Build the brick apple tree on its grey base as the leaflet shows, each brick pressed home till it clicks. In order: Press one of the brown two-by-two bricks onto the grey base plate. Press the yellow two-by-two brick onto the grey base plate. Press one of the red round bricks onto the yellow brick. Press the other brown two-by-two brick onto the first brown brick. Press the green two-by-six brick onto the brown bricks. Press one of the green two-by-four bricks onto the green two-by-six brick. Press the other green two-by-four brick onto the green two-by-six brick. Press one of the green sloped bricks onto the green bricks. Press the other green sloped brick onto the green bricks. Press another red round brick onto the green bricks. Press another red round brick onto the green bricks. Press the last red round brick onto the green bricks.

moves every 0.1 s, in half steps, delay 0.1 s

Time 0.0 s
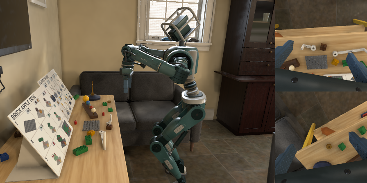C516 R486588642499600499486499401110e510544712 L490585534500600500487500401110e556554509

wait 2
B501503501
B503507503
B505511504
B506513505
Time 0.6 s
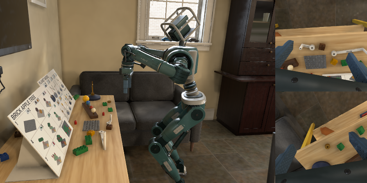C516 R485588640499600499487499401110e509544711 L489585532500600500488500401110e556554508

B507516506
B508519508
B509522509
B510525509
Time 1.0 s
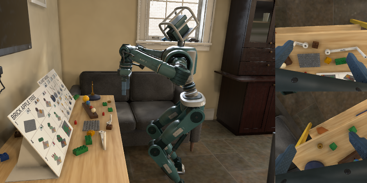C516 R480588630499600499489499401110e503544703 L487585523500600500490500401110e554554501

B511527510
B512529512
B513531513
B514533513
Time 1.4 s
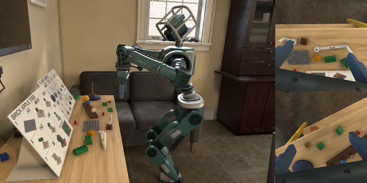C516 R474588615499600499492499400110e495544689 L485585508500600500493500400110e553554489

B515535513
B515536514
B515537514
B516538515
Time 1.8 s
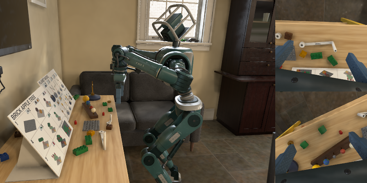C516 R467588595500600499497499400110e485544670 L482585489500600500497500400110e551554473

B516539515
B516539515
B516539515
B516538515
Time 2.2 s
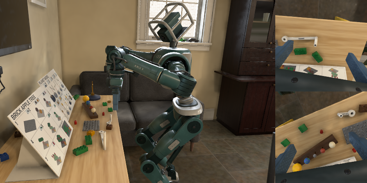C516 R460588573500600499501499400110e475544649 L480585467500600500502500400110e549554455

B516537515
B515537515
B515536514
B514535513
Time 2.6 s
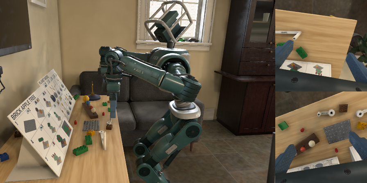C516 R454588552500600499506499400110e465544628 L479585447500600500507500400110e549554438

B514533513
B513531512
B512529511
B511526510
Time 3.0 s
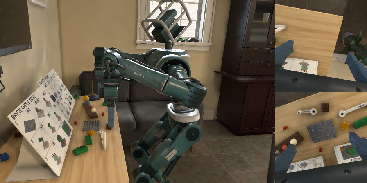C516 R450588533500600499510499400110e458544609 L479585429500600500510500401110e549554422

B510524510
B509521509
B508519507
B507516506
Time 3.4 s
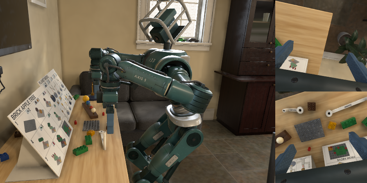C516 R448588520500600499512500401110e453544595 L479585417500600500513500401110e550554411

B505513505
B504509504
B503506502
hold
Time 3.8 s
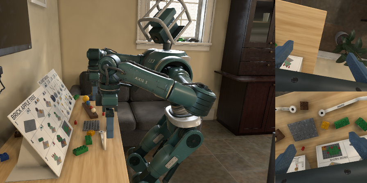C516 R447588513500600499514499401110e451544588 L480585410500600500515500401110e550554405

hold
hold
R502508503500510500460
R506516505500520500460
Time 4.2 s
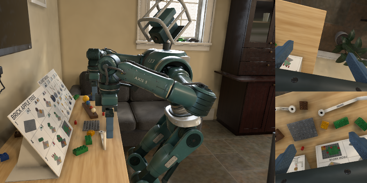C516 R447588513500600499513499401110e451544587 L480585410500600500515500401110e550554404

R510522510502528499460
R510524513501534502460
R511528512501536502460
R511528512500538500467
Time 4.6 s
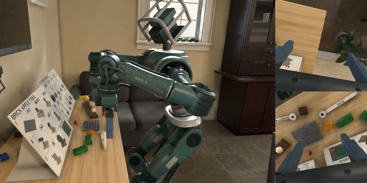C516 R449593515499600500490500400074e450546589 L480585410500600500515500401110e550554404

R511528512499538498500
R511528512500536500500
R511528512500536500500
R511528512500536500500
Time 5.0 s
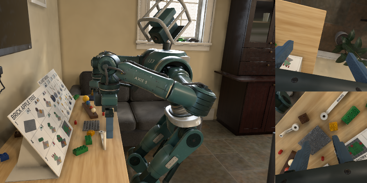C516 R451600517499600500462500407046e450549592 L480585410500600500515500401110e550554404

R511528512500536500500
R511528512500538500500
R511528512500538500500
R511528512500536500500
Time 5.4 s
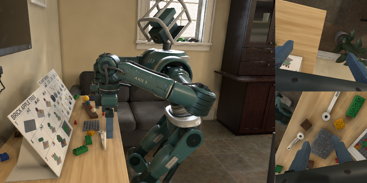C516 R454606520500600500438500422046e450552594 L480585410500600500515500401110e550554404

R511528512500536500500
R511528512500536500500
R514528512500536500500
R511528512500538500500
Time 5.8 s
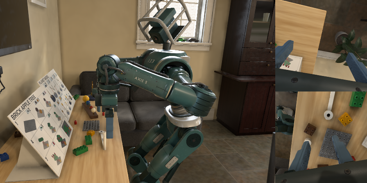C516 R456612522500600500418500442046e450555597 L480585410500600500515500401110e550554404

R511528512500536500500
R511528512500536500500
R511528512500536500500
R511528512500536500500
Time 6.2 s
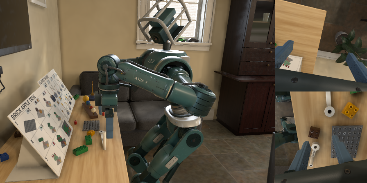C516 R459619525500600500405500467046e450559599 L480585410500600500515500401110e550554404

R511528512500538500500
R511528512500538500500
R510528510500536500500
R510528510500534500500
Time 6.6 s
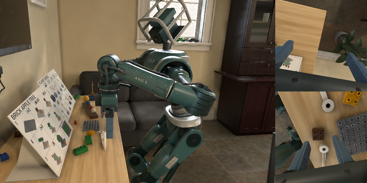C516 R461625528500600500400500496046e451563601 L480585410500600500515500401110e550554404

R512532509500524500500
R509534508500514500500
R506522505
R501506502500502500500
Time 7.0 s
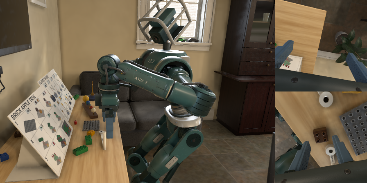C516 R463632529500600500401500512046e452568603 L480585410500600500515500401110e550554404

hold
hold
R500518500
R500536500500502500500
R500538500
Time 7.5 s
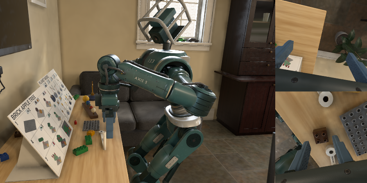C516 R463635530500600500401500512046e452570603 L480585410500600500515500401110e550554404

R500530500
R500520500
R500512500
hold
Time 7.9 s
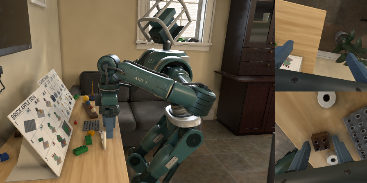C516 R463640530500600500401500513046e453573602 L480585410500600500515500401110e550554404

hold
R500500500500500500460
R500500500500500500460
R500500500500500500460
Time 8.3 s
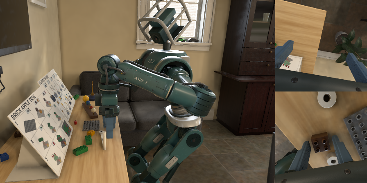C516 R463641530500600500401500513041e453573602 L480585410500600500515500401110e550554404

hold
hold
hold
R497474500500498500500
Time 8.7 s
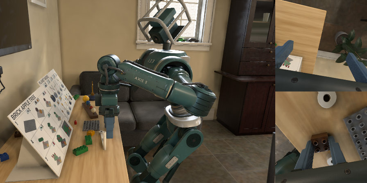C516 R463641530500600500401500513030e453573602 L480585410500600500515500401110e550554404

R488450501500492500500
R458446504500482500500
R426454508500474500500
R407468510499472498500
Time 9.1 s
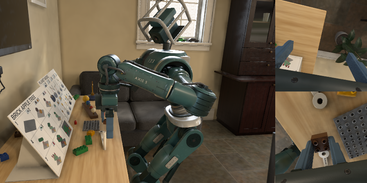C516 R457631530500600500400500503030e452568604 L480585410500600500515500401110e550554404

R404484510500472500500
R422504509500478500500
R446520505500486500500
R472524503
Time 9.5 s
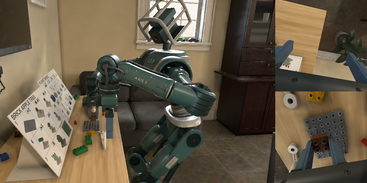C516 R438629532501600500401501485030e451564605 L480585410500600500515500401110e550554404

R491518502
hold
hold
R502500499500498500500
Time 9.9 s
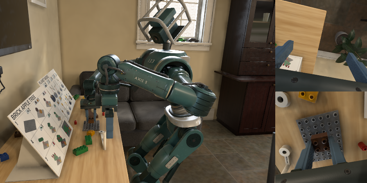C516 R436632533500600500401500484030e452566605 L480585410500600500515500401110e550554404

hold
R500500500
R500502500
R500508500500502500500
R500516500500504500500
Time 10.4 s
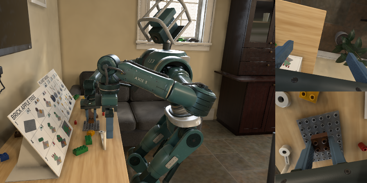C516 R436633533500600500401500483030e452566605 L480585410500600500515500401110e550554404

R500522500
R499524498
R499516498
R500508500
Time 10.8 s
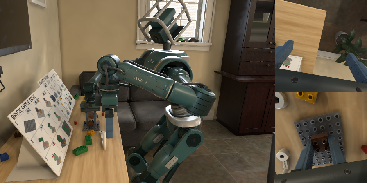C516 R436637532500600500401500485030e452568604 L480585410500600500515500401110e550554404

R501506502
R500506503
R501510502
R501516502
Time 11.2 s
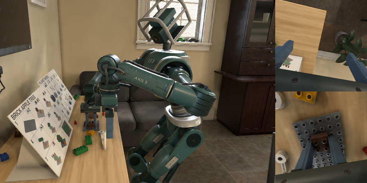C516 R436638533500600500401500485030e452569604 L480585410500600500515500401110e550554404

R501522504
R501524504
R501524504
hold
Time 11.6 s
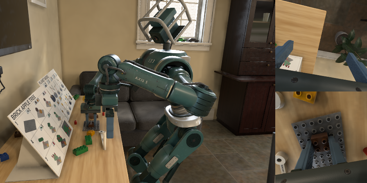C516 R436639533500600500401500485031e452569604 L480585410500600500515500401110e550554404

hold
R502512503
R501502502500500500510
R500500500
hold
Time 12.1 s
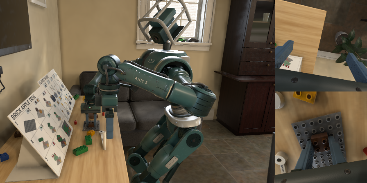C516 R436639533500600500401500485033e452569604 L480585410500600500515500401110e550554404

hold
R500496500
R502480499502504499500
R501464494500508500505
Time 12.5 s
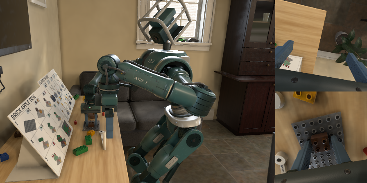C516 R436639533500600500401500485040e452569604 L480585410500600500515500401110e550554404

R503464480500518500500
R504470469500528500500
R507482460500532500500
R507490457500534500500
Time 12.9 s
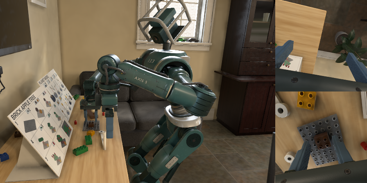C516 R437632529500600500400500498045e451566601 L480585410500600500515500401110e550554404

R509494456500532500500
R511496454500532500500
R509498456500532500500
R509502456500532500500
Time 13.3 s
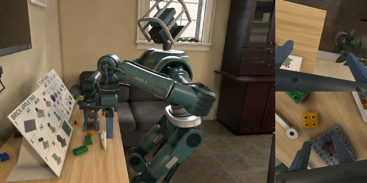C516 R439630519500600500403500523045e451567592 L480585410500600500515500401110e550554404

R507506460500522500500
R506510465501510502500
R503508480
R501502494498502501500
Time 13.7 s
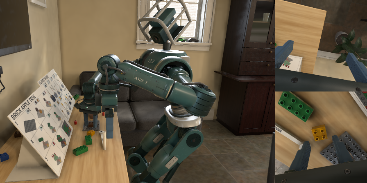C516 R440631510500600500408500539045e452568583 L480585410500600500515500401110e550554404

hold
hold
R499520498500498500500
R497538500500496500500
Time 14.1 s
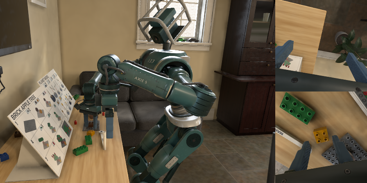C516 R441632509500600500408500540045e452568583 L480585410500600500515500401110e550554404

R498540501
R500530500
R502520499
R500512500
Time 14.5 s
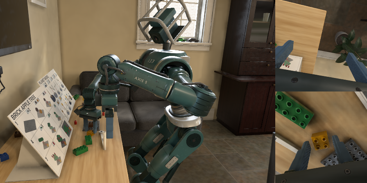C516 R440639509500600500408500538045e453572582 L480585410500600500515500401110e550554404

hold
R500502500
R500500500500500500460
R500500500500500500460
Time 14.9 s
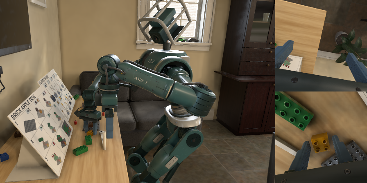C516 R440641509500600500408500539045e454573582 L480585410500600500515500401110e550554404

R500500500500500500460
R500500500500500500466
hold
hold
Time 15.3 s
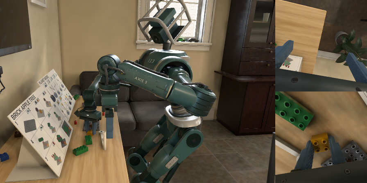C516 R440641509500600500408500539030e454573582 L480585410500600500515500401110e550554404

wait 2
R500476500500496500500
R501452504500492500500
R501442527502484499500
R500444553502474499500
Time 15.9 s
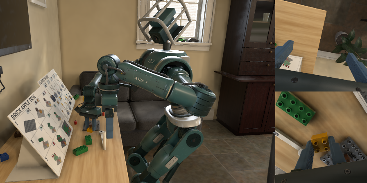C516 R440634510500600500406500534030e453570583 L480585410500600500515500401110e550554404

R501462574499468498500
R504482588499468498500
R505494592502468499500
R503500593502468499500
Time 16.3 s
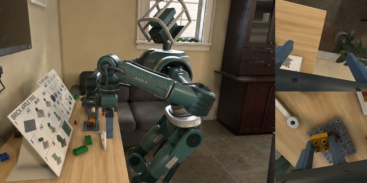C516 R441627527500600499401500511030e451565599 L480585410500600500515500401110e550554404

R503508593502468499500
R504516588502468499500
R503530560502476499500
R500540533500488500500
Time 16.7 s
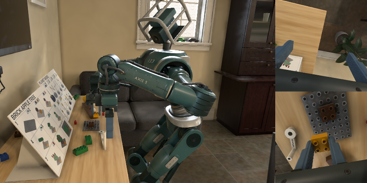C516 R441629547500600500401500487030e454564618 L480585410500600500515500401110e550554404

R501536514500494500500
R501522504e501502502
R500508500
R499502498
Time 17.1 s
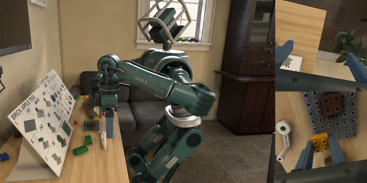C516 R441636549500600500401500483030e456566621 L480585410500600500515500401110e550554404

hold
hold
R500506500500502500500
R502512499
R500510500
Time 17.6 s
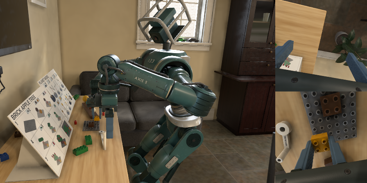C516 R441636549500600500401500484030e456566621 L480585410500600500515500401110e550554404

R498506501
R500506503
R501506502
R501510502
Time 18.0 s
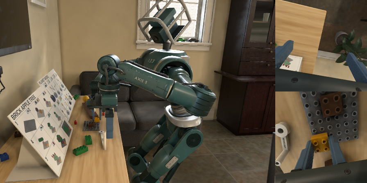C516 R441638550500600500401500484030e456567621 L480585410500600500515500401110e550554404

R501516502
R502522503
R502524503
R502524503
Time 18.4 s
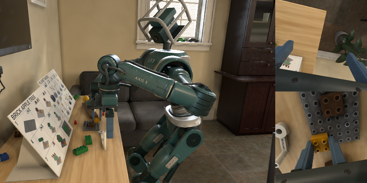C516 R441639550499600500401499484031e456568621 L480585410500600500515500401110e550554404

hold
hold
R501512502
R501502502500502497510
R500500500
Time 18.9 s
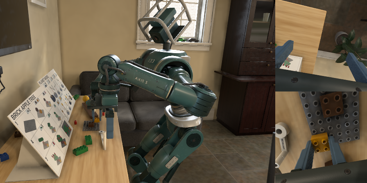C516 R441639550499600500401499484030e456568621 L480585410500600500515500401110e550554404

R500498500
hold
R500496500
R500476500498504501500
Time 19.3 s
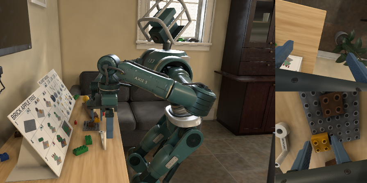C516 R441639550500600500401500485040e456568621 L480585410500600500515500401110e550554404

R497454500498510501500
R489438498497520500500
R481432495493530498500
R474432495492536499500
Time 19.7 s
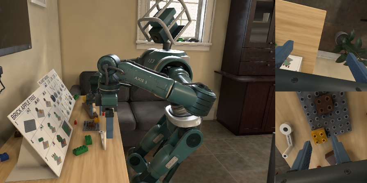C516 R440628549500600498400500496040e456564623 L480585410500600500515500401110e550554404

R466434495491538502500
R460436493491538502500
R457438493493536500500
R455440494494536502500
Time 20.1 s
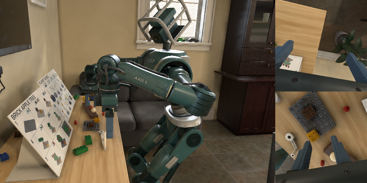C516 R432613548498600491403500525040e456558624 L480585410500600500515500401110e550554404

R455440494492536503500
R455438494492536506500
R455440494494536505500
R455440494494538505500
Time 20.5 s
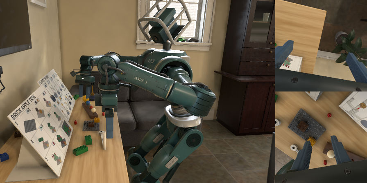C516 R422600547492599486414500550040e455553623 L480585410500600500515500401110e550554404

R454440495494538505500
R454438495495536506500e498464487
R454438495495536506500
R454438495495536506500
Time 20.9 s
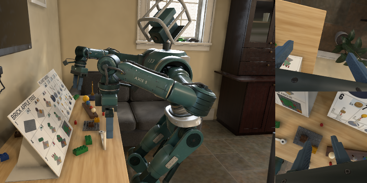C516 R412586546484598485431500573040e454546620 L480585410500600500515500401110e550554404

R455440497496536508500
R453438498496536508500
R453438498496538508500
R455438497497538510500
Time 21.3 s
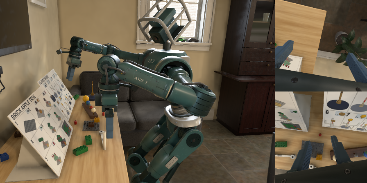C516 R402572545476596487454501589040e453539615 L480585410500600500515500401110e550554404

R455438497497536510500
R453438498497536510500
R453438498499536508500
R454438499500536510500
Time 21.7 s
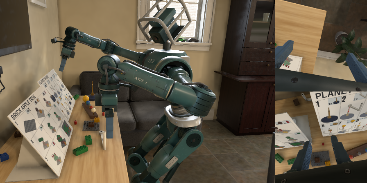C516 R391557544466594494484501599040e453530603 L480585410500600500515500401110e550554404

R453438498500536510500
R453438498500538510500
R456440498502536509500
R460456497502524509500
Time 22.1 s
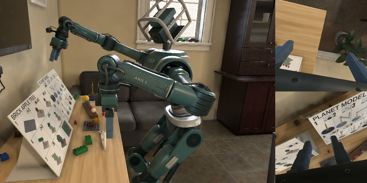C516 R381543544460592505513500599040e456522585 L480585410500600500515500401110e550554404

R468474497502514506500
R480488500
hold
R498500501
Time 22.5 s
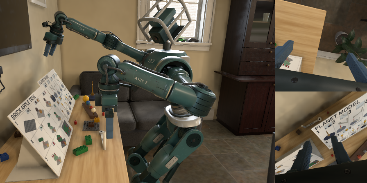C516 R377540544459591508519500598040e460520572 L480585410500600500515500401110e550554404

hold
hold
hold
hold
R504518495498496501460
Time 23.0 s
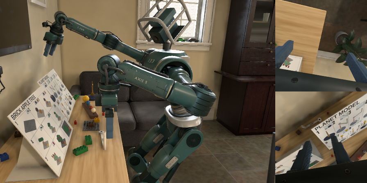C516 R377540544459591508519500598040e460520572 L480585410500600500515500401110e550554404

R509536488500492503500
R512552489501488504500
R518572481501482504500
R525592476499476506500
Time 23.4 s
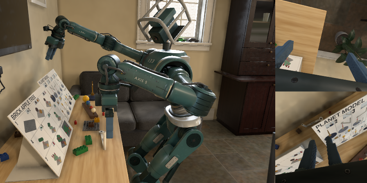C516 R378547542456590506513500599017e456524584 L480585410500600500515500401110e550554404

R527600472499474506500
R527600472499474506500
R525598471499474508500
R525598471498474507500
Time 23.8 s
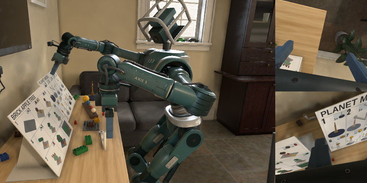C516 R383567536451587497495500600000e452534598 L480585410500600500515500401110e550554404

R525598471498476507500
R525590473498476507500
R521574479498480504500
R514552485498486504500
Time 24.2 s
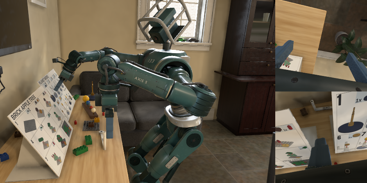C516 R389589530447584487476500597000e451545604 L480585410500600500515500401110e550554404

R508526491
hold
hold
hold
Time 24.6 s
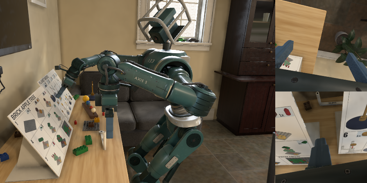C516 R391596528446583483470500595000e451549606 L480585410500600500515500401110e550554404

hold
hold
R497500500
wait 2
R486526495
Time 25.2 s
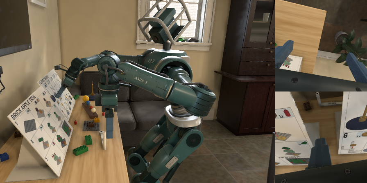C516 R390595528447583483470500595000e451549605 L480585410500600500515500401110e550554404

R473554491
R468562487
R468552484
R481536482
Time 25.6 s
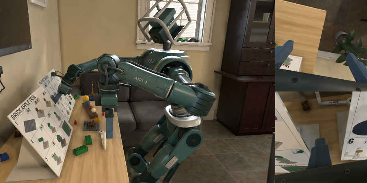C516 R385606526447583483470500596000e450554601 L480585410500600500515500401110e550554404

R495520476
R505506474
R511502472
R514500469
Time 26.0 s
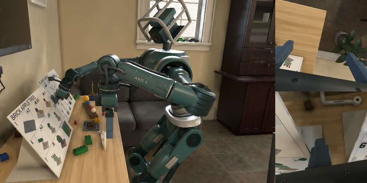C516 R384610521447583483470500596000e450557595 L480585410500600500515500401110e550554404

R515500471
R515500474
R512500476
R507500482
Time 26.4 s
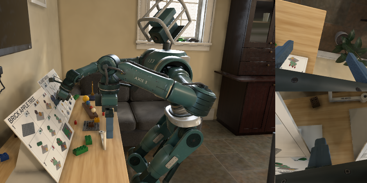C516 R387610514447583483470500596000e450557591 L480585410500600500515500401110e550554404

R502500496
R491500524500510500500e498490507
R477498555500524500500
R462496569500532500500
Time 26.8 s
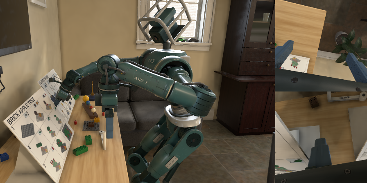C516 R386610516446583486476500597000e450556590 L480585410500600500515500401110e550554404

R452496566502534499500
R449494551500532500500
R451494535500528500500
R456496515501522502500
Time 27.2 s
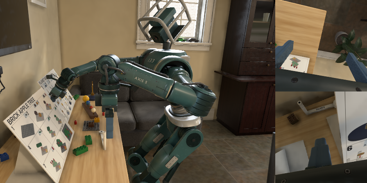C516 R376609530444583500500501600000e450555591 L480585410500600500515500401110e550554404

R465496504501516502500
R478504507
R489510518
R504508525
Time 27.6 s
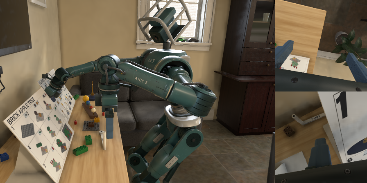C516 R369609532445583505510500600000e451556583 L480585410500600500515500401110e550554404

R515504526500500500500
R518500527
R519500525
R517500522
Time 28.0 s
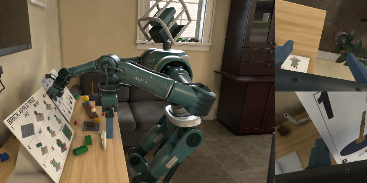C516 R372610538444583505510500600000e450556591 L480585410500600500515500401110e550554404

R512500516
R507500510
R505498504
R508488491
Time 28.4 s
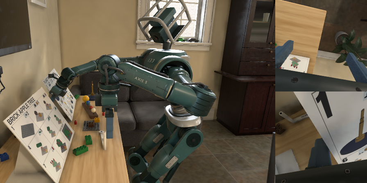C516 R375610540444583505510500600000e450556597 L480585410500600500515500401110e550554404

R517472480
R532450476
R542432483
R546418491
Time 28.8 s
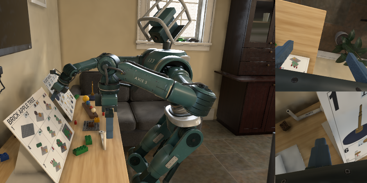C516 R380602537444583505510500600000e450552597 L480585410500600500515500401110e550554404

R544416495
R526446498
R508482501
R500502500
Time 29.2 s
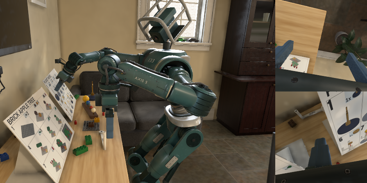C516 R387588536444583505510500600000e450544600 L480585410500600500515500401110e550554404

hold
hold
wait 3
R502502499
hold
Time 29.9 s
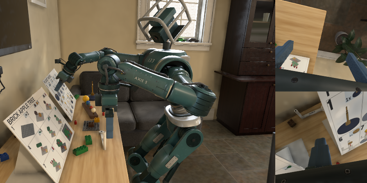C516 R387588536444583505510500600000e450544600 L480585410500600500515500401110e550554404

R500500500
hold
R504494505500498500500 L499498498501496502460
R512484516500494497500 L496496498502486503460
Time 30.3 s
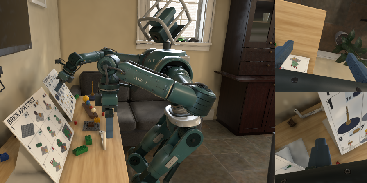C516 R388588536444583505509500600000e450544600 L480585410500600500515500401110e550554404

R519482521501484494500 L495494496504476505460
R521490521501474492500 L494492495506470508460
R521496521500466490500 L495492494509466508460
R521498521500464487500 L495492494509464508460
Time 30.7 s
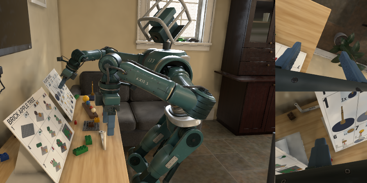C516 R392585540448585498495499600000e451543607 L478583409495600504533505406076e550557404

R523500523502464486540 L494492492509464506460
R524498522502464489540 L496492491509464506467
R524500522503464490540 L497492490509464506500e506508501
R523500523504464489534e511498532 L498492491509464506500e506506501
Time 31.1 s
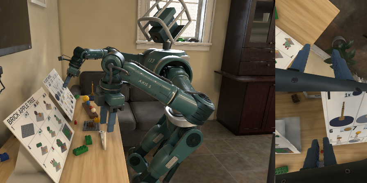C516 R397585545458590485467500594014e454544618 L477582407488599509558514419040e550561405

R523500523506464488500 L498490491511466504500e504512502
R524498525506466488500 L499492488512466506500e507510502
R524500525506464491500 L500492487512464506500e511506502
R524500525506464491500 L503492488512464503500e507514502
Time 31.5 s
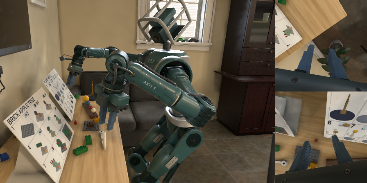C516 R402585550470593480443500582044e456544624 L477580405481597513576523440030e552563405

R524500525507464490500 L503492488512466503500e502516503
R522498526508464491500 L502492486512466503500e510508503
R523498527510466493500 L504492485512466503500e510508503
R523500527510466493500 L505492486514466505500e505514504
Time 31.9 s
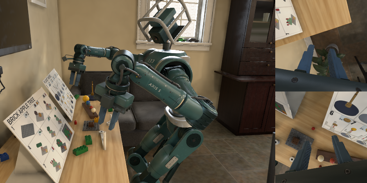C516 R407585556482596478422500563044e458544628 L478578402475595516589530465030e553566406

R522500526510464493500 L505492486515466504500e508514504
R522500529511464494500 L506492485514466502500e510508503
R522498529511464494500 L508492484514466502500e510508503
R523498527511464494500 L510492483516466501500e508512504
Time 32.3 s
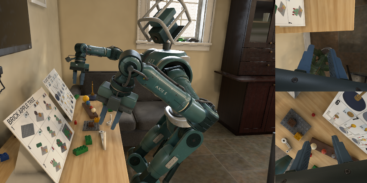C516 R412584562492598483408500540044e459544631 L479576398468593519594534493030e555568406

R522498529510464497500 L510494483517466502500e512506503
R522500529510464497500 L510492483515466504500e515504504
R522500529512464499500 L512492483516468501500
R519498528512466499500 L512492483516468501500e511508504
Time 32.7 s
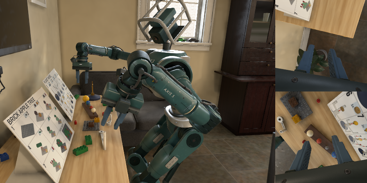C516 R417584568498599489401500513044e461544633 L482574395461590521591535521030e558570407

R519498528512466499500 L512494483517466502500e512504503
R520498530512464499500 L514494482518466501500
R520498530511464502500 L515492481518468501500
R519498528511464502500 L515492481517468502500e514506505
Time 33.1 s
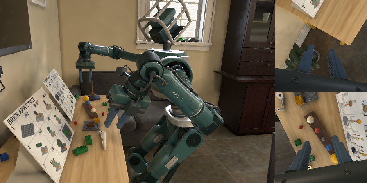C516 R421584575500600498401500486044e462543636 L485573391454586522582531548030e560572408

R519498528511464502500 L515494481518468501500e516504505
R519498528512464503500 L518494481518468501500e514504505
R516500528511466504500 L518492481518468501500e516502505
R516500528509466506500 L518492481518468501500e516502505
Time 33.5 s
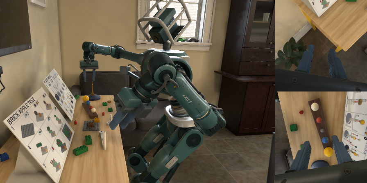C516 R425583581497600507409500459044e465542640 L489572386448582522566524571030e563573409

R517500530509464506500 L521494481518468501500e512510506
R518500527509464506500 L523494480520468500500e516502505
R517506525508470504500 L523494480521468501500e519500505
R515512524505482504500 L523492480520470503500
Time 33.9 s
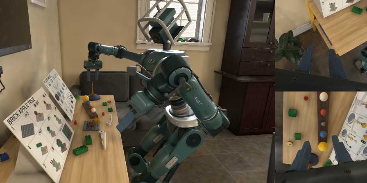C516 R429584587490599512423500436044e469542645 L494570382442579520546512588030e566574411

R513514518501492502500 L521492481517472502500
R506508508 L518496487516478501500e516498505
L511498492510486500500e518492504
Le508494501
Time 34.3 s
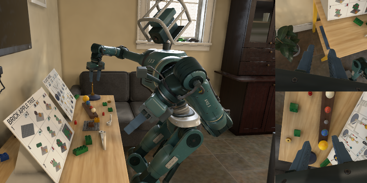C516 R431586590488598512427499432044e472544649 L498569379437576518529500596030e570575412

hold
L500500500
hold
B501499497
B502496487
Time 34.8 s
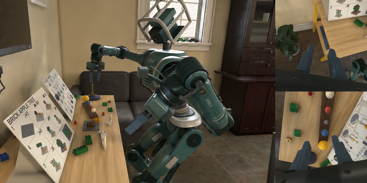C516 R431586590488599512427500432044e472544649 L498569378437576518528500596030e571574412

B503491472
B504486457
B505482446
B505479438
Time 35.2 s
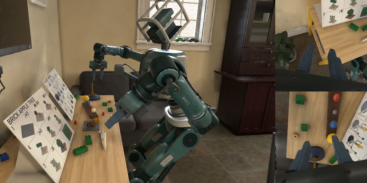C516 R435586606489598514420500440044e479544658 L481569388439576524537500593030e559574414

B506478432
B506477429
B506477430
B506478434
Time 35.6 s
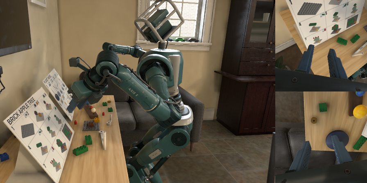C516 R447586637492599515409500458044e501544678 L447569415446576536556500583030e530574424

B506481440
B505484450
B503488463
B502492476
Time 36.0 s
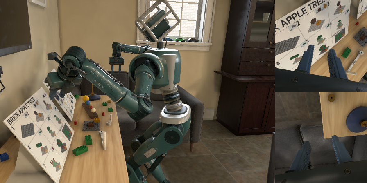C516 R462586661495599516404499474044e524544693 L424569442453576545569500572030e505574438

B501497489
B502498491
B505496481
B509492465
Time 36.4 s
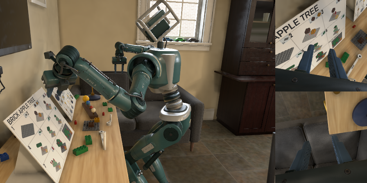C516 R467586666496598517402500478044e531544696 L418569449455576547572500569030e499574442

B512488451
B515485440
B516484433
B517483430
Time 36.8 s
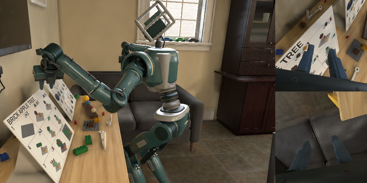C516 R481586684498598517400500494044e546544703 L399569478463576554582500557030e479574456

B517483429
B517484431
B515486437
B513488447
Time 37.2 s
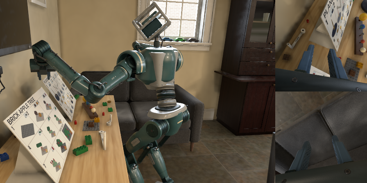C516 R504586705502599517401500515044e572544709 L380569521475576560593500538030e453574482

B510490458
B507493472
B503497486
hold
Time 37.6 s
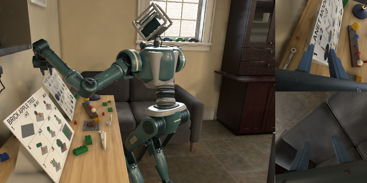C516 R518586713504599516404499526044e589544709 L374569545482576563596500527030e441574500

hold
hold
hold
hold
L482498483501492504500
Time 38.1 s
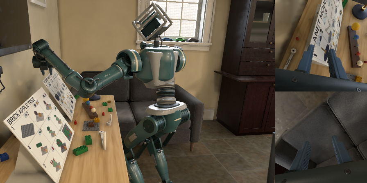C516 R518586713504599517404500526044e589544709 L373569544482576563596500527030e440574501

L462496463500486510500
L449502446498480517500
L440512438495474519500
L443534438489474516500
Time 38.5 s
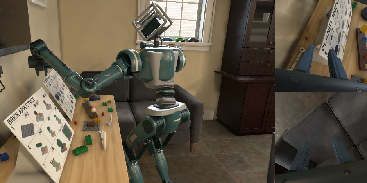C516 R518586713504599517404500526044e589544709 L367569537471574560593507536030e440574501

L452556446483476510500e520510490
L461576462480480500500
L468586474478482491500
L474590485480484483500
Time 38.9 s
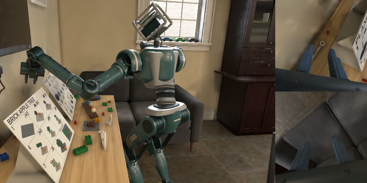C516 R518586713504599517404500526044e589544709 L356580526457578545585518550030e443576500

L478588494481486479500
L480586503483488478500
L478584511486490478500
L479578526490494480500e465466517
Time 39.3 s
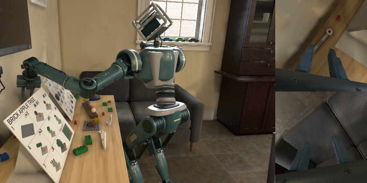C516 R518586713504599517404500526044e589544709 L351600524466589529582513556030e440573501

L482568539494498482500
L484550555503506490500
L484532572513512498500
L488512580522518503500
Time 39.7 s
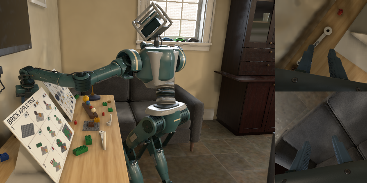C516 R518586713504599517404500526044e589544709 L346615532477594525582505557030e432567505

L490498580528520507500
L494494578532520509500
L494498572534518509500
L490508563534512509500
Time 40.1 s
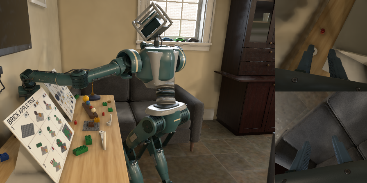C516 R518586713504599517404500526044e589544709 L344616549479587545589498545030e429565509

L485524554534506512500
L479544539531498514500e504540512
L475558524525490516500
L474552512514488515500
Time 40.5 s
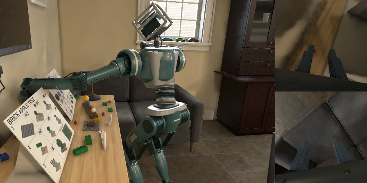C516 R518586713504599517404500526044e589544709 L341622561475571566592496540030e428570511

L478538504507492510500
L488518501504496505500
hold
L500500500
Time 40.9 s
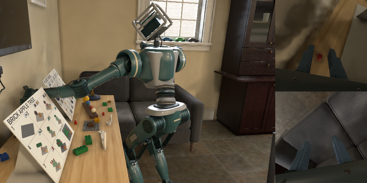C516 R518586713504599517404500526044e589544709 L337630563466564569589500545030e428579515

hold
L498504501
L499522506
L498538511497498500500
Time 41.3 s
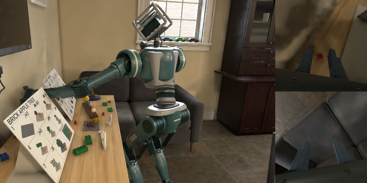C516 R518586713504599517404500526044e589544709 L337631563465564569589500545030e428579515

L499540508
L500532503500500500500
L500522500
L500512500
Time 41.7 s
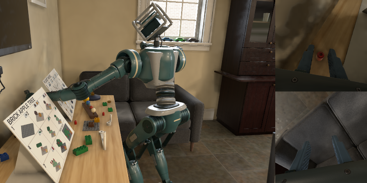C516 R518586713504599517404500526044e589544709 L336639565465565568589500546030e428584519

hold
hold
L500500500500500500470
hold
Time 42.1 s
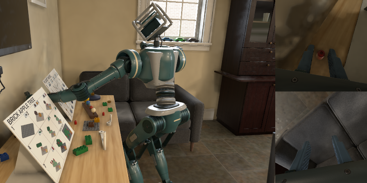C516 R518586713504599517404500526044e589544709 L337640565465564568589500545030e428585519

hold
hold
hold
hold
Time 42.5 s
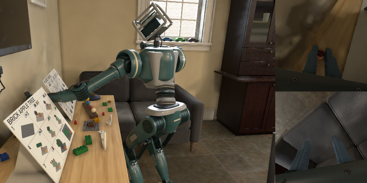C516 R518586713504599517404500526044e589544709 L337640565465564568589500545015e428585519

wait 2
L501480494497500500500
L503460488493498498500
L511446474485498494500
L518444464479498489500
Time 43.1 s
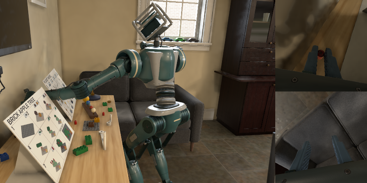C516 R518586713504599517404500526044e589544709 L337635563465568565589501546015e428581516

L522446456475498487500e503428465
L524452449471498485500e506450475
L522458440468496484500
L522460433469494486500
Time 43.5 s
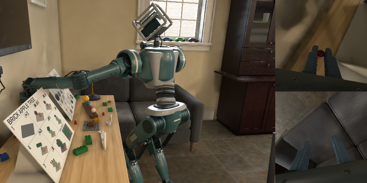C516 R518586713504599517404500526044e589544709 L342623552471582549588502548015e429567509

L519462425472492486500
L517464420474492489500
L512466420482492496500
L512464423490492503500e527514479
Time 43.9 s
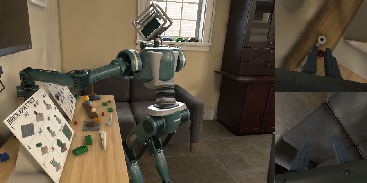C516 R518586713504599517404500526044e589544709 L345614535476592530585505553015e431565506

L526454442494498509500e541524471
L545444466497506512500e551534469
L559440488499510508500e545528473
L566442500498514504500
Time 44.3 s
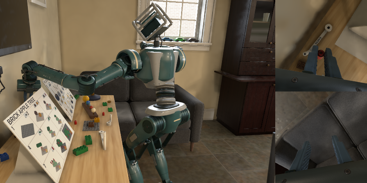C516 R518586713504599517404500526044e589544709 L353603525469591527584513552015e439570500

L570446510500518503500
L574454514501520502500
L579466518502520503500
L583478523506520505500
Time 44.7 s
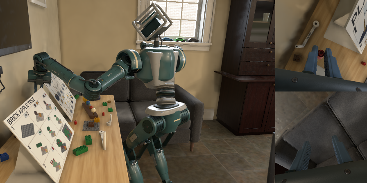C516 R518586713504599517404500526044e589544709 L368591528470591530590516541015e447575496

L583498527512520506500e557542489
L583518530516520505500e567548492
L578536534518520504500
L573548540520520503500
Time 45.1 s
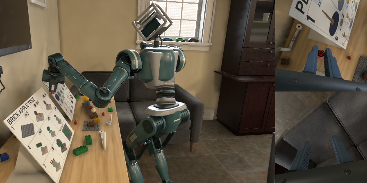C516 R518586713504599517404500526044e589544709 L386591534470586541594518529015e460584494

L568558546519522498500e565542506
L566562548517524492500e560532507
L572562546516526491500e555532513
L580560542514526489500
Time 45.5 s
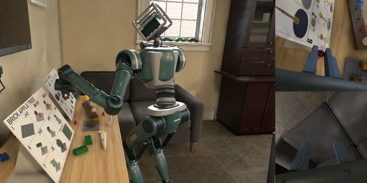C516 R518586713504599517404500526044e589544709 L401604544480580556598513515015e474594496

L591550531514526489500
L602538518516528488500
L606528505517526490500
L608522496517522490500
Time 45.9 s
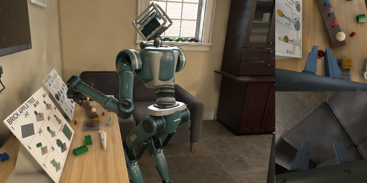C516 R518586713504599517404500526044e589544709 L422614550499574568600505496015e488600499

L604528489516520491500
L594538484514518492500
L563544487509512496500
L531544491505506496500
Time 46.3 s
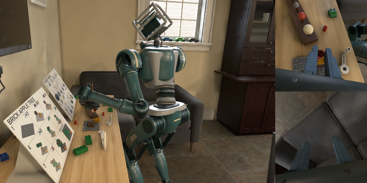C516 R518586713504599517404500526044e589544709 L443621548512565575599501483015e507601504

L512528496
L503510498
hold
L500500500
L501502502
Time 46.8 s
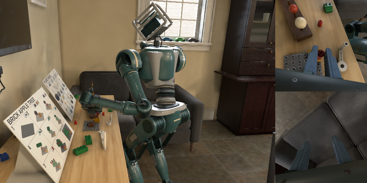C516 R518586713504599517404500526044e589544709 L445626547514564575598500481015e511601506

L502508506
L503514510
L500524507
L498528501
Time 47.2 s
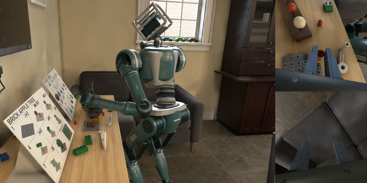C516 R518586713504599517404500526044e589544709 L446628549514564575598500481015e512602507

L499522498
L502512499
L500506500
L500504500
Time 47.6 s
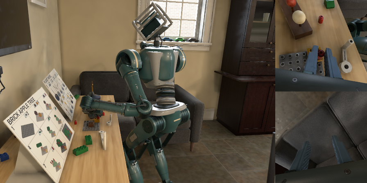C516 R518586713504599517404500526044e589544709 L446632549514564576598500481015e512603509

L501504502
L501506502
L501508502
L500508500
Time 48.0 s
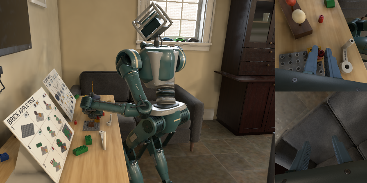C516 R518586713504599517404500526044e589543709 L446633549514564575598500481015e512603509

L502510499497500500500
L502512499
L502514499
hold
hold
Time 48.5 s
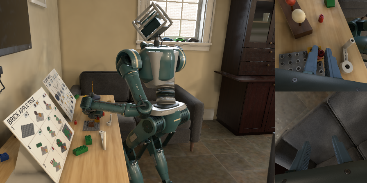C516 R518586713504599517404500526044e589543709 L446633549514564576598501481015e512603509

R520500503500498500497 L502506499
R544498509497494500500 L500500500497500500510
R565498513496492501500
R578500516494490502500 L500496500
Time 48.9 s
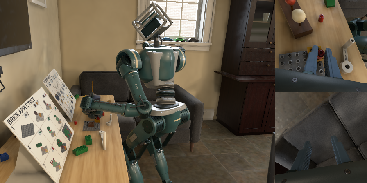C516 R525586714504599516403500524041e595544708 L446633549514564575598500481019e513603509

R583500517493488500500 L500478500500500500500
R583500517494488499500 L500456500e494496492
R582500518496490501500 L500438500
R580498517496490501500 L501426502
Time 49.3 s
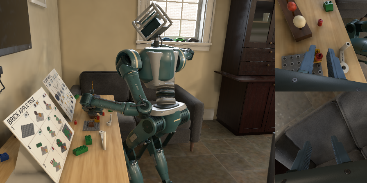C516 R543586718501599512401500515041e612547701 L446627549514564575598500482025e512603508

R567500512494490499500 L501428502
R548502511 L501442502
R525500506499498498500 L500468500
R508500501500498500500 L500490500
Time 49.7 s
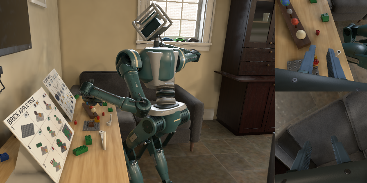C516 R556586721501600509400500510041e624550693 L446613549514565575598500482025e510599503

hold
hold
B500500501
B499500505
B499501513
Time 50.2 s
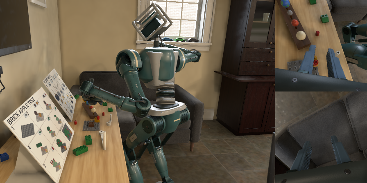C516 R556586721500600509400500508041e624550692 L446612549514565575598500482025e510598503

B499501522
B498501532
B497501541
B497502548
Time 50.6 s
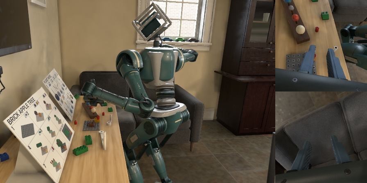C516 R548586721500600509400500502041e618550697 L449612543509565576599500488025e515598500

B497502555
B496502562
B495503568
B495503572
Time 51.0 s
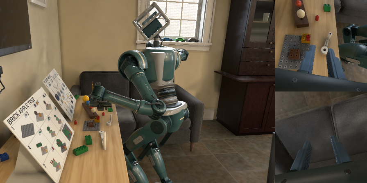C516 R526586720499600509401500486041e599550707 L458612527496564576600500505025e530598496

B495503576
B495502578
B495502580
B495503580
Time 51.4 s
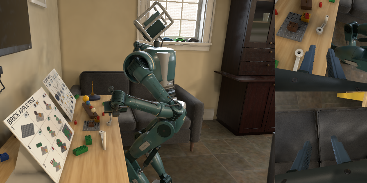C516 R496586711497600508407500463041e570550715 L475612508479564573596500528025e552598495

B495503579
B495503577
B495503574
B496502570
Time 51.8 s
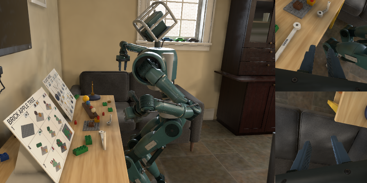C516 R468586695495600507419500442041e539550717 L496612492462564566587500550025e575598499

B496502564
B496502558
B496502552
B497502544
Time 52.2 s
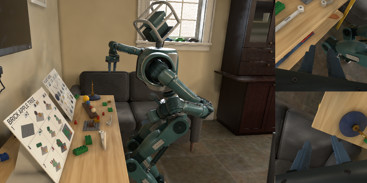C516 R449586677493600506432500427041e513550713 L517612484449564557575500566025e592598506

B498501536
B499501527
B499501518
B499500508
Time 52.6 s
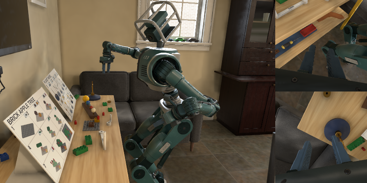C516 R439586665493600505441500419041e499550708 L529612481443564551567500574025e601598512

B500500505
B501501510
B501501520
B501501530
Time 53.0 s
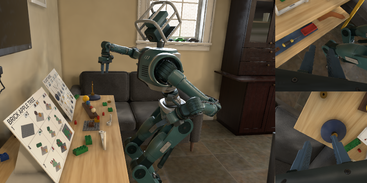C516 R437586662492600505443500418041e496550707 L532612481442565549565500576025e603598513

L500498500 B502502539
B502503547
B502503554
B503503561
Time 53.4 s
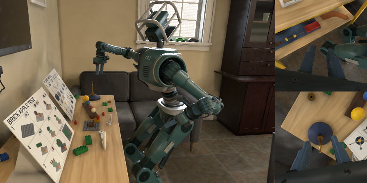C516 R428586648492600504453500412041e481550699 L542612479436565542556500583025e610598519

B503503567
B503504571
B503504575
B504504578
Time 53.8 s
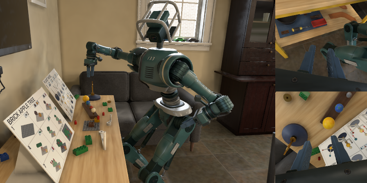C516 R415586622491600502472500404041e457550683 L561612479429564529538500593025e620598532

B504504580
B503504580
B503504579
B503504577
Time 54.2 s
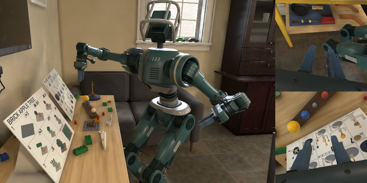C516 R407586583491600500499500400041e429550649 L587612486424564508511500599025e629598555

B503504573
B503504569
B503503564
B503503558
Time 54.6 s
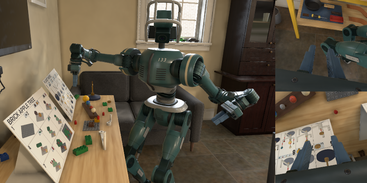C516 R408586555491600498518500402041e418550628 L603612494424564493491500600025e631598568

B503503551
B502502543
B501501535
B501501526
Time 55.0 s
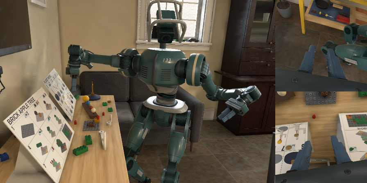C516 R413586532492600497534500406041e411550606 L615612503426564481476500597025e631598581

B501501516
B501501507
hold
hold
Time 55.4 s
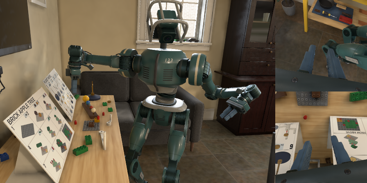C516 R416586524492600496539500408041e409550598 L619612507427564477470500595025e630598585

R474506502498496501500
R444510505500490503500
R419506506500486503500
R404500503498482504500
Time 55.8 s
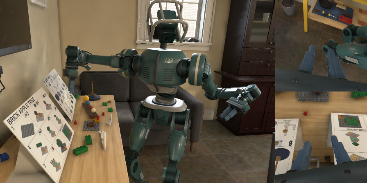C516 R409587525491599496542500409041e410550600 L619612507427564477470500595025e631598585

R397494500498482504500
R399490499500482503500
R404490493498482504500
R409496489496484505500
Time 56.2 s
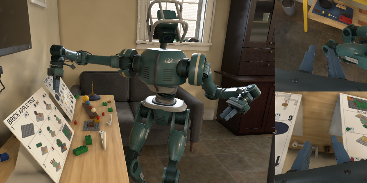C516 R388586525490599494554500416041e410550599 L619612507427564477470500595025e631598585

R412508486495488506500
R417520483493490508500
R423536478490494510500
R429550473487496512500
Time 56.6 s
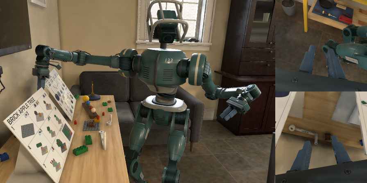C516 R369588523487599489562499422041e408550593 L619612507427564477470500595025e631598585

R440560470485500514500
R449566466484502512500
R454568459483506510500
R461568452483508508500e496512468
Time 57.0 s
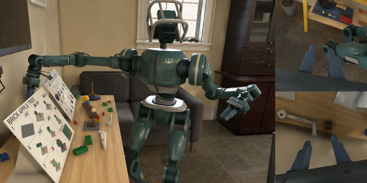C516 R355600516479596479563497422041e408553590 L619612507427564477470500595025e631598585

R467562440486510505500e497508450
R472554431488512501500
R478554431494516499500
R482560443502518499500
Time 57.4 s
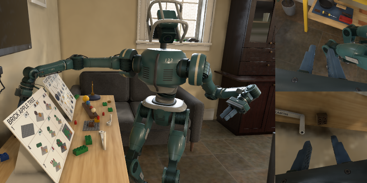C516 R347613504474592472558491419041e407555578 L619612507427564477470500595025e631598585

R489568468507520502500
R492572493510522507500
R496560508509518508500
R498542511506510505500
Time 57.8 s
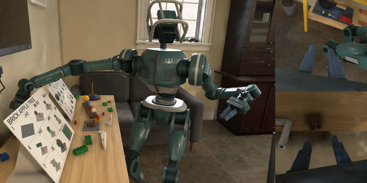C516 R344628498469593480545496411041e409561563 L619612507427565477470500595025e631598585

R499522508504506502500
hold
hold
hold
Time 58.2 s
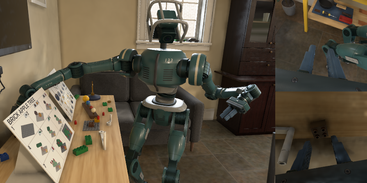C516 R343634499466593485540500408041e410563562 L619612507427565477470500595025e631598585

R508506501
R515512504
R511516504
R504516502
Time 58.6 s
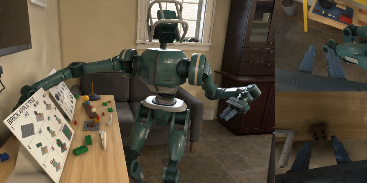C516 R345635499466593485540500408041e410563563 L619612507427564477470500595025e631598585

R501518502
R500518500
R500514500
R502510499
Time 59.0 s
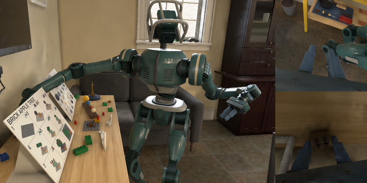C516 R345639500466593485540500408041e410565563 L619612507427564477470500595025e631598585

hold
hold
R500500500500498500460
hold
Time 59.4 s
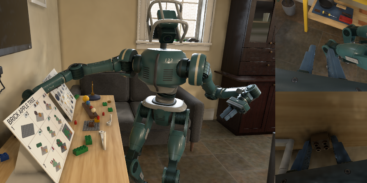C516 R345640500466593485540500408041e410566562 L619612507427564477470500595025e631598585

hold
hold
hold
hold
R500480497497500500500
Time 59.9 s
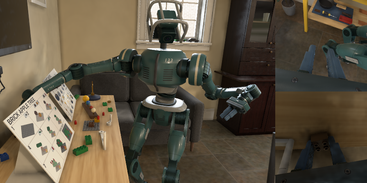C516 R345640500466593485541500409030e410566562 L619612507427564477470500595025e631598585

R501456494496498498500
R504438489492492489500
R508430487487486482500
R506426498485488481500
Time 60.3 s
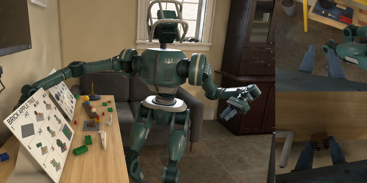C516 R346632498470593480543495410030e409562565 L619612507427564477470500595025e631598585

R505426516488494481500
R500432540493506490500
R499440558497518500500
R500442566502526506500
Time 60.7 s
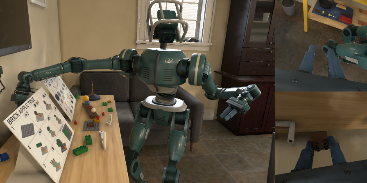C516 R347616502481594471545482412030e408557573 L619612507427565477470500595025e631598585

R505438559506532508500
R515434544511534504500
R528432527513534498500
R542440516514534492500
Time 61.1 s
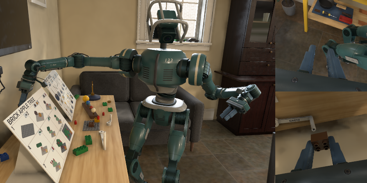C516 R348602515471594480525487404030e407553586 L619612507427564477470500595025e631598585

R556450510513534490500
R565462516508534491500
R569476525507536492500
R572494536505538494500
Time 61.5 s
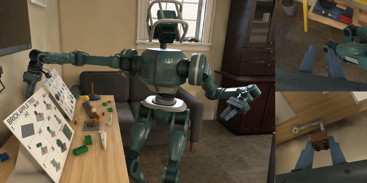C516 R360591518474596495499494400030e408550587 L619612507427565477470500595025e631598585

R575504539505538496500
R575516539503538498500
R575526536502536499500
R574536532503536498500
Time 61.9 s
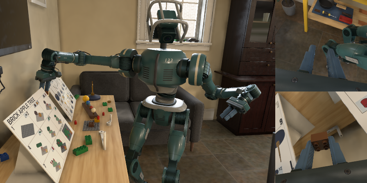C516 R376591526476597505470497405030e409551595 L619612507427565477470500595025e631598585

R572542526503538498500
R569550518503538498500
R567556512503538498500
R568558506502538499500
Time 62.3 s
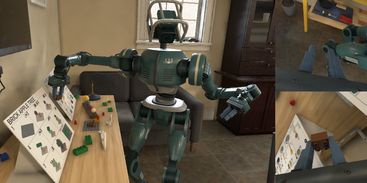C516 R391600532478597513445499417030e410552599 L619612507427565477470500595025e631598585

R567556502502538499500
R567552499502536499500
R566548498503536500500
R566538498504538502500e492502466
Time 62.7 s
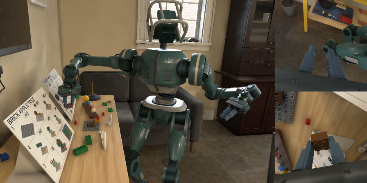C516 R406612533484597520423500436030e409554596 L619612507427565477470500595025e631598585

R568528496505538504500
R569518495507536502500
R570514500510536503500
R570518502511536504500
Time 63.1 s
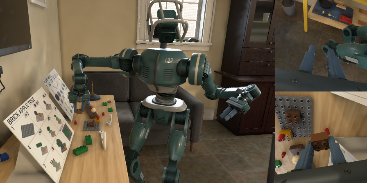C516 R421619532488595527409500460030e408555588 L619612507427565477470500595025e630598585

R566526500511534504500
R548536501507524502500e499510463
R526542501503512500500
R510526500502504499500
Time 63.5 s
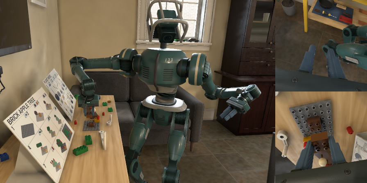C516 R435625532493593537402500482030e407558578 L619612507427564477470500595025e630598585

hold
hold
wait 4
R497500500
hold
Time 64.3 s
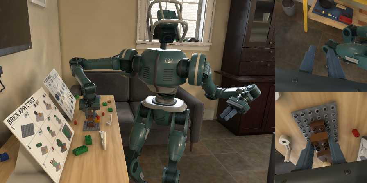C516 R436628532494593537401500484030e407559577 L619612507427565477470500595025e631598585

hold
hold
R505508504500502500500
R506516505
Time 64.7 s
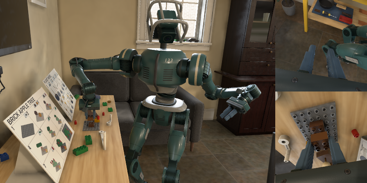C516 R436628532494593537401500484030e407559577 L619612507427564477470500595025e631598585

R505520504
R502520499
R502514499
R501508502
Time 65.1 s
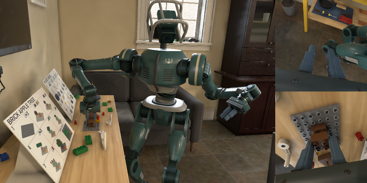C516 R436632532495593537401500485030e408560576 L619612507427564477470500595025e631598585

R500506503498500501500
R500506503
R500510503
R498518501
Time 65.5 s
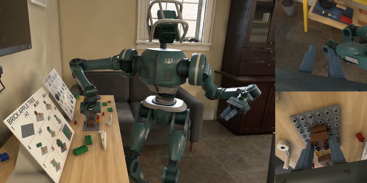C516 R437633533494593536401499485030e408560576 L619612507427564477470500595025e631598585

R498526501
R498530504
R498532504
R498532504499500498500
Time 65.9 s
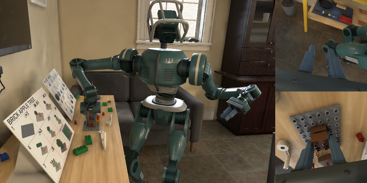C516 R437633533494593537401499485031e408560576 L620612507427564477470500595025e630598585

hold
hold
R500508503
R498486501
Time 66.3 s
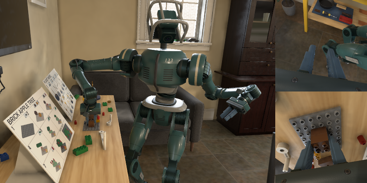C516 R436635533494593536401500485031e408561576 L619612507427564477470500595025e630598585

R500484497500500500500
R502490496
R500498497
R499502498
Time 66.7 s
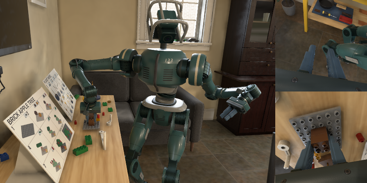C516 R437633532494593537401500485031e408560576 L619612507427565477470500595025e631598585

R500504500
R500504503
R500510503
R500514500
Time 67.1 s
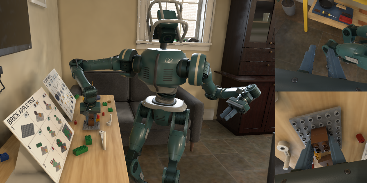C516 R436634533494593536401500485031e408561576 L619612507427565477470500595025e631598585

R500516500
R498516501
hold
hold
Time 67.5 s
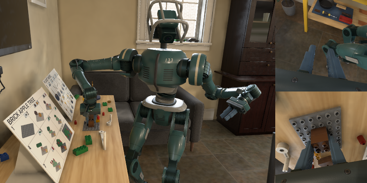C516 R436635533494593537401500485031e408561576 L619612507427564477470500595025e631598585

hold
R498508501
R500500500500500500510
hold
R500498500
hold
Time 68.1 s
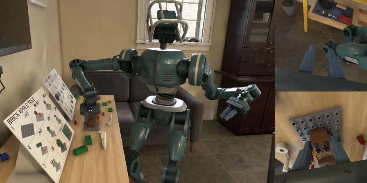C516 R436635533494593537401500485041e408561576 L619612507427564477470500595025e631598585

R500496500
R499476498
R499450498
R500426500
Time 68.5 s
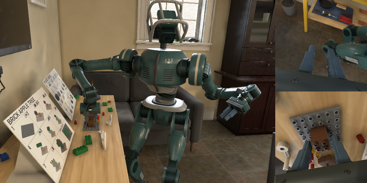C516 R436633532494593537401500485041e408560576 L619612507427565477470500595025e631598585

R498410501
R500404500e497466510
R500412500e500470503
R500448500
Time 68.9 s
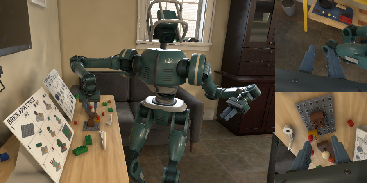C516 R436614532494593536401500485041e407555580 L619612507427565477470500595025e631598585

hold
hold
hold
hold
hold
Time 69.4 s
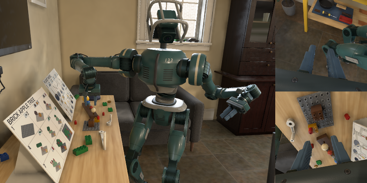C516 R436608533494593537401500485041e407553580 L619612507427564477470500595025e631598585

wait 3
B499499498
B498497489
B495494476
B492491464
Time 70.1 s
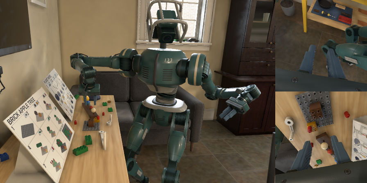C516 R435608536495593537401500487041e407553582 L617612506427564479472500596025e630598584

B490488453
B488486443
B486484436
B485483430
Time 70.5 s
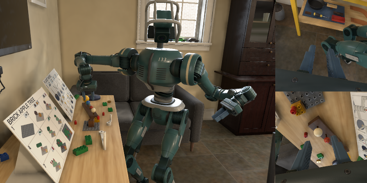C516 R428608559501593537400500502041e407553607 L603612502424565490488500599025e629598578

B484482426
B484482425
B484482426
B484482428
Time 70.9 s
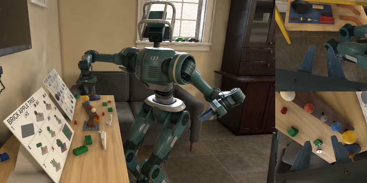C516 R424608595509593536403500525041e415553645 L582612500424565508510500599025e624598568

B485483432
B487485439
B489488448
B491490458
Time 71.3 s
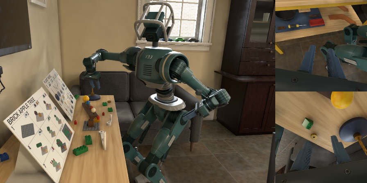C516 R428608627516593533410500544041e429553679 L564612502427565523530500595025e618598560

B493492469
B496495481
hold
hold
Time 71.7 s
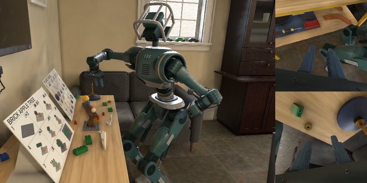C516 R431608640519593532414500551041e439553694 L556612504429565529538500593025e615598557

hold
hold
R497500502498500501505
R474504509494494502500
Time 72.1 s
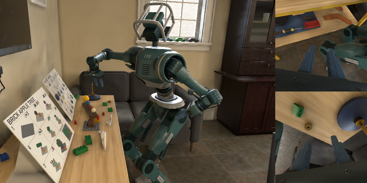C516 R431608639519593532414500551041e439553694 L557612504429565528537500593025e615598557

R447508520489488506500
R423514531483484508500
R409516539480482510500
R403516541477480510500
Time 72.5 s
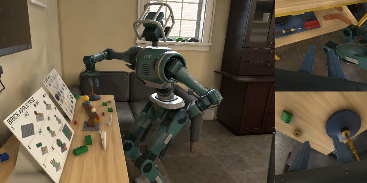C516 R418610645512596524409501542046e442553698 L557612504429564529538500593025e615598557

R400516541476478511500
R399514539476478511500
R401514538476480508500
R403520538475480507500
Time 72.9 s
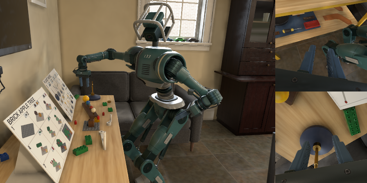C516 R396613654503600508404501527046e447553703 L557612504429564528538500593025e615598557

R407528536475478507500
R422550529475478507500
R442570519476480505500
R467572510482486503500
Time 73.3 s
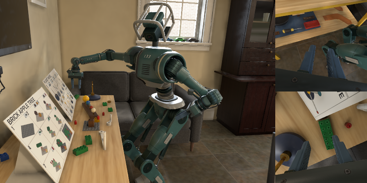C516 R378621661499599489401501511046e445555701 L557612504429564529538500593025e615598557

R488560501490494503500
R499534498496498501500
R502512499
hold
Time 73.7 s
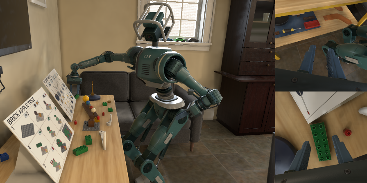C516 R375632662499598483400500506046e443558699 L557612504429564528538500593025e615598557

hold
R504512509
R508522517500502500500
R505528514
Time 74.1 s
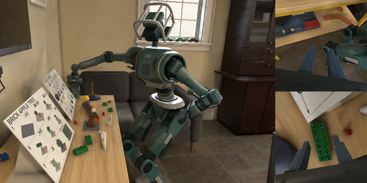C516 R376634663499599483400500506046e443559699 L557612504429564529538500593025e615598557

R501526504e498498497
R500524500
R500520500
R502516499
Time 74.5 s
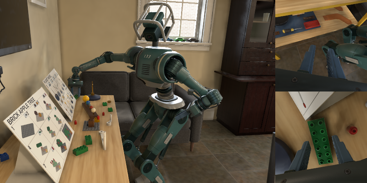C516 R376639664499598483400500507046e443559698 L557612504429564529538500593025e615598557

R500508500
hold
hold
R500500500500500500460
R500500500500500500460
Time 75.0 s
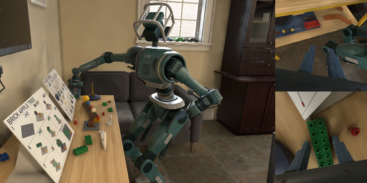C516 R376641664499598483400500507046e442560698 L557612504429565528538500593025e615598557

R500500500500500500460
R500500500500500500464
hold
hold
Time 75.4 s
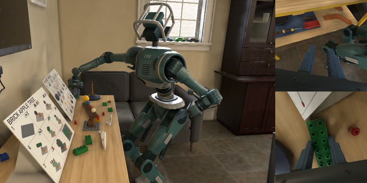C516 R376641664499598483400500507031e442560698 L557612504429564528538500593025e615598557

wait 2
R500474500
R500442500
R499414498500498503500
R500402497501496502500
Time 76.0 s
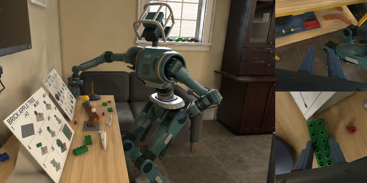C516 R376635664499598483400500507031e444558699 L557612504429565528538500593025e615598557

R508400484500494500500
R515408466
R527434439500496497500
R538462418500496497500
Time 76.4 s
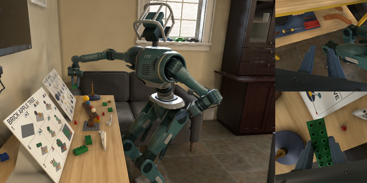C516 R378613660498598482400499504031e446554702 L557612504429565528538500593025e615598557

R543484407500496500500
R545496403500496500500
R545500403499494498500e476496478
R546500402
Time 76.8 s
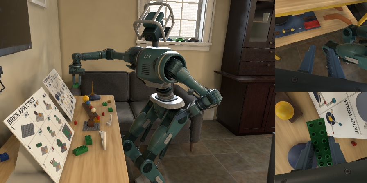C516 R387608641499599483400499501031e444554700 L557612504429565528538500593025e615598557

R546500402500496500500
R545502403500496500500
R545500403500496500500
R545500403500496500500e463498448
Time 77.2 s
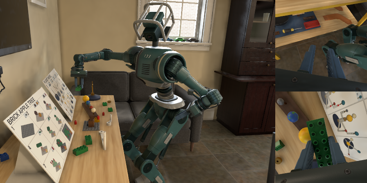C516 R397608619500599483400500498031e437554692 L557612504429565529538500593025e615598557

R545500403498496501500e464496442
R545498403497494500500e466500438
R545498403499494498500e466502428
R545500403500496500500e468502421
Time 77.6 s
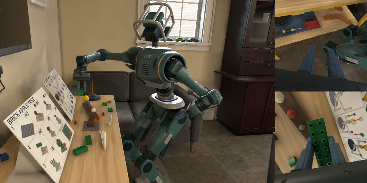C516 R407608598500598482400499494031e429553679 L557612504429564528537500593025e615598557

R545500403500496500500e472502416
R543500405500496500500e476496413
R543500405500496500500
R545500403498496501500
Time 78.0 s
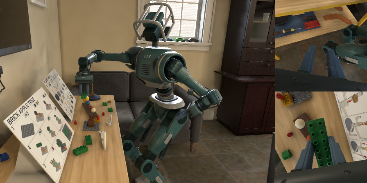C516 R417608576501599483400500491031e422553660 L557612504429564528537500593025e615598557

R545500403498496501500
R545500403500496500500
R545500403500496500500
R543504405498496501500
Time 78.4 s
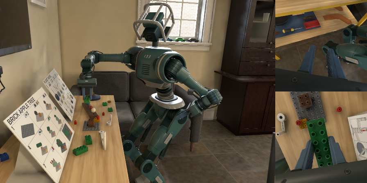C516 R427608555502599483401500488031e421554638 L557612504429565528538500593025e615598557

R542520410498496501500
R538540421497496500500
R523556450
R507560480498498501500
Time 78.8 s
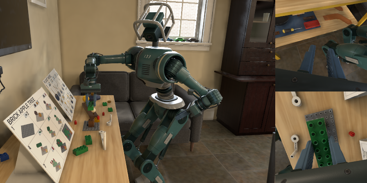C516 R436613535503599483401500485031e426556618 L557612504429565528538500593025e615598557

R502544496
R500524500
R498510501
hold
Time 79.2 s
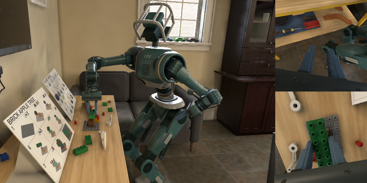C516 R438622532502598483401499484031e427561616 L557612504429565528538500593025e615598557

hold
hold
R494508499498500494500
R490516497497502490500
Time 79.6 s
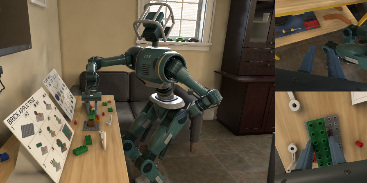C516 R437623532503598482401500484031e427561616 L557612504429564528538500593025e615598557

R493522498498502491500
R498522497
R500516500
R500508500
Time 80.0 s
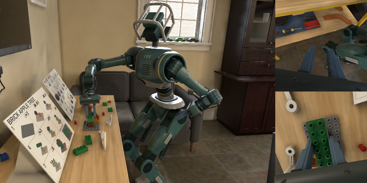C516 R436628532507598481401505485030e428565616 L557612504429564528537500593025e615598557

R500504500
R501506502
R500510503
R500516503
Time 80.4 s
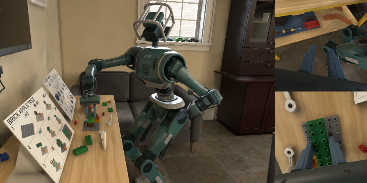C516 R436629532507598481401504485031e428566616 L557612504429564528538500593025e615598557

R499522506
R499528506
R499530506
hold
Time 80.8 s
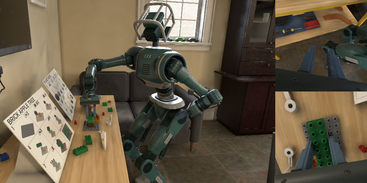C516 R436629532507598480401504485031e428566616 L557612504429564528538500593025e615598557

hold
R498514504502500503500
R498502501500500507500
R502494499
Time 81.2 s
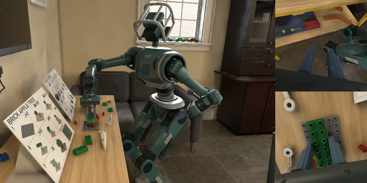C516 R436629532505598481401502485031e428566616 L557612504429564528537500593025e615598557

R504494499
hold
R501500502
R501502502
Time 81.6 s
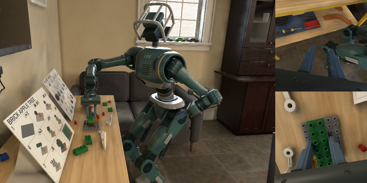C516 R436628532504598480401501485031e427565616 L557612504429565528538500593025e615598557

R501506502
R501510502
R500514503
R500520503
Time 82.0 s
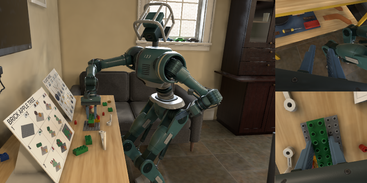C516 R436629532504598480401501485031e427565617 L557612504429564528538500593025e615598557

R499526506
R499524506
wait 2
R500512503
R498502501501500502510
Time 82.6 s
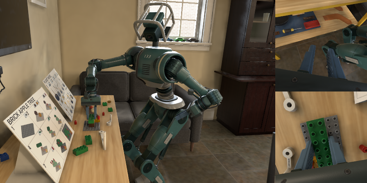C516 R436630532504598480401500485031e427566617 L557612504429564528537500593025e615598557

R500500500
hold
hold
R500494500 L500496500500500500521
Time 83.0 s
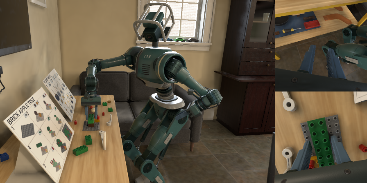C516 R436630532503598480401500485041e427566617 L557612504429564528537500593025e615598557

R498474501 L497476500499502498500
R496452505 L487460500499506496500
R487442525 L459482499497512490500
R473442548 L429514496494516485500
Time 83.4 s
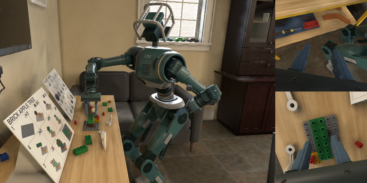C516 R436622533503598480401500484041e427563618 L554607503432567530540500592046e617596553

R462458566 L415536494490518483500
R456478578 L417548493490518483500
R456490584e486488584 L417548493490518483500e476512405
R454494585e491486584 L416544491488520484500
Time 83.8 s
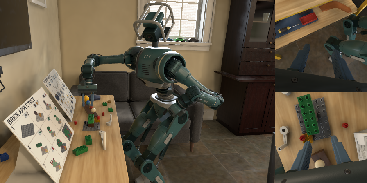C516 R427614549503598480401499485041e422558632 L536615502446577534553499585046e616597536

R454496585 L413538491488520484500
R456496581502500499500 L410532491488518484500
R464496568 L407524490486518485500
R473498551 L409518489486518488500
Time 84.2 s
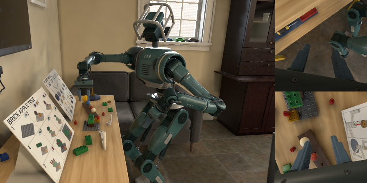C516 R418613567503598480401500485041e421556651 L517622500461586534565499576046e607596510

R485500526 L420512488487516490500e420462398
L430508488490512490500e421468419
L435506487488510491500e420484440
L436504488488512491500e412514464
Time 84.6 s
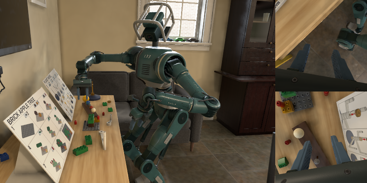C516 R415613572503598480401500485041e422556657 L500625498473592530574499567046e590588486

L433502488490514493500e404532480
L426502488490514493500
L418502487486516491500
L408502487483518490500
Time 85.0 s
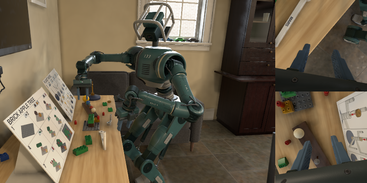C516 R415613572503598480401500485041e422556657 L484626495483595525581499559046e569593480

L403500488483518490500e378496495
L405500487483518490500e384474493
L405500484484520492500e390474503
L402504484482520493500
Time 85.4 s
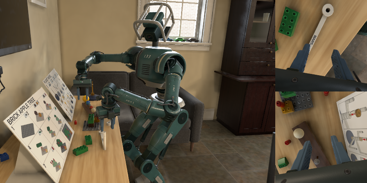C516 R415613572503598480401500485041e422556657 L463626493494599513589499546046e542593479

L404512485481518495500
L416520488484516495500
L446534491490512497500
L474538495496506501500
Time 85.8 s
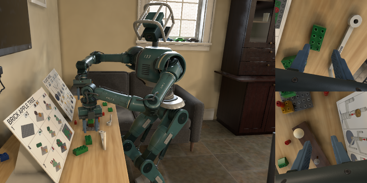C516 R415613572503598480401500485041e422556657 L444628490501600502594499534046e519589485

L493524498
L500508500498500501500
hold
hold
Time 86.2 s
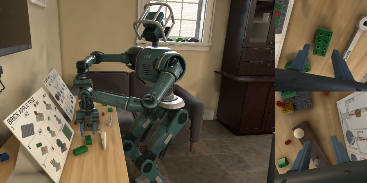C516 R415613572503598480401500485041e422556657 L442633489500600500595500532046e517589487

L499516506501502502500
L497530510
L498534507500502500500
L500530503
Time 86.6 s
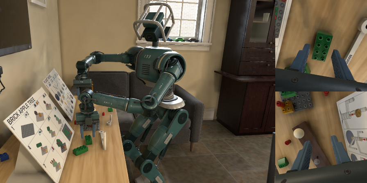C516 R415613572503598480401500485041e422556657 L441637491500600500595500531046e517591487

L501522502
L500512500
L500506500
hold
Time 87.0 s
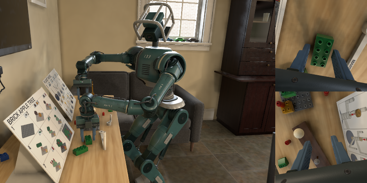C516 R415613572503598480401500485041e422556657 L441641491500600500595500531046e517592488

hold
L500498500500500500460
L500500500500500500460
L500500500500500500460
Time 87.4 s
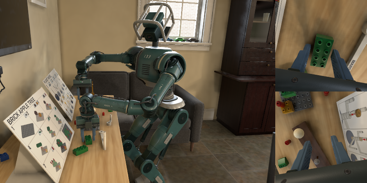C516 R415613572503598480401500485041e422556657 L442641491500600500595500531039e517593489

L500500500500500500466
hold
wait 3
L500480500500504500500
L500460500500510500500
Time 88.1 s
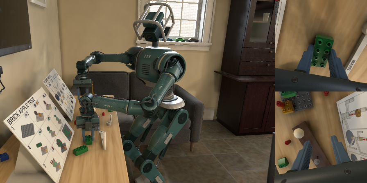C516 R415613572503598480401500485041e422556657 L442641491500600500595500531031e517593489

L500454503500520500500
L499460508500530500500
L498464514500536500500e493478490
L497466520500536500500
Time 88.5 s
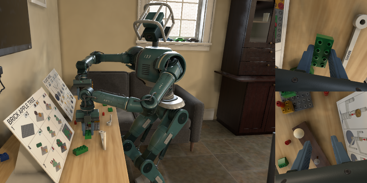C516 R415613572503598480401500485041e422556657 L442632492500600500599500517031e516589487

L497470525502534499500
L496474531502536499500
L495478534500536500500
L495480534500536500500
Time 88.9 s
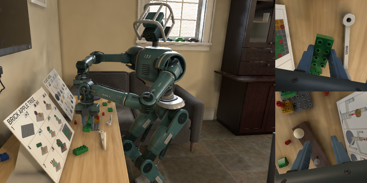C516 R415613572503598480401500485041e422556657 L441625497500600500599500489031e514586486

L495482536500534500500
L493484538500534500500
L495484536500536500500e487480500
L495486536502536499500e486472495
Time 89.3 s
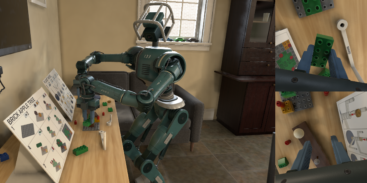C516 R415613572503598480401500485041e422556657 L440621505500600500593500463031e511584487

L495486536502534499500e486480501
L493486538501534502500e485488506
L493484538501536502500e485482504
L495486536500536500500e484476502
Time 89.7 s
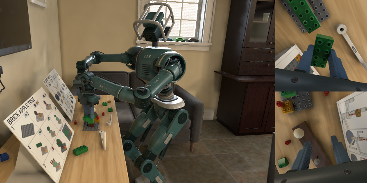C516 R415613572503598480401500485041e422556657 L438618513500600500579500439031e508580488

L495484536500534500500e484480505
L496484538500534500500e482484509
L495486536500536500500
L495486536502536499500
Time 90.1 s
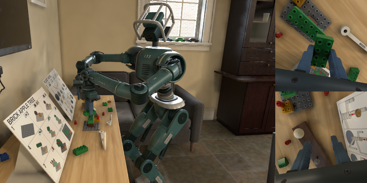C516 R415613572503598480401500485041e422556657 L437615521500600500560500420031e504575489

L495488539502536499500e483484510
L493490538501534502500e483476508
L495494539501534502500e483480510
L495500536500534500500
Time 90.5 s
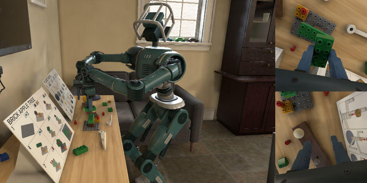C516 R415613572503598480401500485041e422556657 L436612530500600500536500407031e500572491

L496516528500526500500
L498530517500516500500
L499530508
L500520503500502500500
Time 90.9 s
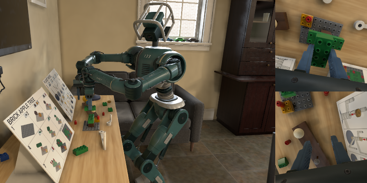C516 R415613572503598480401500485041e422556657 L435615536500600500517500401031e498572494

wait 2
L500500500
hold
L501502502
L504508505
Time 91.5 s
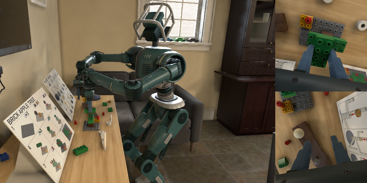C516 R415613572503598480401500485041e422556657 L435618536500600500516500401031e498573494

L505516506
L506522505
L504526502
L500520500
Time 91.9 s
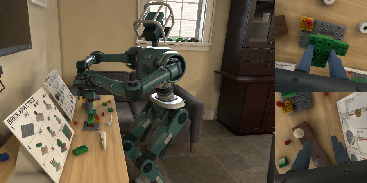C516 R415613572503598480401500485041e422556657 L436621537500600500516500401031e498575495

L499510498
L499504498
L499506498
L500510500
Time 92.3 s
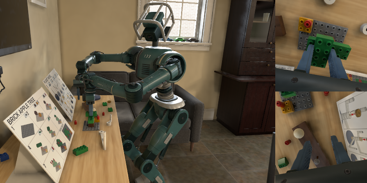C516 R415613572503598480401500485041e422556657 L436624537500600500516500401031e499576495

L502516499
L503522498
L505524496500500500500
L505524496
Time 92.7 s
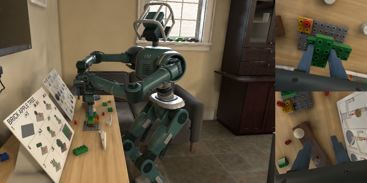C516 R415613572503598480401500485041e422556657 L436625537500600500516500401031e499577495

hold
L505524496
hold
L505522496
L503512498
L503502500500500497510
L501500502
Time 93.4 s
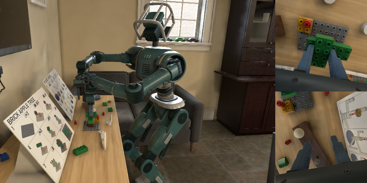C516 R415613572503598480401500485041e422556657 L436625537499600500516500401031e499577495

hold
hold
L500494500
L499472496500504500500
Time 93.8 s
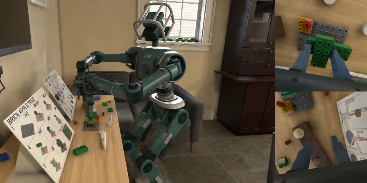C516 R415613572503598480401500485041e422556657 L436625537500600500516500401041e499577495

L499452486500510500537
L501460452501522502500
L503480415500532500500
L503498398500536500490e536478458
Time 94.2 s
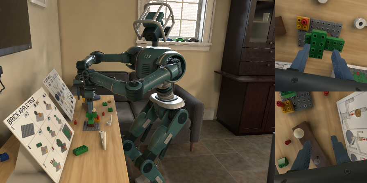C516 R415613572503598480401500485041e422556657 L436618532500600500507500400050e500573492

L503510398500536500519
L501516396500536500500
L501520396501536502500
L501520396500536503500
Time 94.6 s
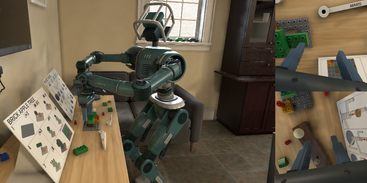C516 R415613572503598480401500485041e422556657 L437619510500600500479500402072e508570484

L504518396498536501500
L504516396498538501500
L501516396498538501500
L501520396498536501500
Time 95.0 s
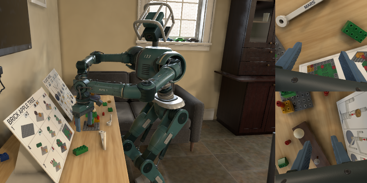C516 R415613572503598480401500485041e422556657 L438623484500600500450500413078e514569480

L502526403500534500500
L501534429498526501500
L500536460498514501500
L500524483498506501500
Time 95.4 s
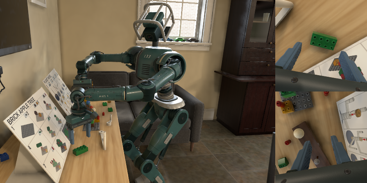C516 R415613572503598480401500485041e422556657 L438629466500600501433501426078e512570481

L499508496
hold
hold
L497514510
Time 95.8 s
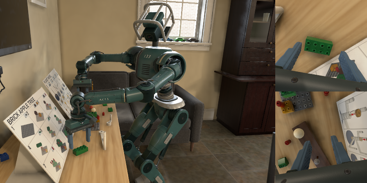C516 R415613572503598480401500485041e422556657 L438632464500600500431500427078e512571481

L498526517499502498500
L498530514e494504505
L500528503e495504504
L499522498
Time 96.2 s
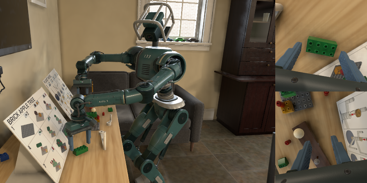C516 R415613572503598480401500485041e422556657 L438636467500600500430500428078e511572482

L500520500
L500514500
L500510500
hold
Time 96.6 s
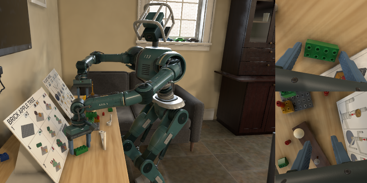C516 R415613572503598480401500485041e422556657 L438640466500600500431500428078e510574483

hold
L500500500500500500460
L500500500500500500460
L500500500500500500460
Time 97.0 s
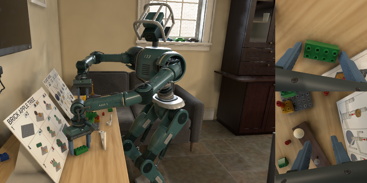C516 R415613572503598480401500485041e422556657 L438641466500600500431500428073e510574483

L500500500500500500460
L500500500500500500490
L500500500500500500490
L500500500500500500490
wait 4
L501472504500502500500
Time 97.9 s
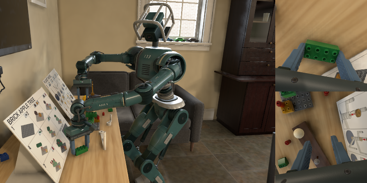C516 R415613572503598480401500485041e422556657 L438641466500600500431500428063e510574483

L500446513500508500500
L499436541500518500500
L500442573502526499500
L500452593502530499500
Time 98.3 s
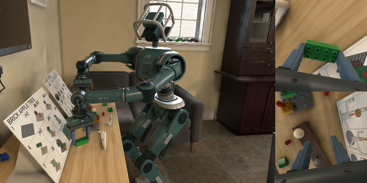C516 R415613572503598480401500485041e422556657 L437630473500600499424500435063e512571481

L501462600502530499500
L500468603502530499500e491490504
L499468604502530499500e482486509
L499468601500530500500
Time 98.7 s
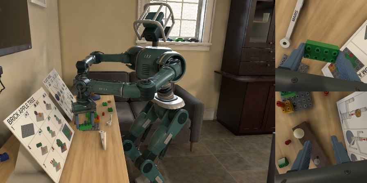C516 R415613572503598480401500485041e422556657 L438622495500600500411500454063e512569480

L500470603500530500500
L500470603502530499500
L498474600502530499500
L499492581503522500500
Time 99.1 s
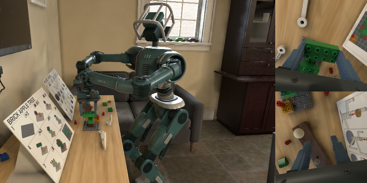C516 R415613572503598480401500485041e422556657 L437615517500600500403500476063e507567484

L501510557500514500500
L500518530500506500500
L500516510
hold
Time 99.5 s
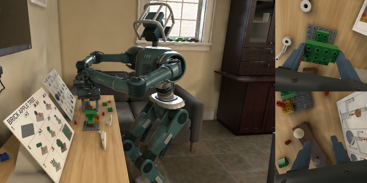C516 R415613572503598480401500485041e422556657 L437617528500600500401500484063e502568488

hold
hold
L501506504
L502510506500502500500
L501518504
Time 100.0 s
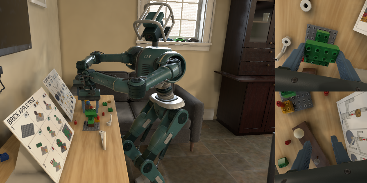C516 R415613572503598480401500485041e422556657 L437618528500600500401500484063e502569489

L501522502
L502520499
L502516499
L500512500
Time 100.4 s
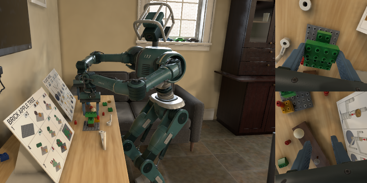C516 R415613572503598480401500485041e422556657 L438622529500600500401500485063e502571489

L498508501
L500504503
L500504503
hold
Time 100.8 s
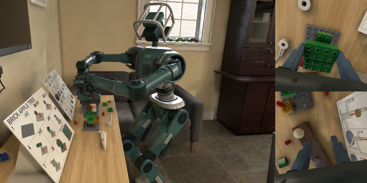C516 R415613572503598480401500485041e422556657 L438624529500600500401500485063e502572489

L498504501
L500510500
L503516500
L504522499
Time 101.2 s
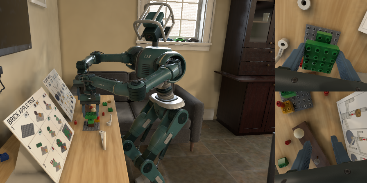C516 R415613572503598480401500485041e422556657 L437624529500600500401500485063e502572489

L504526499
L504524499
hold
hold
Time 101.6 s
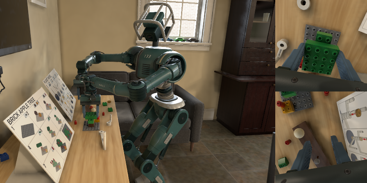C516 R415613572503598480401500485041e422556657 L438625529499600500401499485063e502573489

L503512500
L501502502500500497510
L501500502
hold
hold
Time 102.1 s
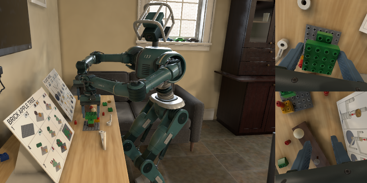C516 R415613572503598480401500485041e422556657 L438625529500600500401500485073e502573490

R501496502500500500505 L500494500
R506482511500498500500 L504474499e501480492
R512470526503496500500 L516454498
R527486555506494501500 L549452495
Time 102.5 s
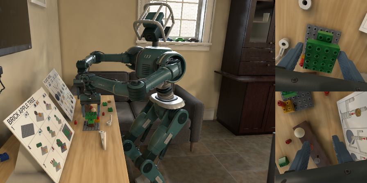C516 R415611572503598480401500484046e422555658 L438623529500600500401500485073e502571489

R539512581508492501500 L581464494
R546530593510490500500 L598480493
R545536592510490500500 L605490493
R543538590510490503500 L607494492
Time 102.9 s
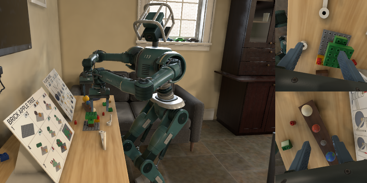C516 R424613591503599487403500477046e427556675 L456614528500600500401500485073e516569478

R545538592510488503500 L602494493
R545538592510488503500 L586496495
R543538590511490502500 L565498496
R543538590510490500500 L534500499
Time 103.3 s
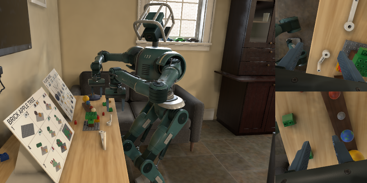C516 R433621609501600493405499470046e433557687 L475613527499600500401499485073e528569473

R542538586508490501500
R534536567507492502500 L503500500
R522532546
R513518523
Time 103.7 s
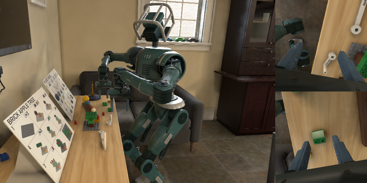C516 R441629627500600499407500463046e444558700 L479613527500600500401500485073e531568472

hold
R500500500
hold
R497504500
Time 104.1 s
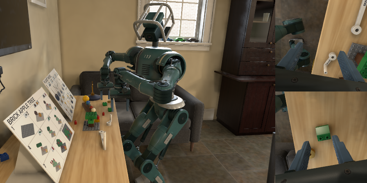C516 R443631630500600500407500463046e446558702 L479613526500600500401500485073e531568472

R495522496500502500500
R492538493500504500500e484504485
R494540495
R498530497
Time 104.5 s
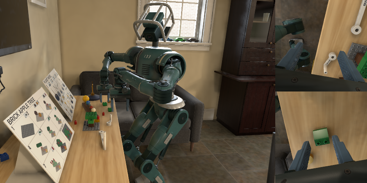C516 R441637629500600500406500465046e445559700 L479613526500600500401500485073e531568472

R500520500
R500512500
R500506500
hold
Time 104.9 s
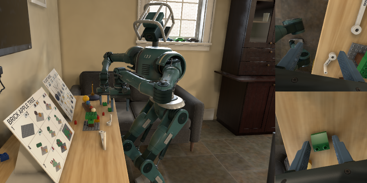C516 R441641629500600500406500465046e443560699 L479613526500600500401500485073e531568472

hold
R500500500500500500460
R500500500500500500460
R500500500500500500460
R500500500500500500464
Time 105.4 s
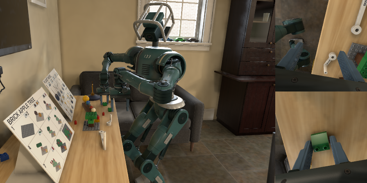C516 R441641629500600500406500465032e443560699 L479613526500600500401500485073e531568472

hold
hold
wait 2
R500472500500502500500
R500442497
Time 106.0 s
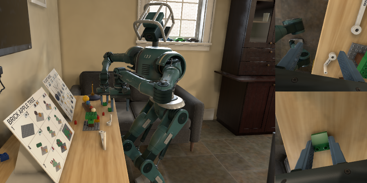C516 R441641629500600500406500465030e443560699 L479613526500600500401500485073e531568472

R500422483500502500500 L500500500
R497416462502504499500
R494430436503506500500
R494452412501506502500
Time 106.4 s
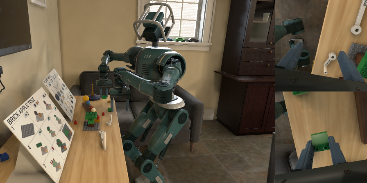C516 R441623623500600500405500468030e442557698 L479613526500600500401500485073e531568472

R493470398500504500500e429492396
R495478394500504500500e438494392
R495482394500506500500e450496387
R495484394500506500500
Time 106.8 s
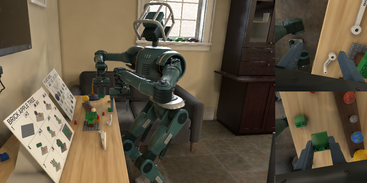C516 R440617600500600501404500471030e428555676 L479613526500600500401500485073e531568472

R493482395498506501500
R495480394498506501500
R495482394498504501500
R493482395498504501500
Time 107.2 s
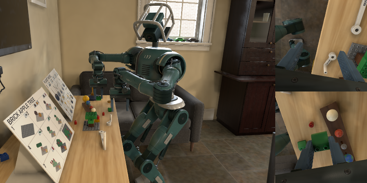C516 R439613577500600501403500476030e421555652 L479613526500600500401500485073e531569472

R493482395498506501500
R493482395498506501500
R495482394498504501500
R493484392498504501500
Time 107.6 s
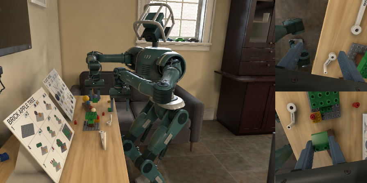C516 R438609553500600501402500480030e423553629 L479613526500600500401500485073e531569472

R492494393498506501500
R492508400498506501500
R495534434
R496552468
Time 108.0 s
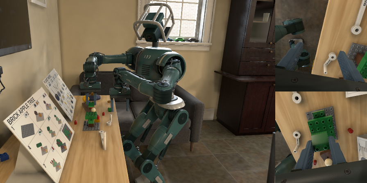C516 R437608531501600501401501484030e431553607 L479613526500600500401500485073e531569472

R496544491
R496526498
hold
hold
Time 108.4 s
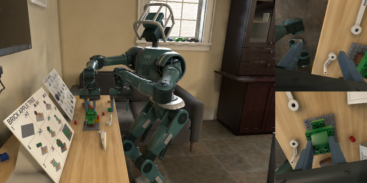C516 R436616529500600500401500484030e433557603 L479613526500600500401500485073e531569472

hold
R503508500500502500500
R504514502
R501512502
R500506503
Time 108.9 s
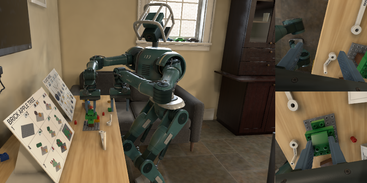C516 R437618529500600500401500485030e433558604 L479613526500600500401500485073e531569472

R500504503
R501506502
R500510503
R500518503
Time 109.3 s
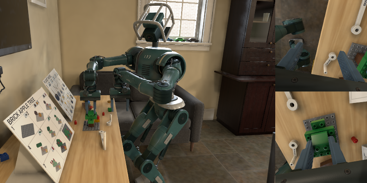C516 R437619529500600500401500485030e433559604 L479613526500600500401500485073e531569472

R499524506
R499528506
hold
R499524506
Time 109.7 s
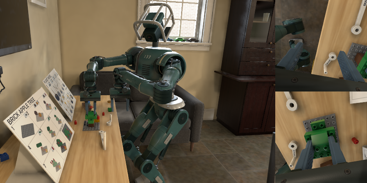C516 R437620529500600499401500484031e433559604 L479613526500600500401500485073e531569472

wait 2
R501512504
R501502502502500499510
R501500502
hold
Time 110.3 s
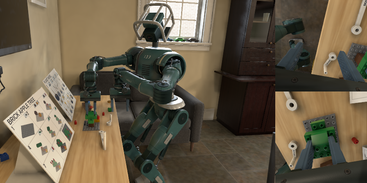C516 R437620530500600500401500484030e433559604 L479613526500600500401500485073e531569472

hold
R498496501 L498496501500500500473
R496476508500502500500 L496480508
R490456523500506500500 L493468520
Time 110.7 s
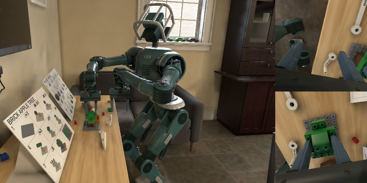C516 R437620530500600500401500484040e433559604 L479613526500600500401500485072e531569472

R478456554500514500500 L486482551500496500500
R467470583500520500500 L476504578500494500500e424504535
R459480599502524499500 L472520589500494500500
R461486600502524499500 L474526588500494500500
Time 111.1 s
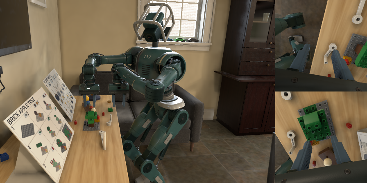C516 R432611541500600499400500494040e427555616 L476610537500600500401500483046e519568476

R461488600500522500500 L475528587500494500500
R459488599500522500500 L474528588500494500500
R459488599502524499500 L474528588500494500500
R461488600502524499500 L474528588500494500500
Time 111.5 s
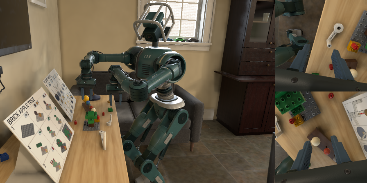C516 R423608563500600499401500512040e421553638 L470615556500600500402500478046e503573489

R461488600502524499500 L474528588501494502500
R461488600502522499500e513490593 L474530588501494502500
R461488597502522499500e519486591 L474528588500494500500
R459490599501524502500 L474528588500494500500
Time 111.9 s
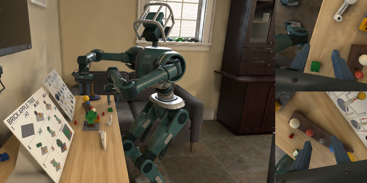C516 R414606585500600499404500529040e422552660 L464622576500600500404500474046e491577506

R459490599501524502500 L474530588501494502500
R459488599502522499500 L476530584501494502500
R459488599502522499500 L480528566
R461488595500522500500 L487526542
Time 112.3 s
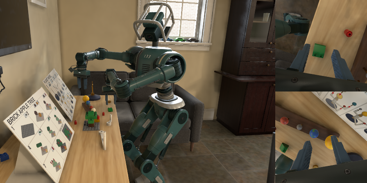C516 R405603607500600500411500546040e429551678 L458628595500600500405500469046e484580524

R469490579500518500500 L493516520
R476492558500514500500 L498506507
R486496531503508500500
hold
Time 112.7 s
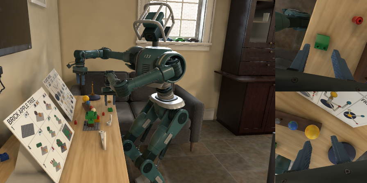C516 R398601625500600499418501558040e435551690 L457632601500600500405500469046e483581530

R500500500
R500500500500500500500
L500502500
L500518497
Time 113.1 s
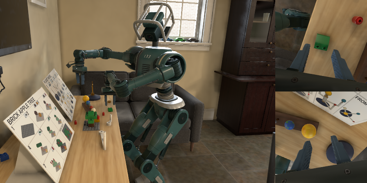C516 R398601626500600500419500559040e436551690 L457632601500600500405500469046e483581530

L499536496500504500500
L500538497
L500530500
L500520500
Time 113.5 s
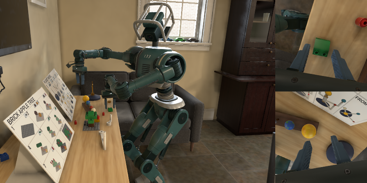C516 R398601626500600500419500559040e436551690 L457638601500600500404500471046e484584530

L500512500
hold
hold
L500500500500500500460
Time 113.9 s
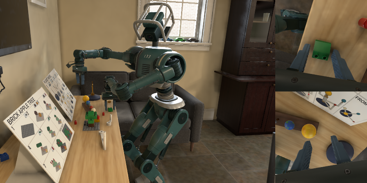C516 R398601626500600500419500559040e436551690 L457641601500600500404500470046e485585530

L500500500500500500460
L500500500500500500460
L500500500500500500466
hold
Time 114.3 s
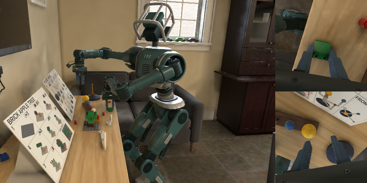C516 R398601626500600500419500559040e436551690 L457641601500600500404500470031e485585530

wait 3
R496502505500510500487 L500480500500494500500
R494502512500520500500 L500460500500488500500
R492502516500528500500 L500454500499478498500
R489502518500534500500 L500458500499468498500
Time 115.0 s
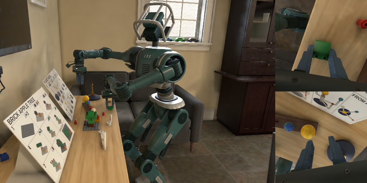C516 R397601627500600500424500565027e436551691 L457636601500600500406500466031e484584530

R487504520502538499500 L498460501500464500500
R487504520502538499500 L498460501500462500500
R487504520500538500500 L500460500499462498500e492478499
R487502520500538500500 L499458498499462498500e486462495
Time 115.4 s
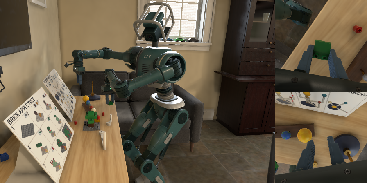C516 R395602631501600501444500583027e437551692 L456627601500600500418500443031e483582530

R487502520500538500500 L499458498500462500500e488464494
R487502520500536500500 L499460496500464500500e490464493
R487504520502536499500 L498462491500464500500e492462489
R487504520502538499500 L495464486500462500500e492458486
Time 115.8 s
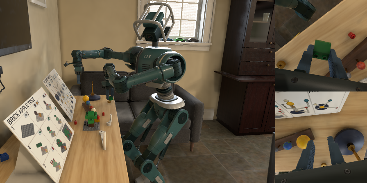C516 R392602636501600500470501596027e438551694 L456618600500600500438500422031e480574529

R487504520500538500500 L493466480500462500500e494458482
R489502521500538500500 L492470476499462498500e499470478
R489502518500536500500 L491474472499462498500
R487504520500536500500 L490480467500462500500
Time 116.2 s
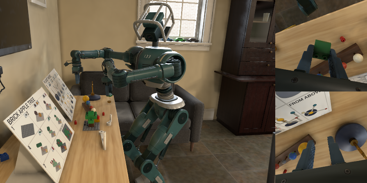C516 R389603640502600499499501600027e439552695 L455611596500600500463500407031e479566525

R487504520502538499500 L489484466500464500500
R487502520502538499500e504496502 L488490464499464498500
R487502520500536500500e505496504 L487492462499462498500
R487504520500536500500e504496505 L488496461500462500500e510490467
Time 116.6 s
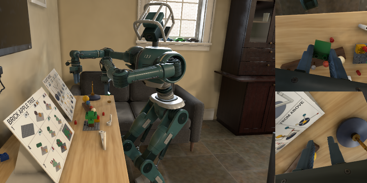C516 R386604645502600499528500596027e440552696 L453607589500600500491500400031e481565519

R489504518500538500500 L488496461500462500500e509474466
R489502518500538500500 L488494461500462500500
R487504520500536500500 L488496461500464500500
R487504520500536500500 L488498461500464500500
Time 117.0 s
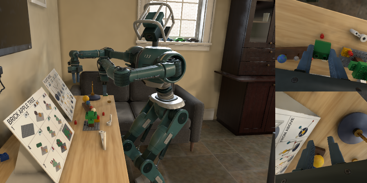C516 R384604649502600498554500584027e441551697 L450606580500600500521500402031e483561512

R487502520500538500500 L487496462497462500500
R487502520500538500500 L487496462497462500500
R487504520500536500500 L487496462500462500500
R487504520500536500500 L488496461500464500500
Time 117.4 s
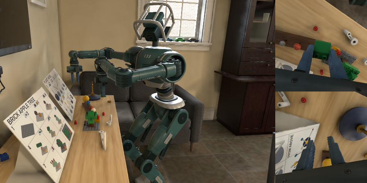C516 R381605653502600497576500565027e441552697 L447605572500600500548499412031e486561507

R487502520500538500500 L488496461500464500500
R487502520500538500500 L487496462500462500500
R487504520500538500500 L488496461500462500500
R487504520500538500500 L488496461500462500500
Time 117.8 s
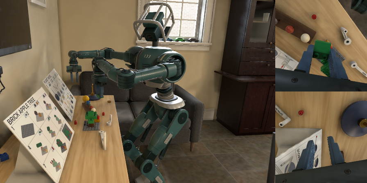C516 R378606658501600496591500541027e442552698 L444604563500600500571500429031e489562502

R486502518500536500500 L488498461500462500500
R486502518500536500500 L488498461499462498500
R487504520498536501500 L488496461499464498500
R487504520498536501500 L487496462498464501500
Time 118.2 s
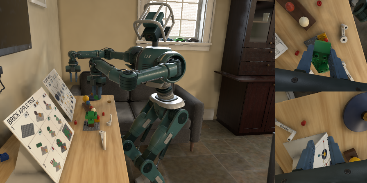C516 R375606662500600496599500514027e442552698 L442604554500600500588500453031e492562498

R489502516500530500500 L487498462498462501500e512492483
R493502510500522500500 L488500461500462500500
R496502505500512500500 L488502461500462500500
L488506464500464500500
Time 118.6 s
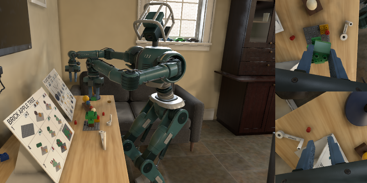C516 R373607665499600495600500491027e442552698 L439603546500600500598500480031e494561495

L489512466500464500500
L491520469500464500500
R500500500 L494532479500472500500
L497540490500482500500
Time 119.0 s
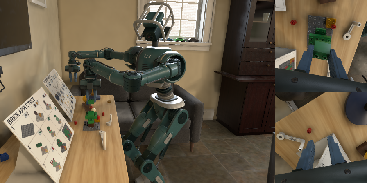C516 R373607666499600495599500489027e442552698 L437606538500600500600500508031e496563493

L498532497
L500520500
L500508500500500500500
L500502500
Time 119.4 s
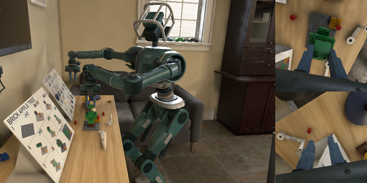C516 R373607666499600495599500489027e442552698 L436612537500600500599500516031e497566492

hold
hold
L503504500
L503508500
L502516499
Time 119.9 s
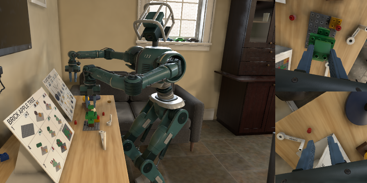C516 R373607666499600495599500489027e442552698 L436613537500600500599500516031e498567492

L502522499
L500522500
L498516501
L500510500
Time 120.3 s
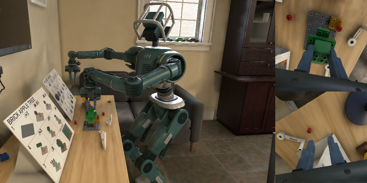C516 R373607666499600495599500489027e442552698 L437617537500600500599500516031e498569492

L502506499
L500506497
hold
L502504499
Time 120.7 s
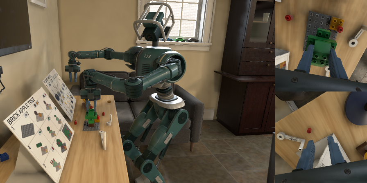C516 R373607666499600495599500489027e442552698 L437619537500600500599500516031e498570492

L502506499
L502512499
L502516499499500498500
L503522498e502502499
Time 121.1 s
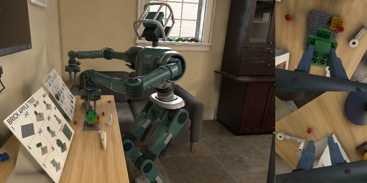C516 R373607666499600495599500489027e442552698 L437619537499600500599501516031e499570492

L504526495
L504524495
hold
hold
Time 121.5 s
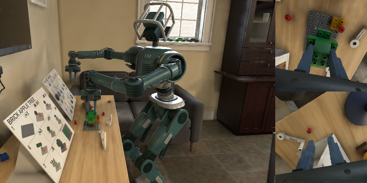C516 R373607666499600495599501489027e442552698 L437620536499600500599501516031e499569492

L503512498
L500502500500500497510
L500500500
hold
hold
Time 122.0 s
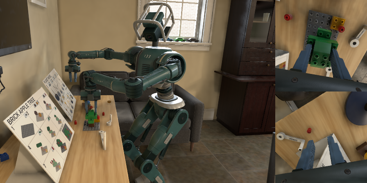C516 R373607666499600495599500489027e442553698 L437620536500600500599500516041e498570492

L501496502
L498474501500502500500
L493454500500506500489
L466460508500512500500
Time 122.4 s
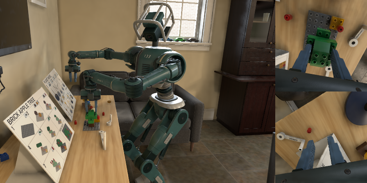C516 R373607666499600495599500489027e442552698 L437618536500600500599500515041e498568492

L435482514500516500503
L420514518500518500500
L419542519500520500500
L425562517500520503489
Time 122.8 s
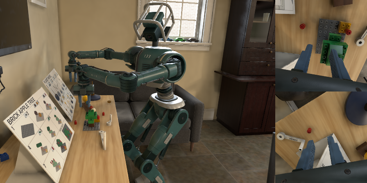C516 R373607666499600495599500489027e442552698 L425614539501600500600499504040e490565501

L437570513500520503500
L460568507500514503500
L482556503500508503500
L494532499
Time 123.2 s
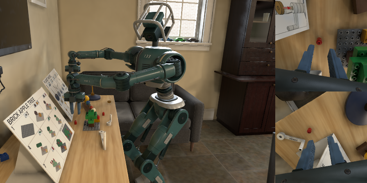C516 R373607666499600495599500489027e442552698 L412628542501600500600499491029e483569517

L499512498
hold
hold
L501520502
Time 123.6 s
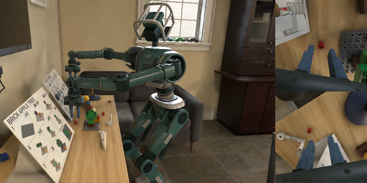C516 R373607666499600495599500489027e442552698 L411632542500600500599500489029e483571518

L502540503
L501540502
L500532500e497508510
L500520500
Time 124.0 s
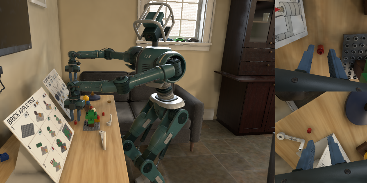C516 R373607666499600495599500489027e442552698 L411638542500600500599500489029e483574519

L498512501
hold
hold
L500500500499498498471
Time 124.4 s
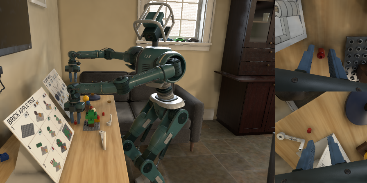C516 R373607666499600495599500489027e442552698 L411641543500600500599500489029e483574521

hold
L500500500500500500500
hold
hold
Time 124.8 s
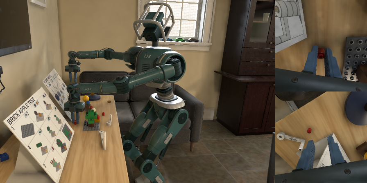C516 R373607666499600495599500489027e442552698 L411641543500600500599500490015e483574521

hold
L502476499500498500500
L503450500500496500500
L514428502500490500500
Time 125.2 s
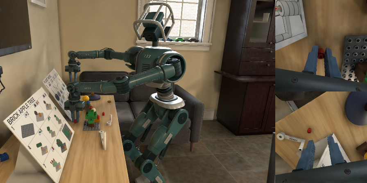C516 R373607666499600495599500489027e442552698 L411638542500600500600500491015e483574520

L528420504500484500500
L545420503502482499500e518470441
L559426505500480497500e522470440
L568434506500480497500
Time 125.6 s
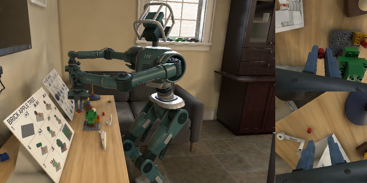C516 R373607666499600495599500489027e442553698 L419621543499600500600501503015e486568510

L569446505500482497500
L555480503500486497500
L538512504502492499500
L520524503500496500500
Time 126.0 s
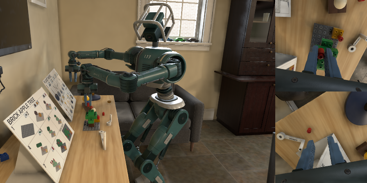C516 R373607666499600495599500489027e442553698 L432613544500600500599500515015e492565499

L506520501
hold
hold
hold
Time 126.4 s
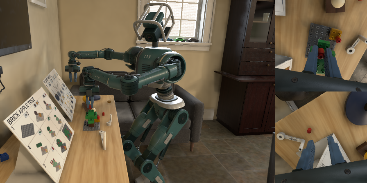C516 R373607666499600495599500489027e442553698 L433616544500600500599500516015e493568498

L500506497
L500514497
L502526499
L502532499
L502526499
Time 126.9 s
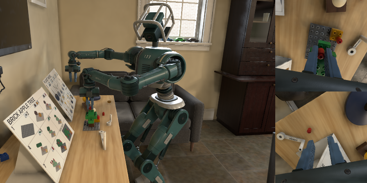C516 R373607666499600495599500489027e442553698 L433619544500600500599500516015e494569498

L500518500
L500512500
L500508500
L499504498
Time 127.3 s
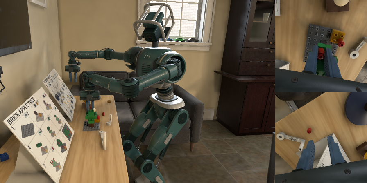C516 R373607666499600495599500489027e442553698 L433624544500600500599500516015e494572498

L500504497
L500504497
L500504497
L502506499
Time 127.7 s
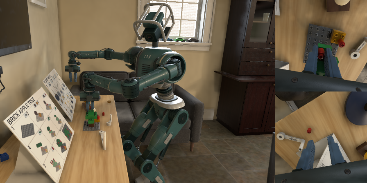C516 R373607666499600495599500489027e442553698 L433625544499600500599501515015e494572498

L502508499
L502508499500500497500
hold
hold
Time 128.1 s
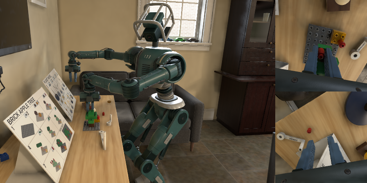C516 R373607666499600495599500489027e442553698 L434625544500600500599500516015e494572498

L500506500
hold
L502508499
hold
L502510499500500500500
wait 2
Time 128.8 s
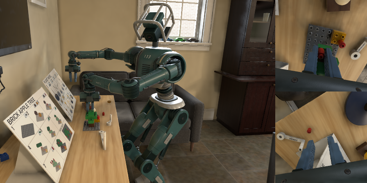C516 R373607666499600495599500489027e442553698 L433625544500600500599500515015e494572498

L500504500
L500502500500500500510
L500500500
hold
hold
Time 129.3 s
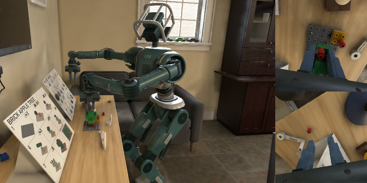C516 R373607666499600495599500489027e442553698 L433626544500600500599500516025e494573498

L500496500
L500476500500502500500
L502454506500508500505
L510450530500518500500e486472508
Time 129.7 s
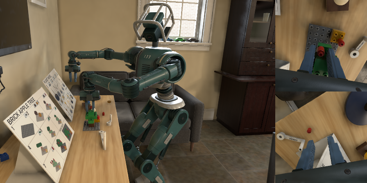C516 R373607666499600495599500489027e442553698 L434622544500600500599500514025e494572498

L521460557500526500500e482476516
L531484574499530498500
L534510582500530497500
L534524585502530499500
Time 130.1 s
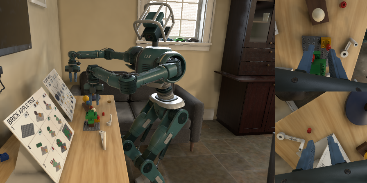C516 R373607666499600495599500489027e442553698 L439616557500600500600500494030e491567501

L534528585500532500500
L532540579500532500500
L526550568500528500500
L517554542500520500500
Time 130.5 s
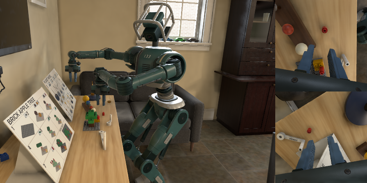C516 R373607666499600495599500489027e442553698 L446624574500600500596500471030e487572510

L508548517501512502500e502518509
L502528503
L500510500
hold
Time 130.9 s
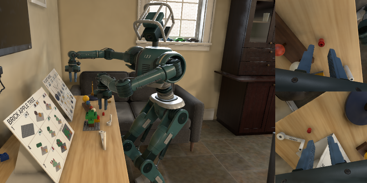C516 R373607666499600495599500489027e442553698 L447632578500600500593500464030e486576513

hold
hold
hold
L499518498
L500538497
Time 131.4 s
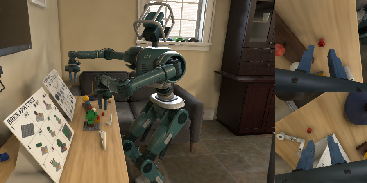C516 R373607666499600495599500489027e442553698 L447632578500600500593500464030e486576513

L500540497
L499532498
L500520500502500499500
L501512502
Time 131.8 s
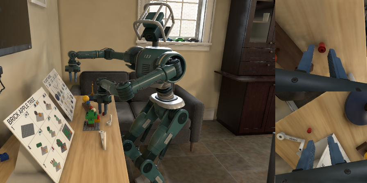C516 R373607666499600495599500489027e442553698 L447640578500600500593500464030e488580514

L500506500
hold
hold
L500500500500500500470
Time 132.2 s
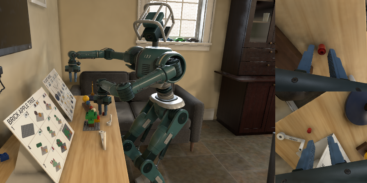C516 R373607666499600495599500489027e442553698 L447641578500600501593500464030e488581514

hold
hold
hold
hold
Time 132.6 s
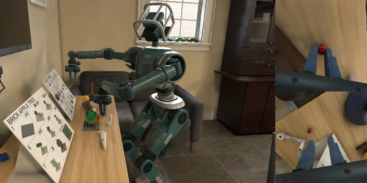C516 R373607666499600495599500489027e442553698 L447641578500600501593500464015e488581514

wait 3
L500474500500498500500
L499444498500494500500
L498424487500488500500e492460483
L497416470499482498500
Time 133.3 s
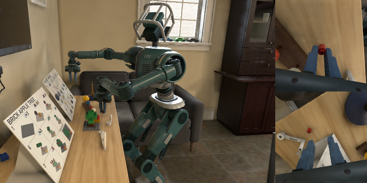C516 R373607666499600495599500489027e442553698 L447635578500600501594500466015e487579513

L495424446499480498500
L492440426500480500500
L489456413500478500500
L489464406499478498500
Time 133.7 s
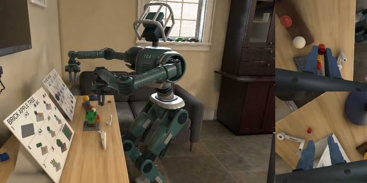C516 R373607666499600495599500489027e442553698 L446619567500600500598500480015e489571504

L490470404499480498500
L490470404498480501500
L489470406498480501500
L487472404500480500500e536474458
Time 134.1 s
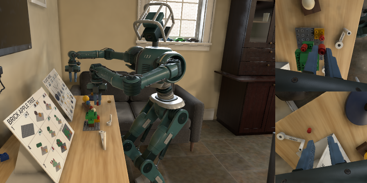C516 R373607666499600495599500489027e442553698 L444612546500600500600500496015e497567493

L489482403500480500500e535482463
L491498409499480498500e533492470
L493526438499484498500
L495546471498490501500
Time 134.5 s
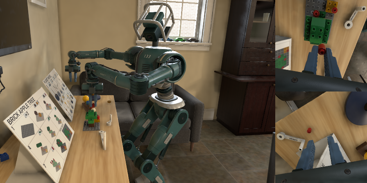C516 R373607666499600495599500489027e442553698 L441608525501600500599499511015e505563485

L498542491
L500524497
L500510500
hold
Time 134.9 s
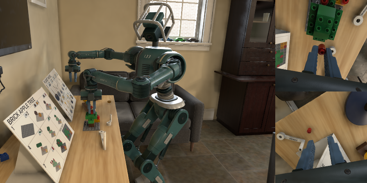C516 R373607666499600495599500489027e442553698 L441616521500600500599500516015e507567484

hold
L501504504
L500510507
L502522506
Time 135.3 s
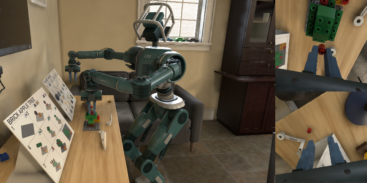C516 R373607666499600495599500489027e442553698 L441617522500600500599500515015e507567484

L501532502
L500528500
L498518501
L500510503
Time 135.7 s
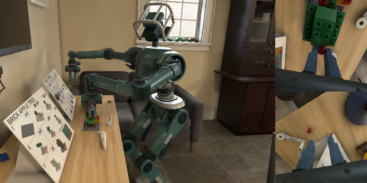C516 R373607666499600495599500489027e442553698 L441622522500600500599500515015e507570485

L500508503
hold
L500504500
L502504499
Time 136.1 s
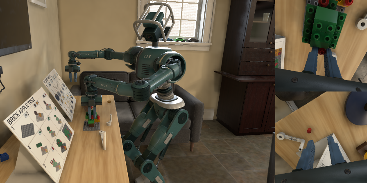C516 R373607666499600495599500489027e442553698 L441624523500600500599500515015e507571485

L500506497
hold
L500504500
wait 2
L501506502
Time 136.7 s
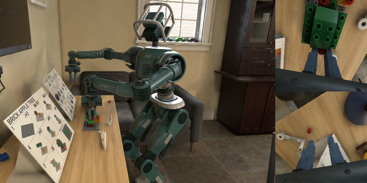C516 R373607666499600495599500489027e442553698 L441625522500600500599500515015e507571485

L501508502
L501508502
L501508502
hold
hold
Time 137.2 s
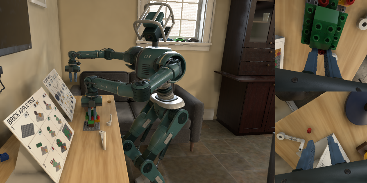C516 R373607666499600495599500489027e442553698 L441625522500600500599500515015e507572485

L501502502502500499500
L500500500502500499510
L500500500
hold
hold
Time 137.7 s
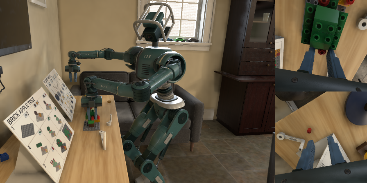C516 R373607666499600495599500489027e442553698 L441625522500600500599500515025e507572485

R497502500500500500503 L500494500
R490518497500496500500 L504474495500502500500
R481538492499490498500 L510450487500506500500
R470554487497486500500 L529440468500514500500
R462564486498484501500e468512461 L546438448500520500500e547462459
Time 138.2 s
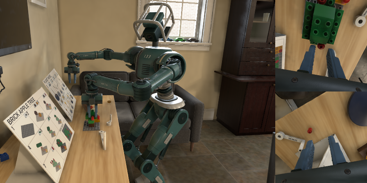C516 R371611665500600495600500492030e440554696 L442620521500600500599500513025e508569483

R462570486498482501500 L557440436500522500500
R464568485498482501500 L560444434500524500500
R473560491498488501500 L559448432500524500500
R482544493 L561448431499524498500
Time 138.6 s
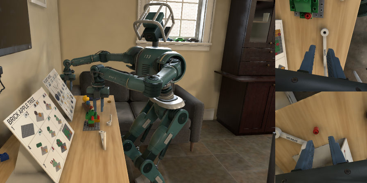C516 R362626662501600493600500506030e433558686 L454606508500600500600500497025e521562474

R490522497 L561446431500524497500
R496506498 L559448435502524499500
L549458445500520500500
L537470459500514500500
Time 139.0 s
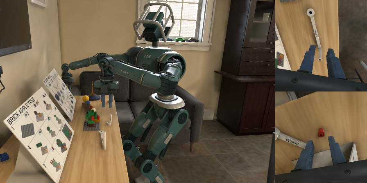C516 R360632661500600493600500508030e431561682 L467595493500600500598500479025e537557469

L519484478
hold
L500500500499500498500
hold
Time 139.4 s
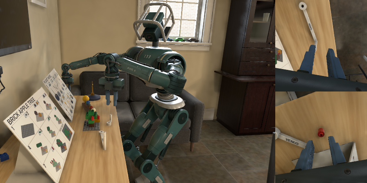C516 R360632661500600493600500508030e431561682 L472591488500600501596500472025e542556467

R500504500
R503520500
R503536500
R501538502500498500500
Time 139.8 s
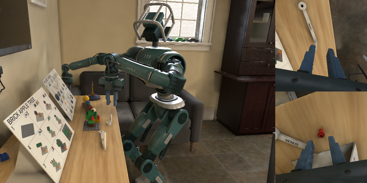C516 R360634661500600493600500508030e431561682 L472591488500600500596500472025e542556468

R500530500
R502520499
R500512500
hold
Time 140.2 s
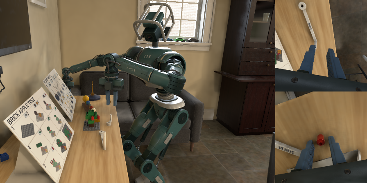C516 R360641661500600493600500509030e430564680 L472591488501600500596500472025e542556468

hold
R500500500502500499469
hold
hold
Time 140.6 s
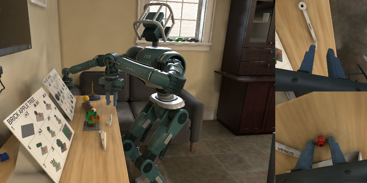C516 R360641661500600493600500508029e430565679 L472591488501600500596500472025e542556468

hold
hold
hold
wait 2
R500472500498498501500
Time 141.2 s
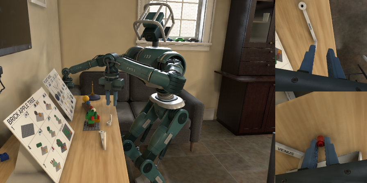C516 R360641661501600494600500508015e430565679 L472591488501600500596500472025e542556468

R500442500498492501500
R501414502500484500500
R500400500502476499500
R502392499499474498500
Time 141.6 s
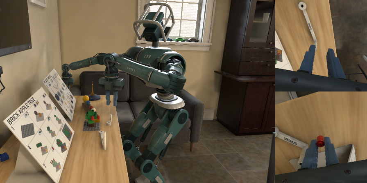C516 R360630661500600493599501515015e431560683 L472591488501600500596499472025e542556468

R505394494499474498500
R516404478500472500500
R531418454502472499500
R545448433502472499500
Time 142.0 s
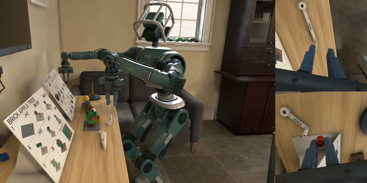C516 R362607659502600493594501535015e432552685 L472591488501600500596499472025e542556468

R556476418499472498500e505486506
R559492412499474498500
R559498410499474498500
R561502408499472498500
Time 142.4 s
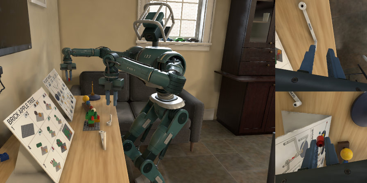C516 R373599642503600494584500554015e433549687 L472591488501600500596499472025e542556468

R561502408499472498500
R561502411499474498500
R561502411499474498500
R559500410500472500500
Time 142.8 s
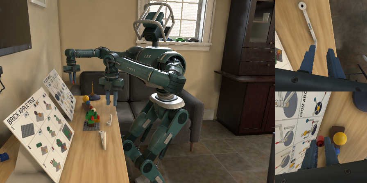C516 R387599622505600495571500570015e431550683 L472591488501600500596499472025e542556468

R559500410500472500500e479494456
R561500411499472498500e479490449
R561500411499474498500
R559500410500474500500
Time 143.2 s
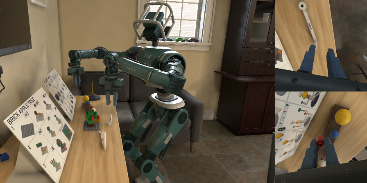C516 R400599602506600496555500584015e426548673 L472591488501600500596499472025e542555468

R558498411500472500500
R559500412499472498500
R561500411499472498500
R559500410500474500500
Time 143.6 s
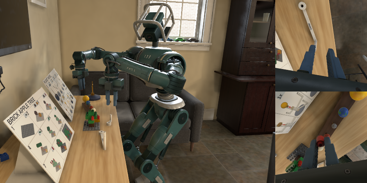C516 R413599582507600498536500593015e422548657 L472591488501600500596499472025e542556468

R558500411498474501500
R558500411498472501500
R558500411499472498500
R559500410499474498500
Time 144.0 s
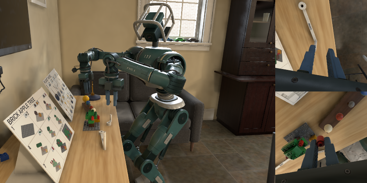C516 R426599562507600499516500599015e421548637 L472591488501600500596499472025e542556468

R559504412498474501500
R556516415498472501500
R552534423500474500500
R533550450500480500500
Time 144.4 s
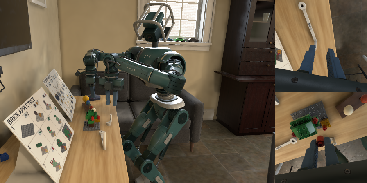C516 R439601543507600501495500600015e426549616 L472591488501600500596499472025e542556468

R514558479497488500500
R504546495
R500526500
R498510501
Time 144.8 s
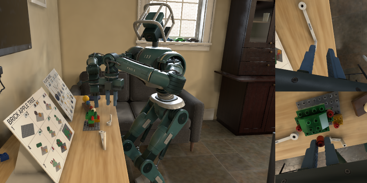C516 R444612536507600501485500599015e430555609 L472591488501600500596499472025e542556468

hold
hold
hold
R500502500
R500506500501500502500
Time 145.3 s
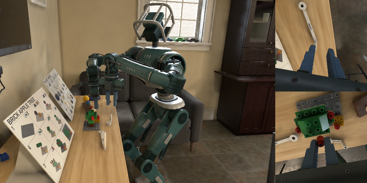C516 R444613536507600501485500599015e430555609 L472591488501600500596500472025e542556468

R500514500
R500522500
R499520498
R499514498
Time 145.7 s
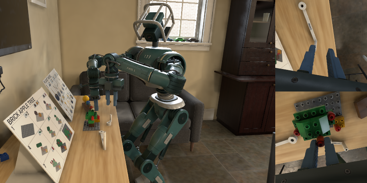C516 R444617536507600501485500599015e430557609 L472591488501600500596499472025e542556468

R498510501
R498508501
R497506500
R500506500
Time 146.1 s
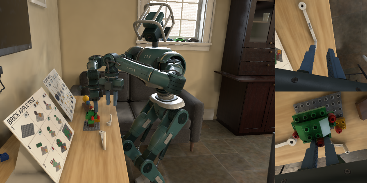C516 R443619536507600501485500599015e430558609 L472591488501600500596499472025e542556468

hold
R502504499
R500506500
R498508501
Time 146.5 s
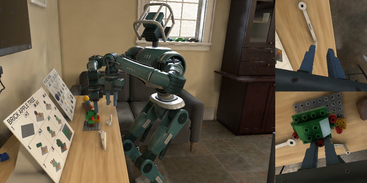C516 R444620536507600501485500599015e430558609 L472591488501600500596500472025e542556468

R498508501
R498510501
hold
hold
R498504501
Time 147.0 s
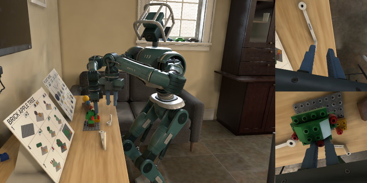C516 R444620536507600501485500599015e430559609 L472591488500600500596500472025e542556468

R500500500500500500510
hold
hold
hold
R500496500
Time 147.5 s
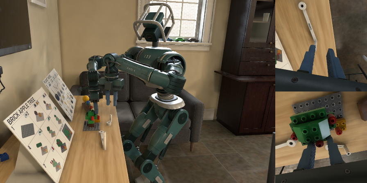C516 R444621536507600501485500599025e430559609 L472591488501600500596499472025e542556468

R500476500
R501454504500500500540
R508438517500500500540
R517430532500500500539
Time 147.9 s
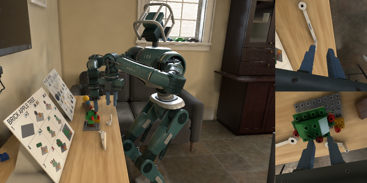C516 R444615536507600501485500599031e430556609 L472591488501600500596500472025e542556468

R526438551
R533450563e480466553
R536460571502500499500
R537466572
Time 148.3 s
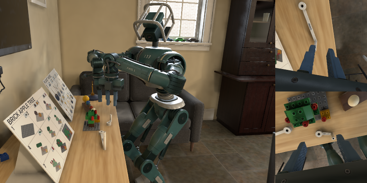C516 R449602546506600500485501599067e426549618 L472591488501600500596500472025e542555468

R532474561
R522482546
R511490524
R503496508
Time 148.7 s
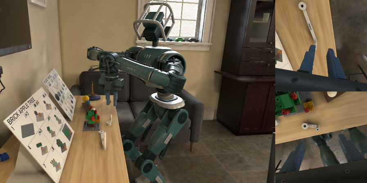C516 R456596559506600500485500599070e423545628 L472591488501600500596500472025e542555468

hold
hold
L500500500500500500540
L500500500500500500540
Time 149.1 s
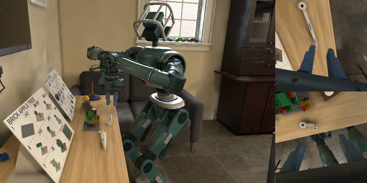C516 R456595560507600501485500599070e423545628 L472591488501600500596500472025e542555468

L500500500500500500540
L500500500500500500532
hold
hold
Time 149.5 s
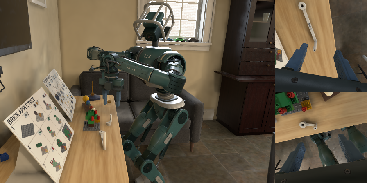C516 R456595560507600501485500599070e423545628 L472591488501600500596500472060e542555468

hold
hold
hold
hold
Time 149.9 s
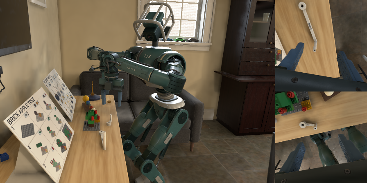C516 R456595560507600501485500599070e423545628 L472591488501600500596500472070e542555468

hold
hold
hold
hold
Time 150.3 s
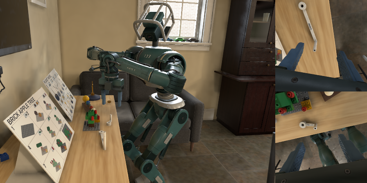C516 R456595560507600501485500599070e423545628 L472591488501600500596500472070e542555468

done
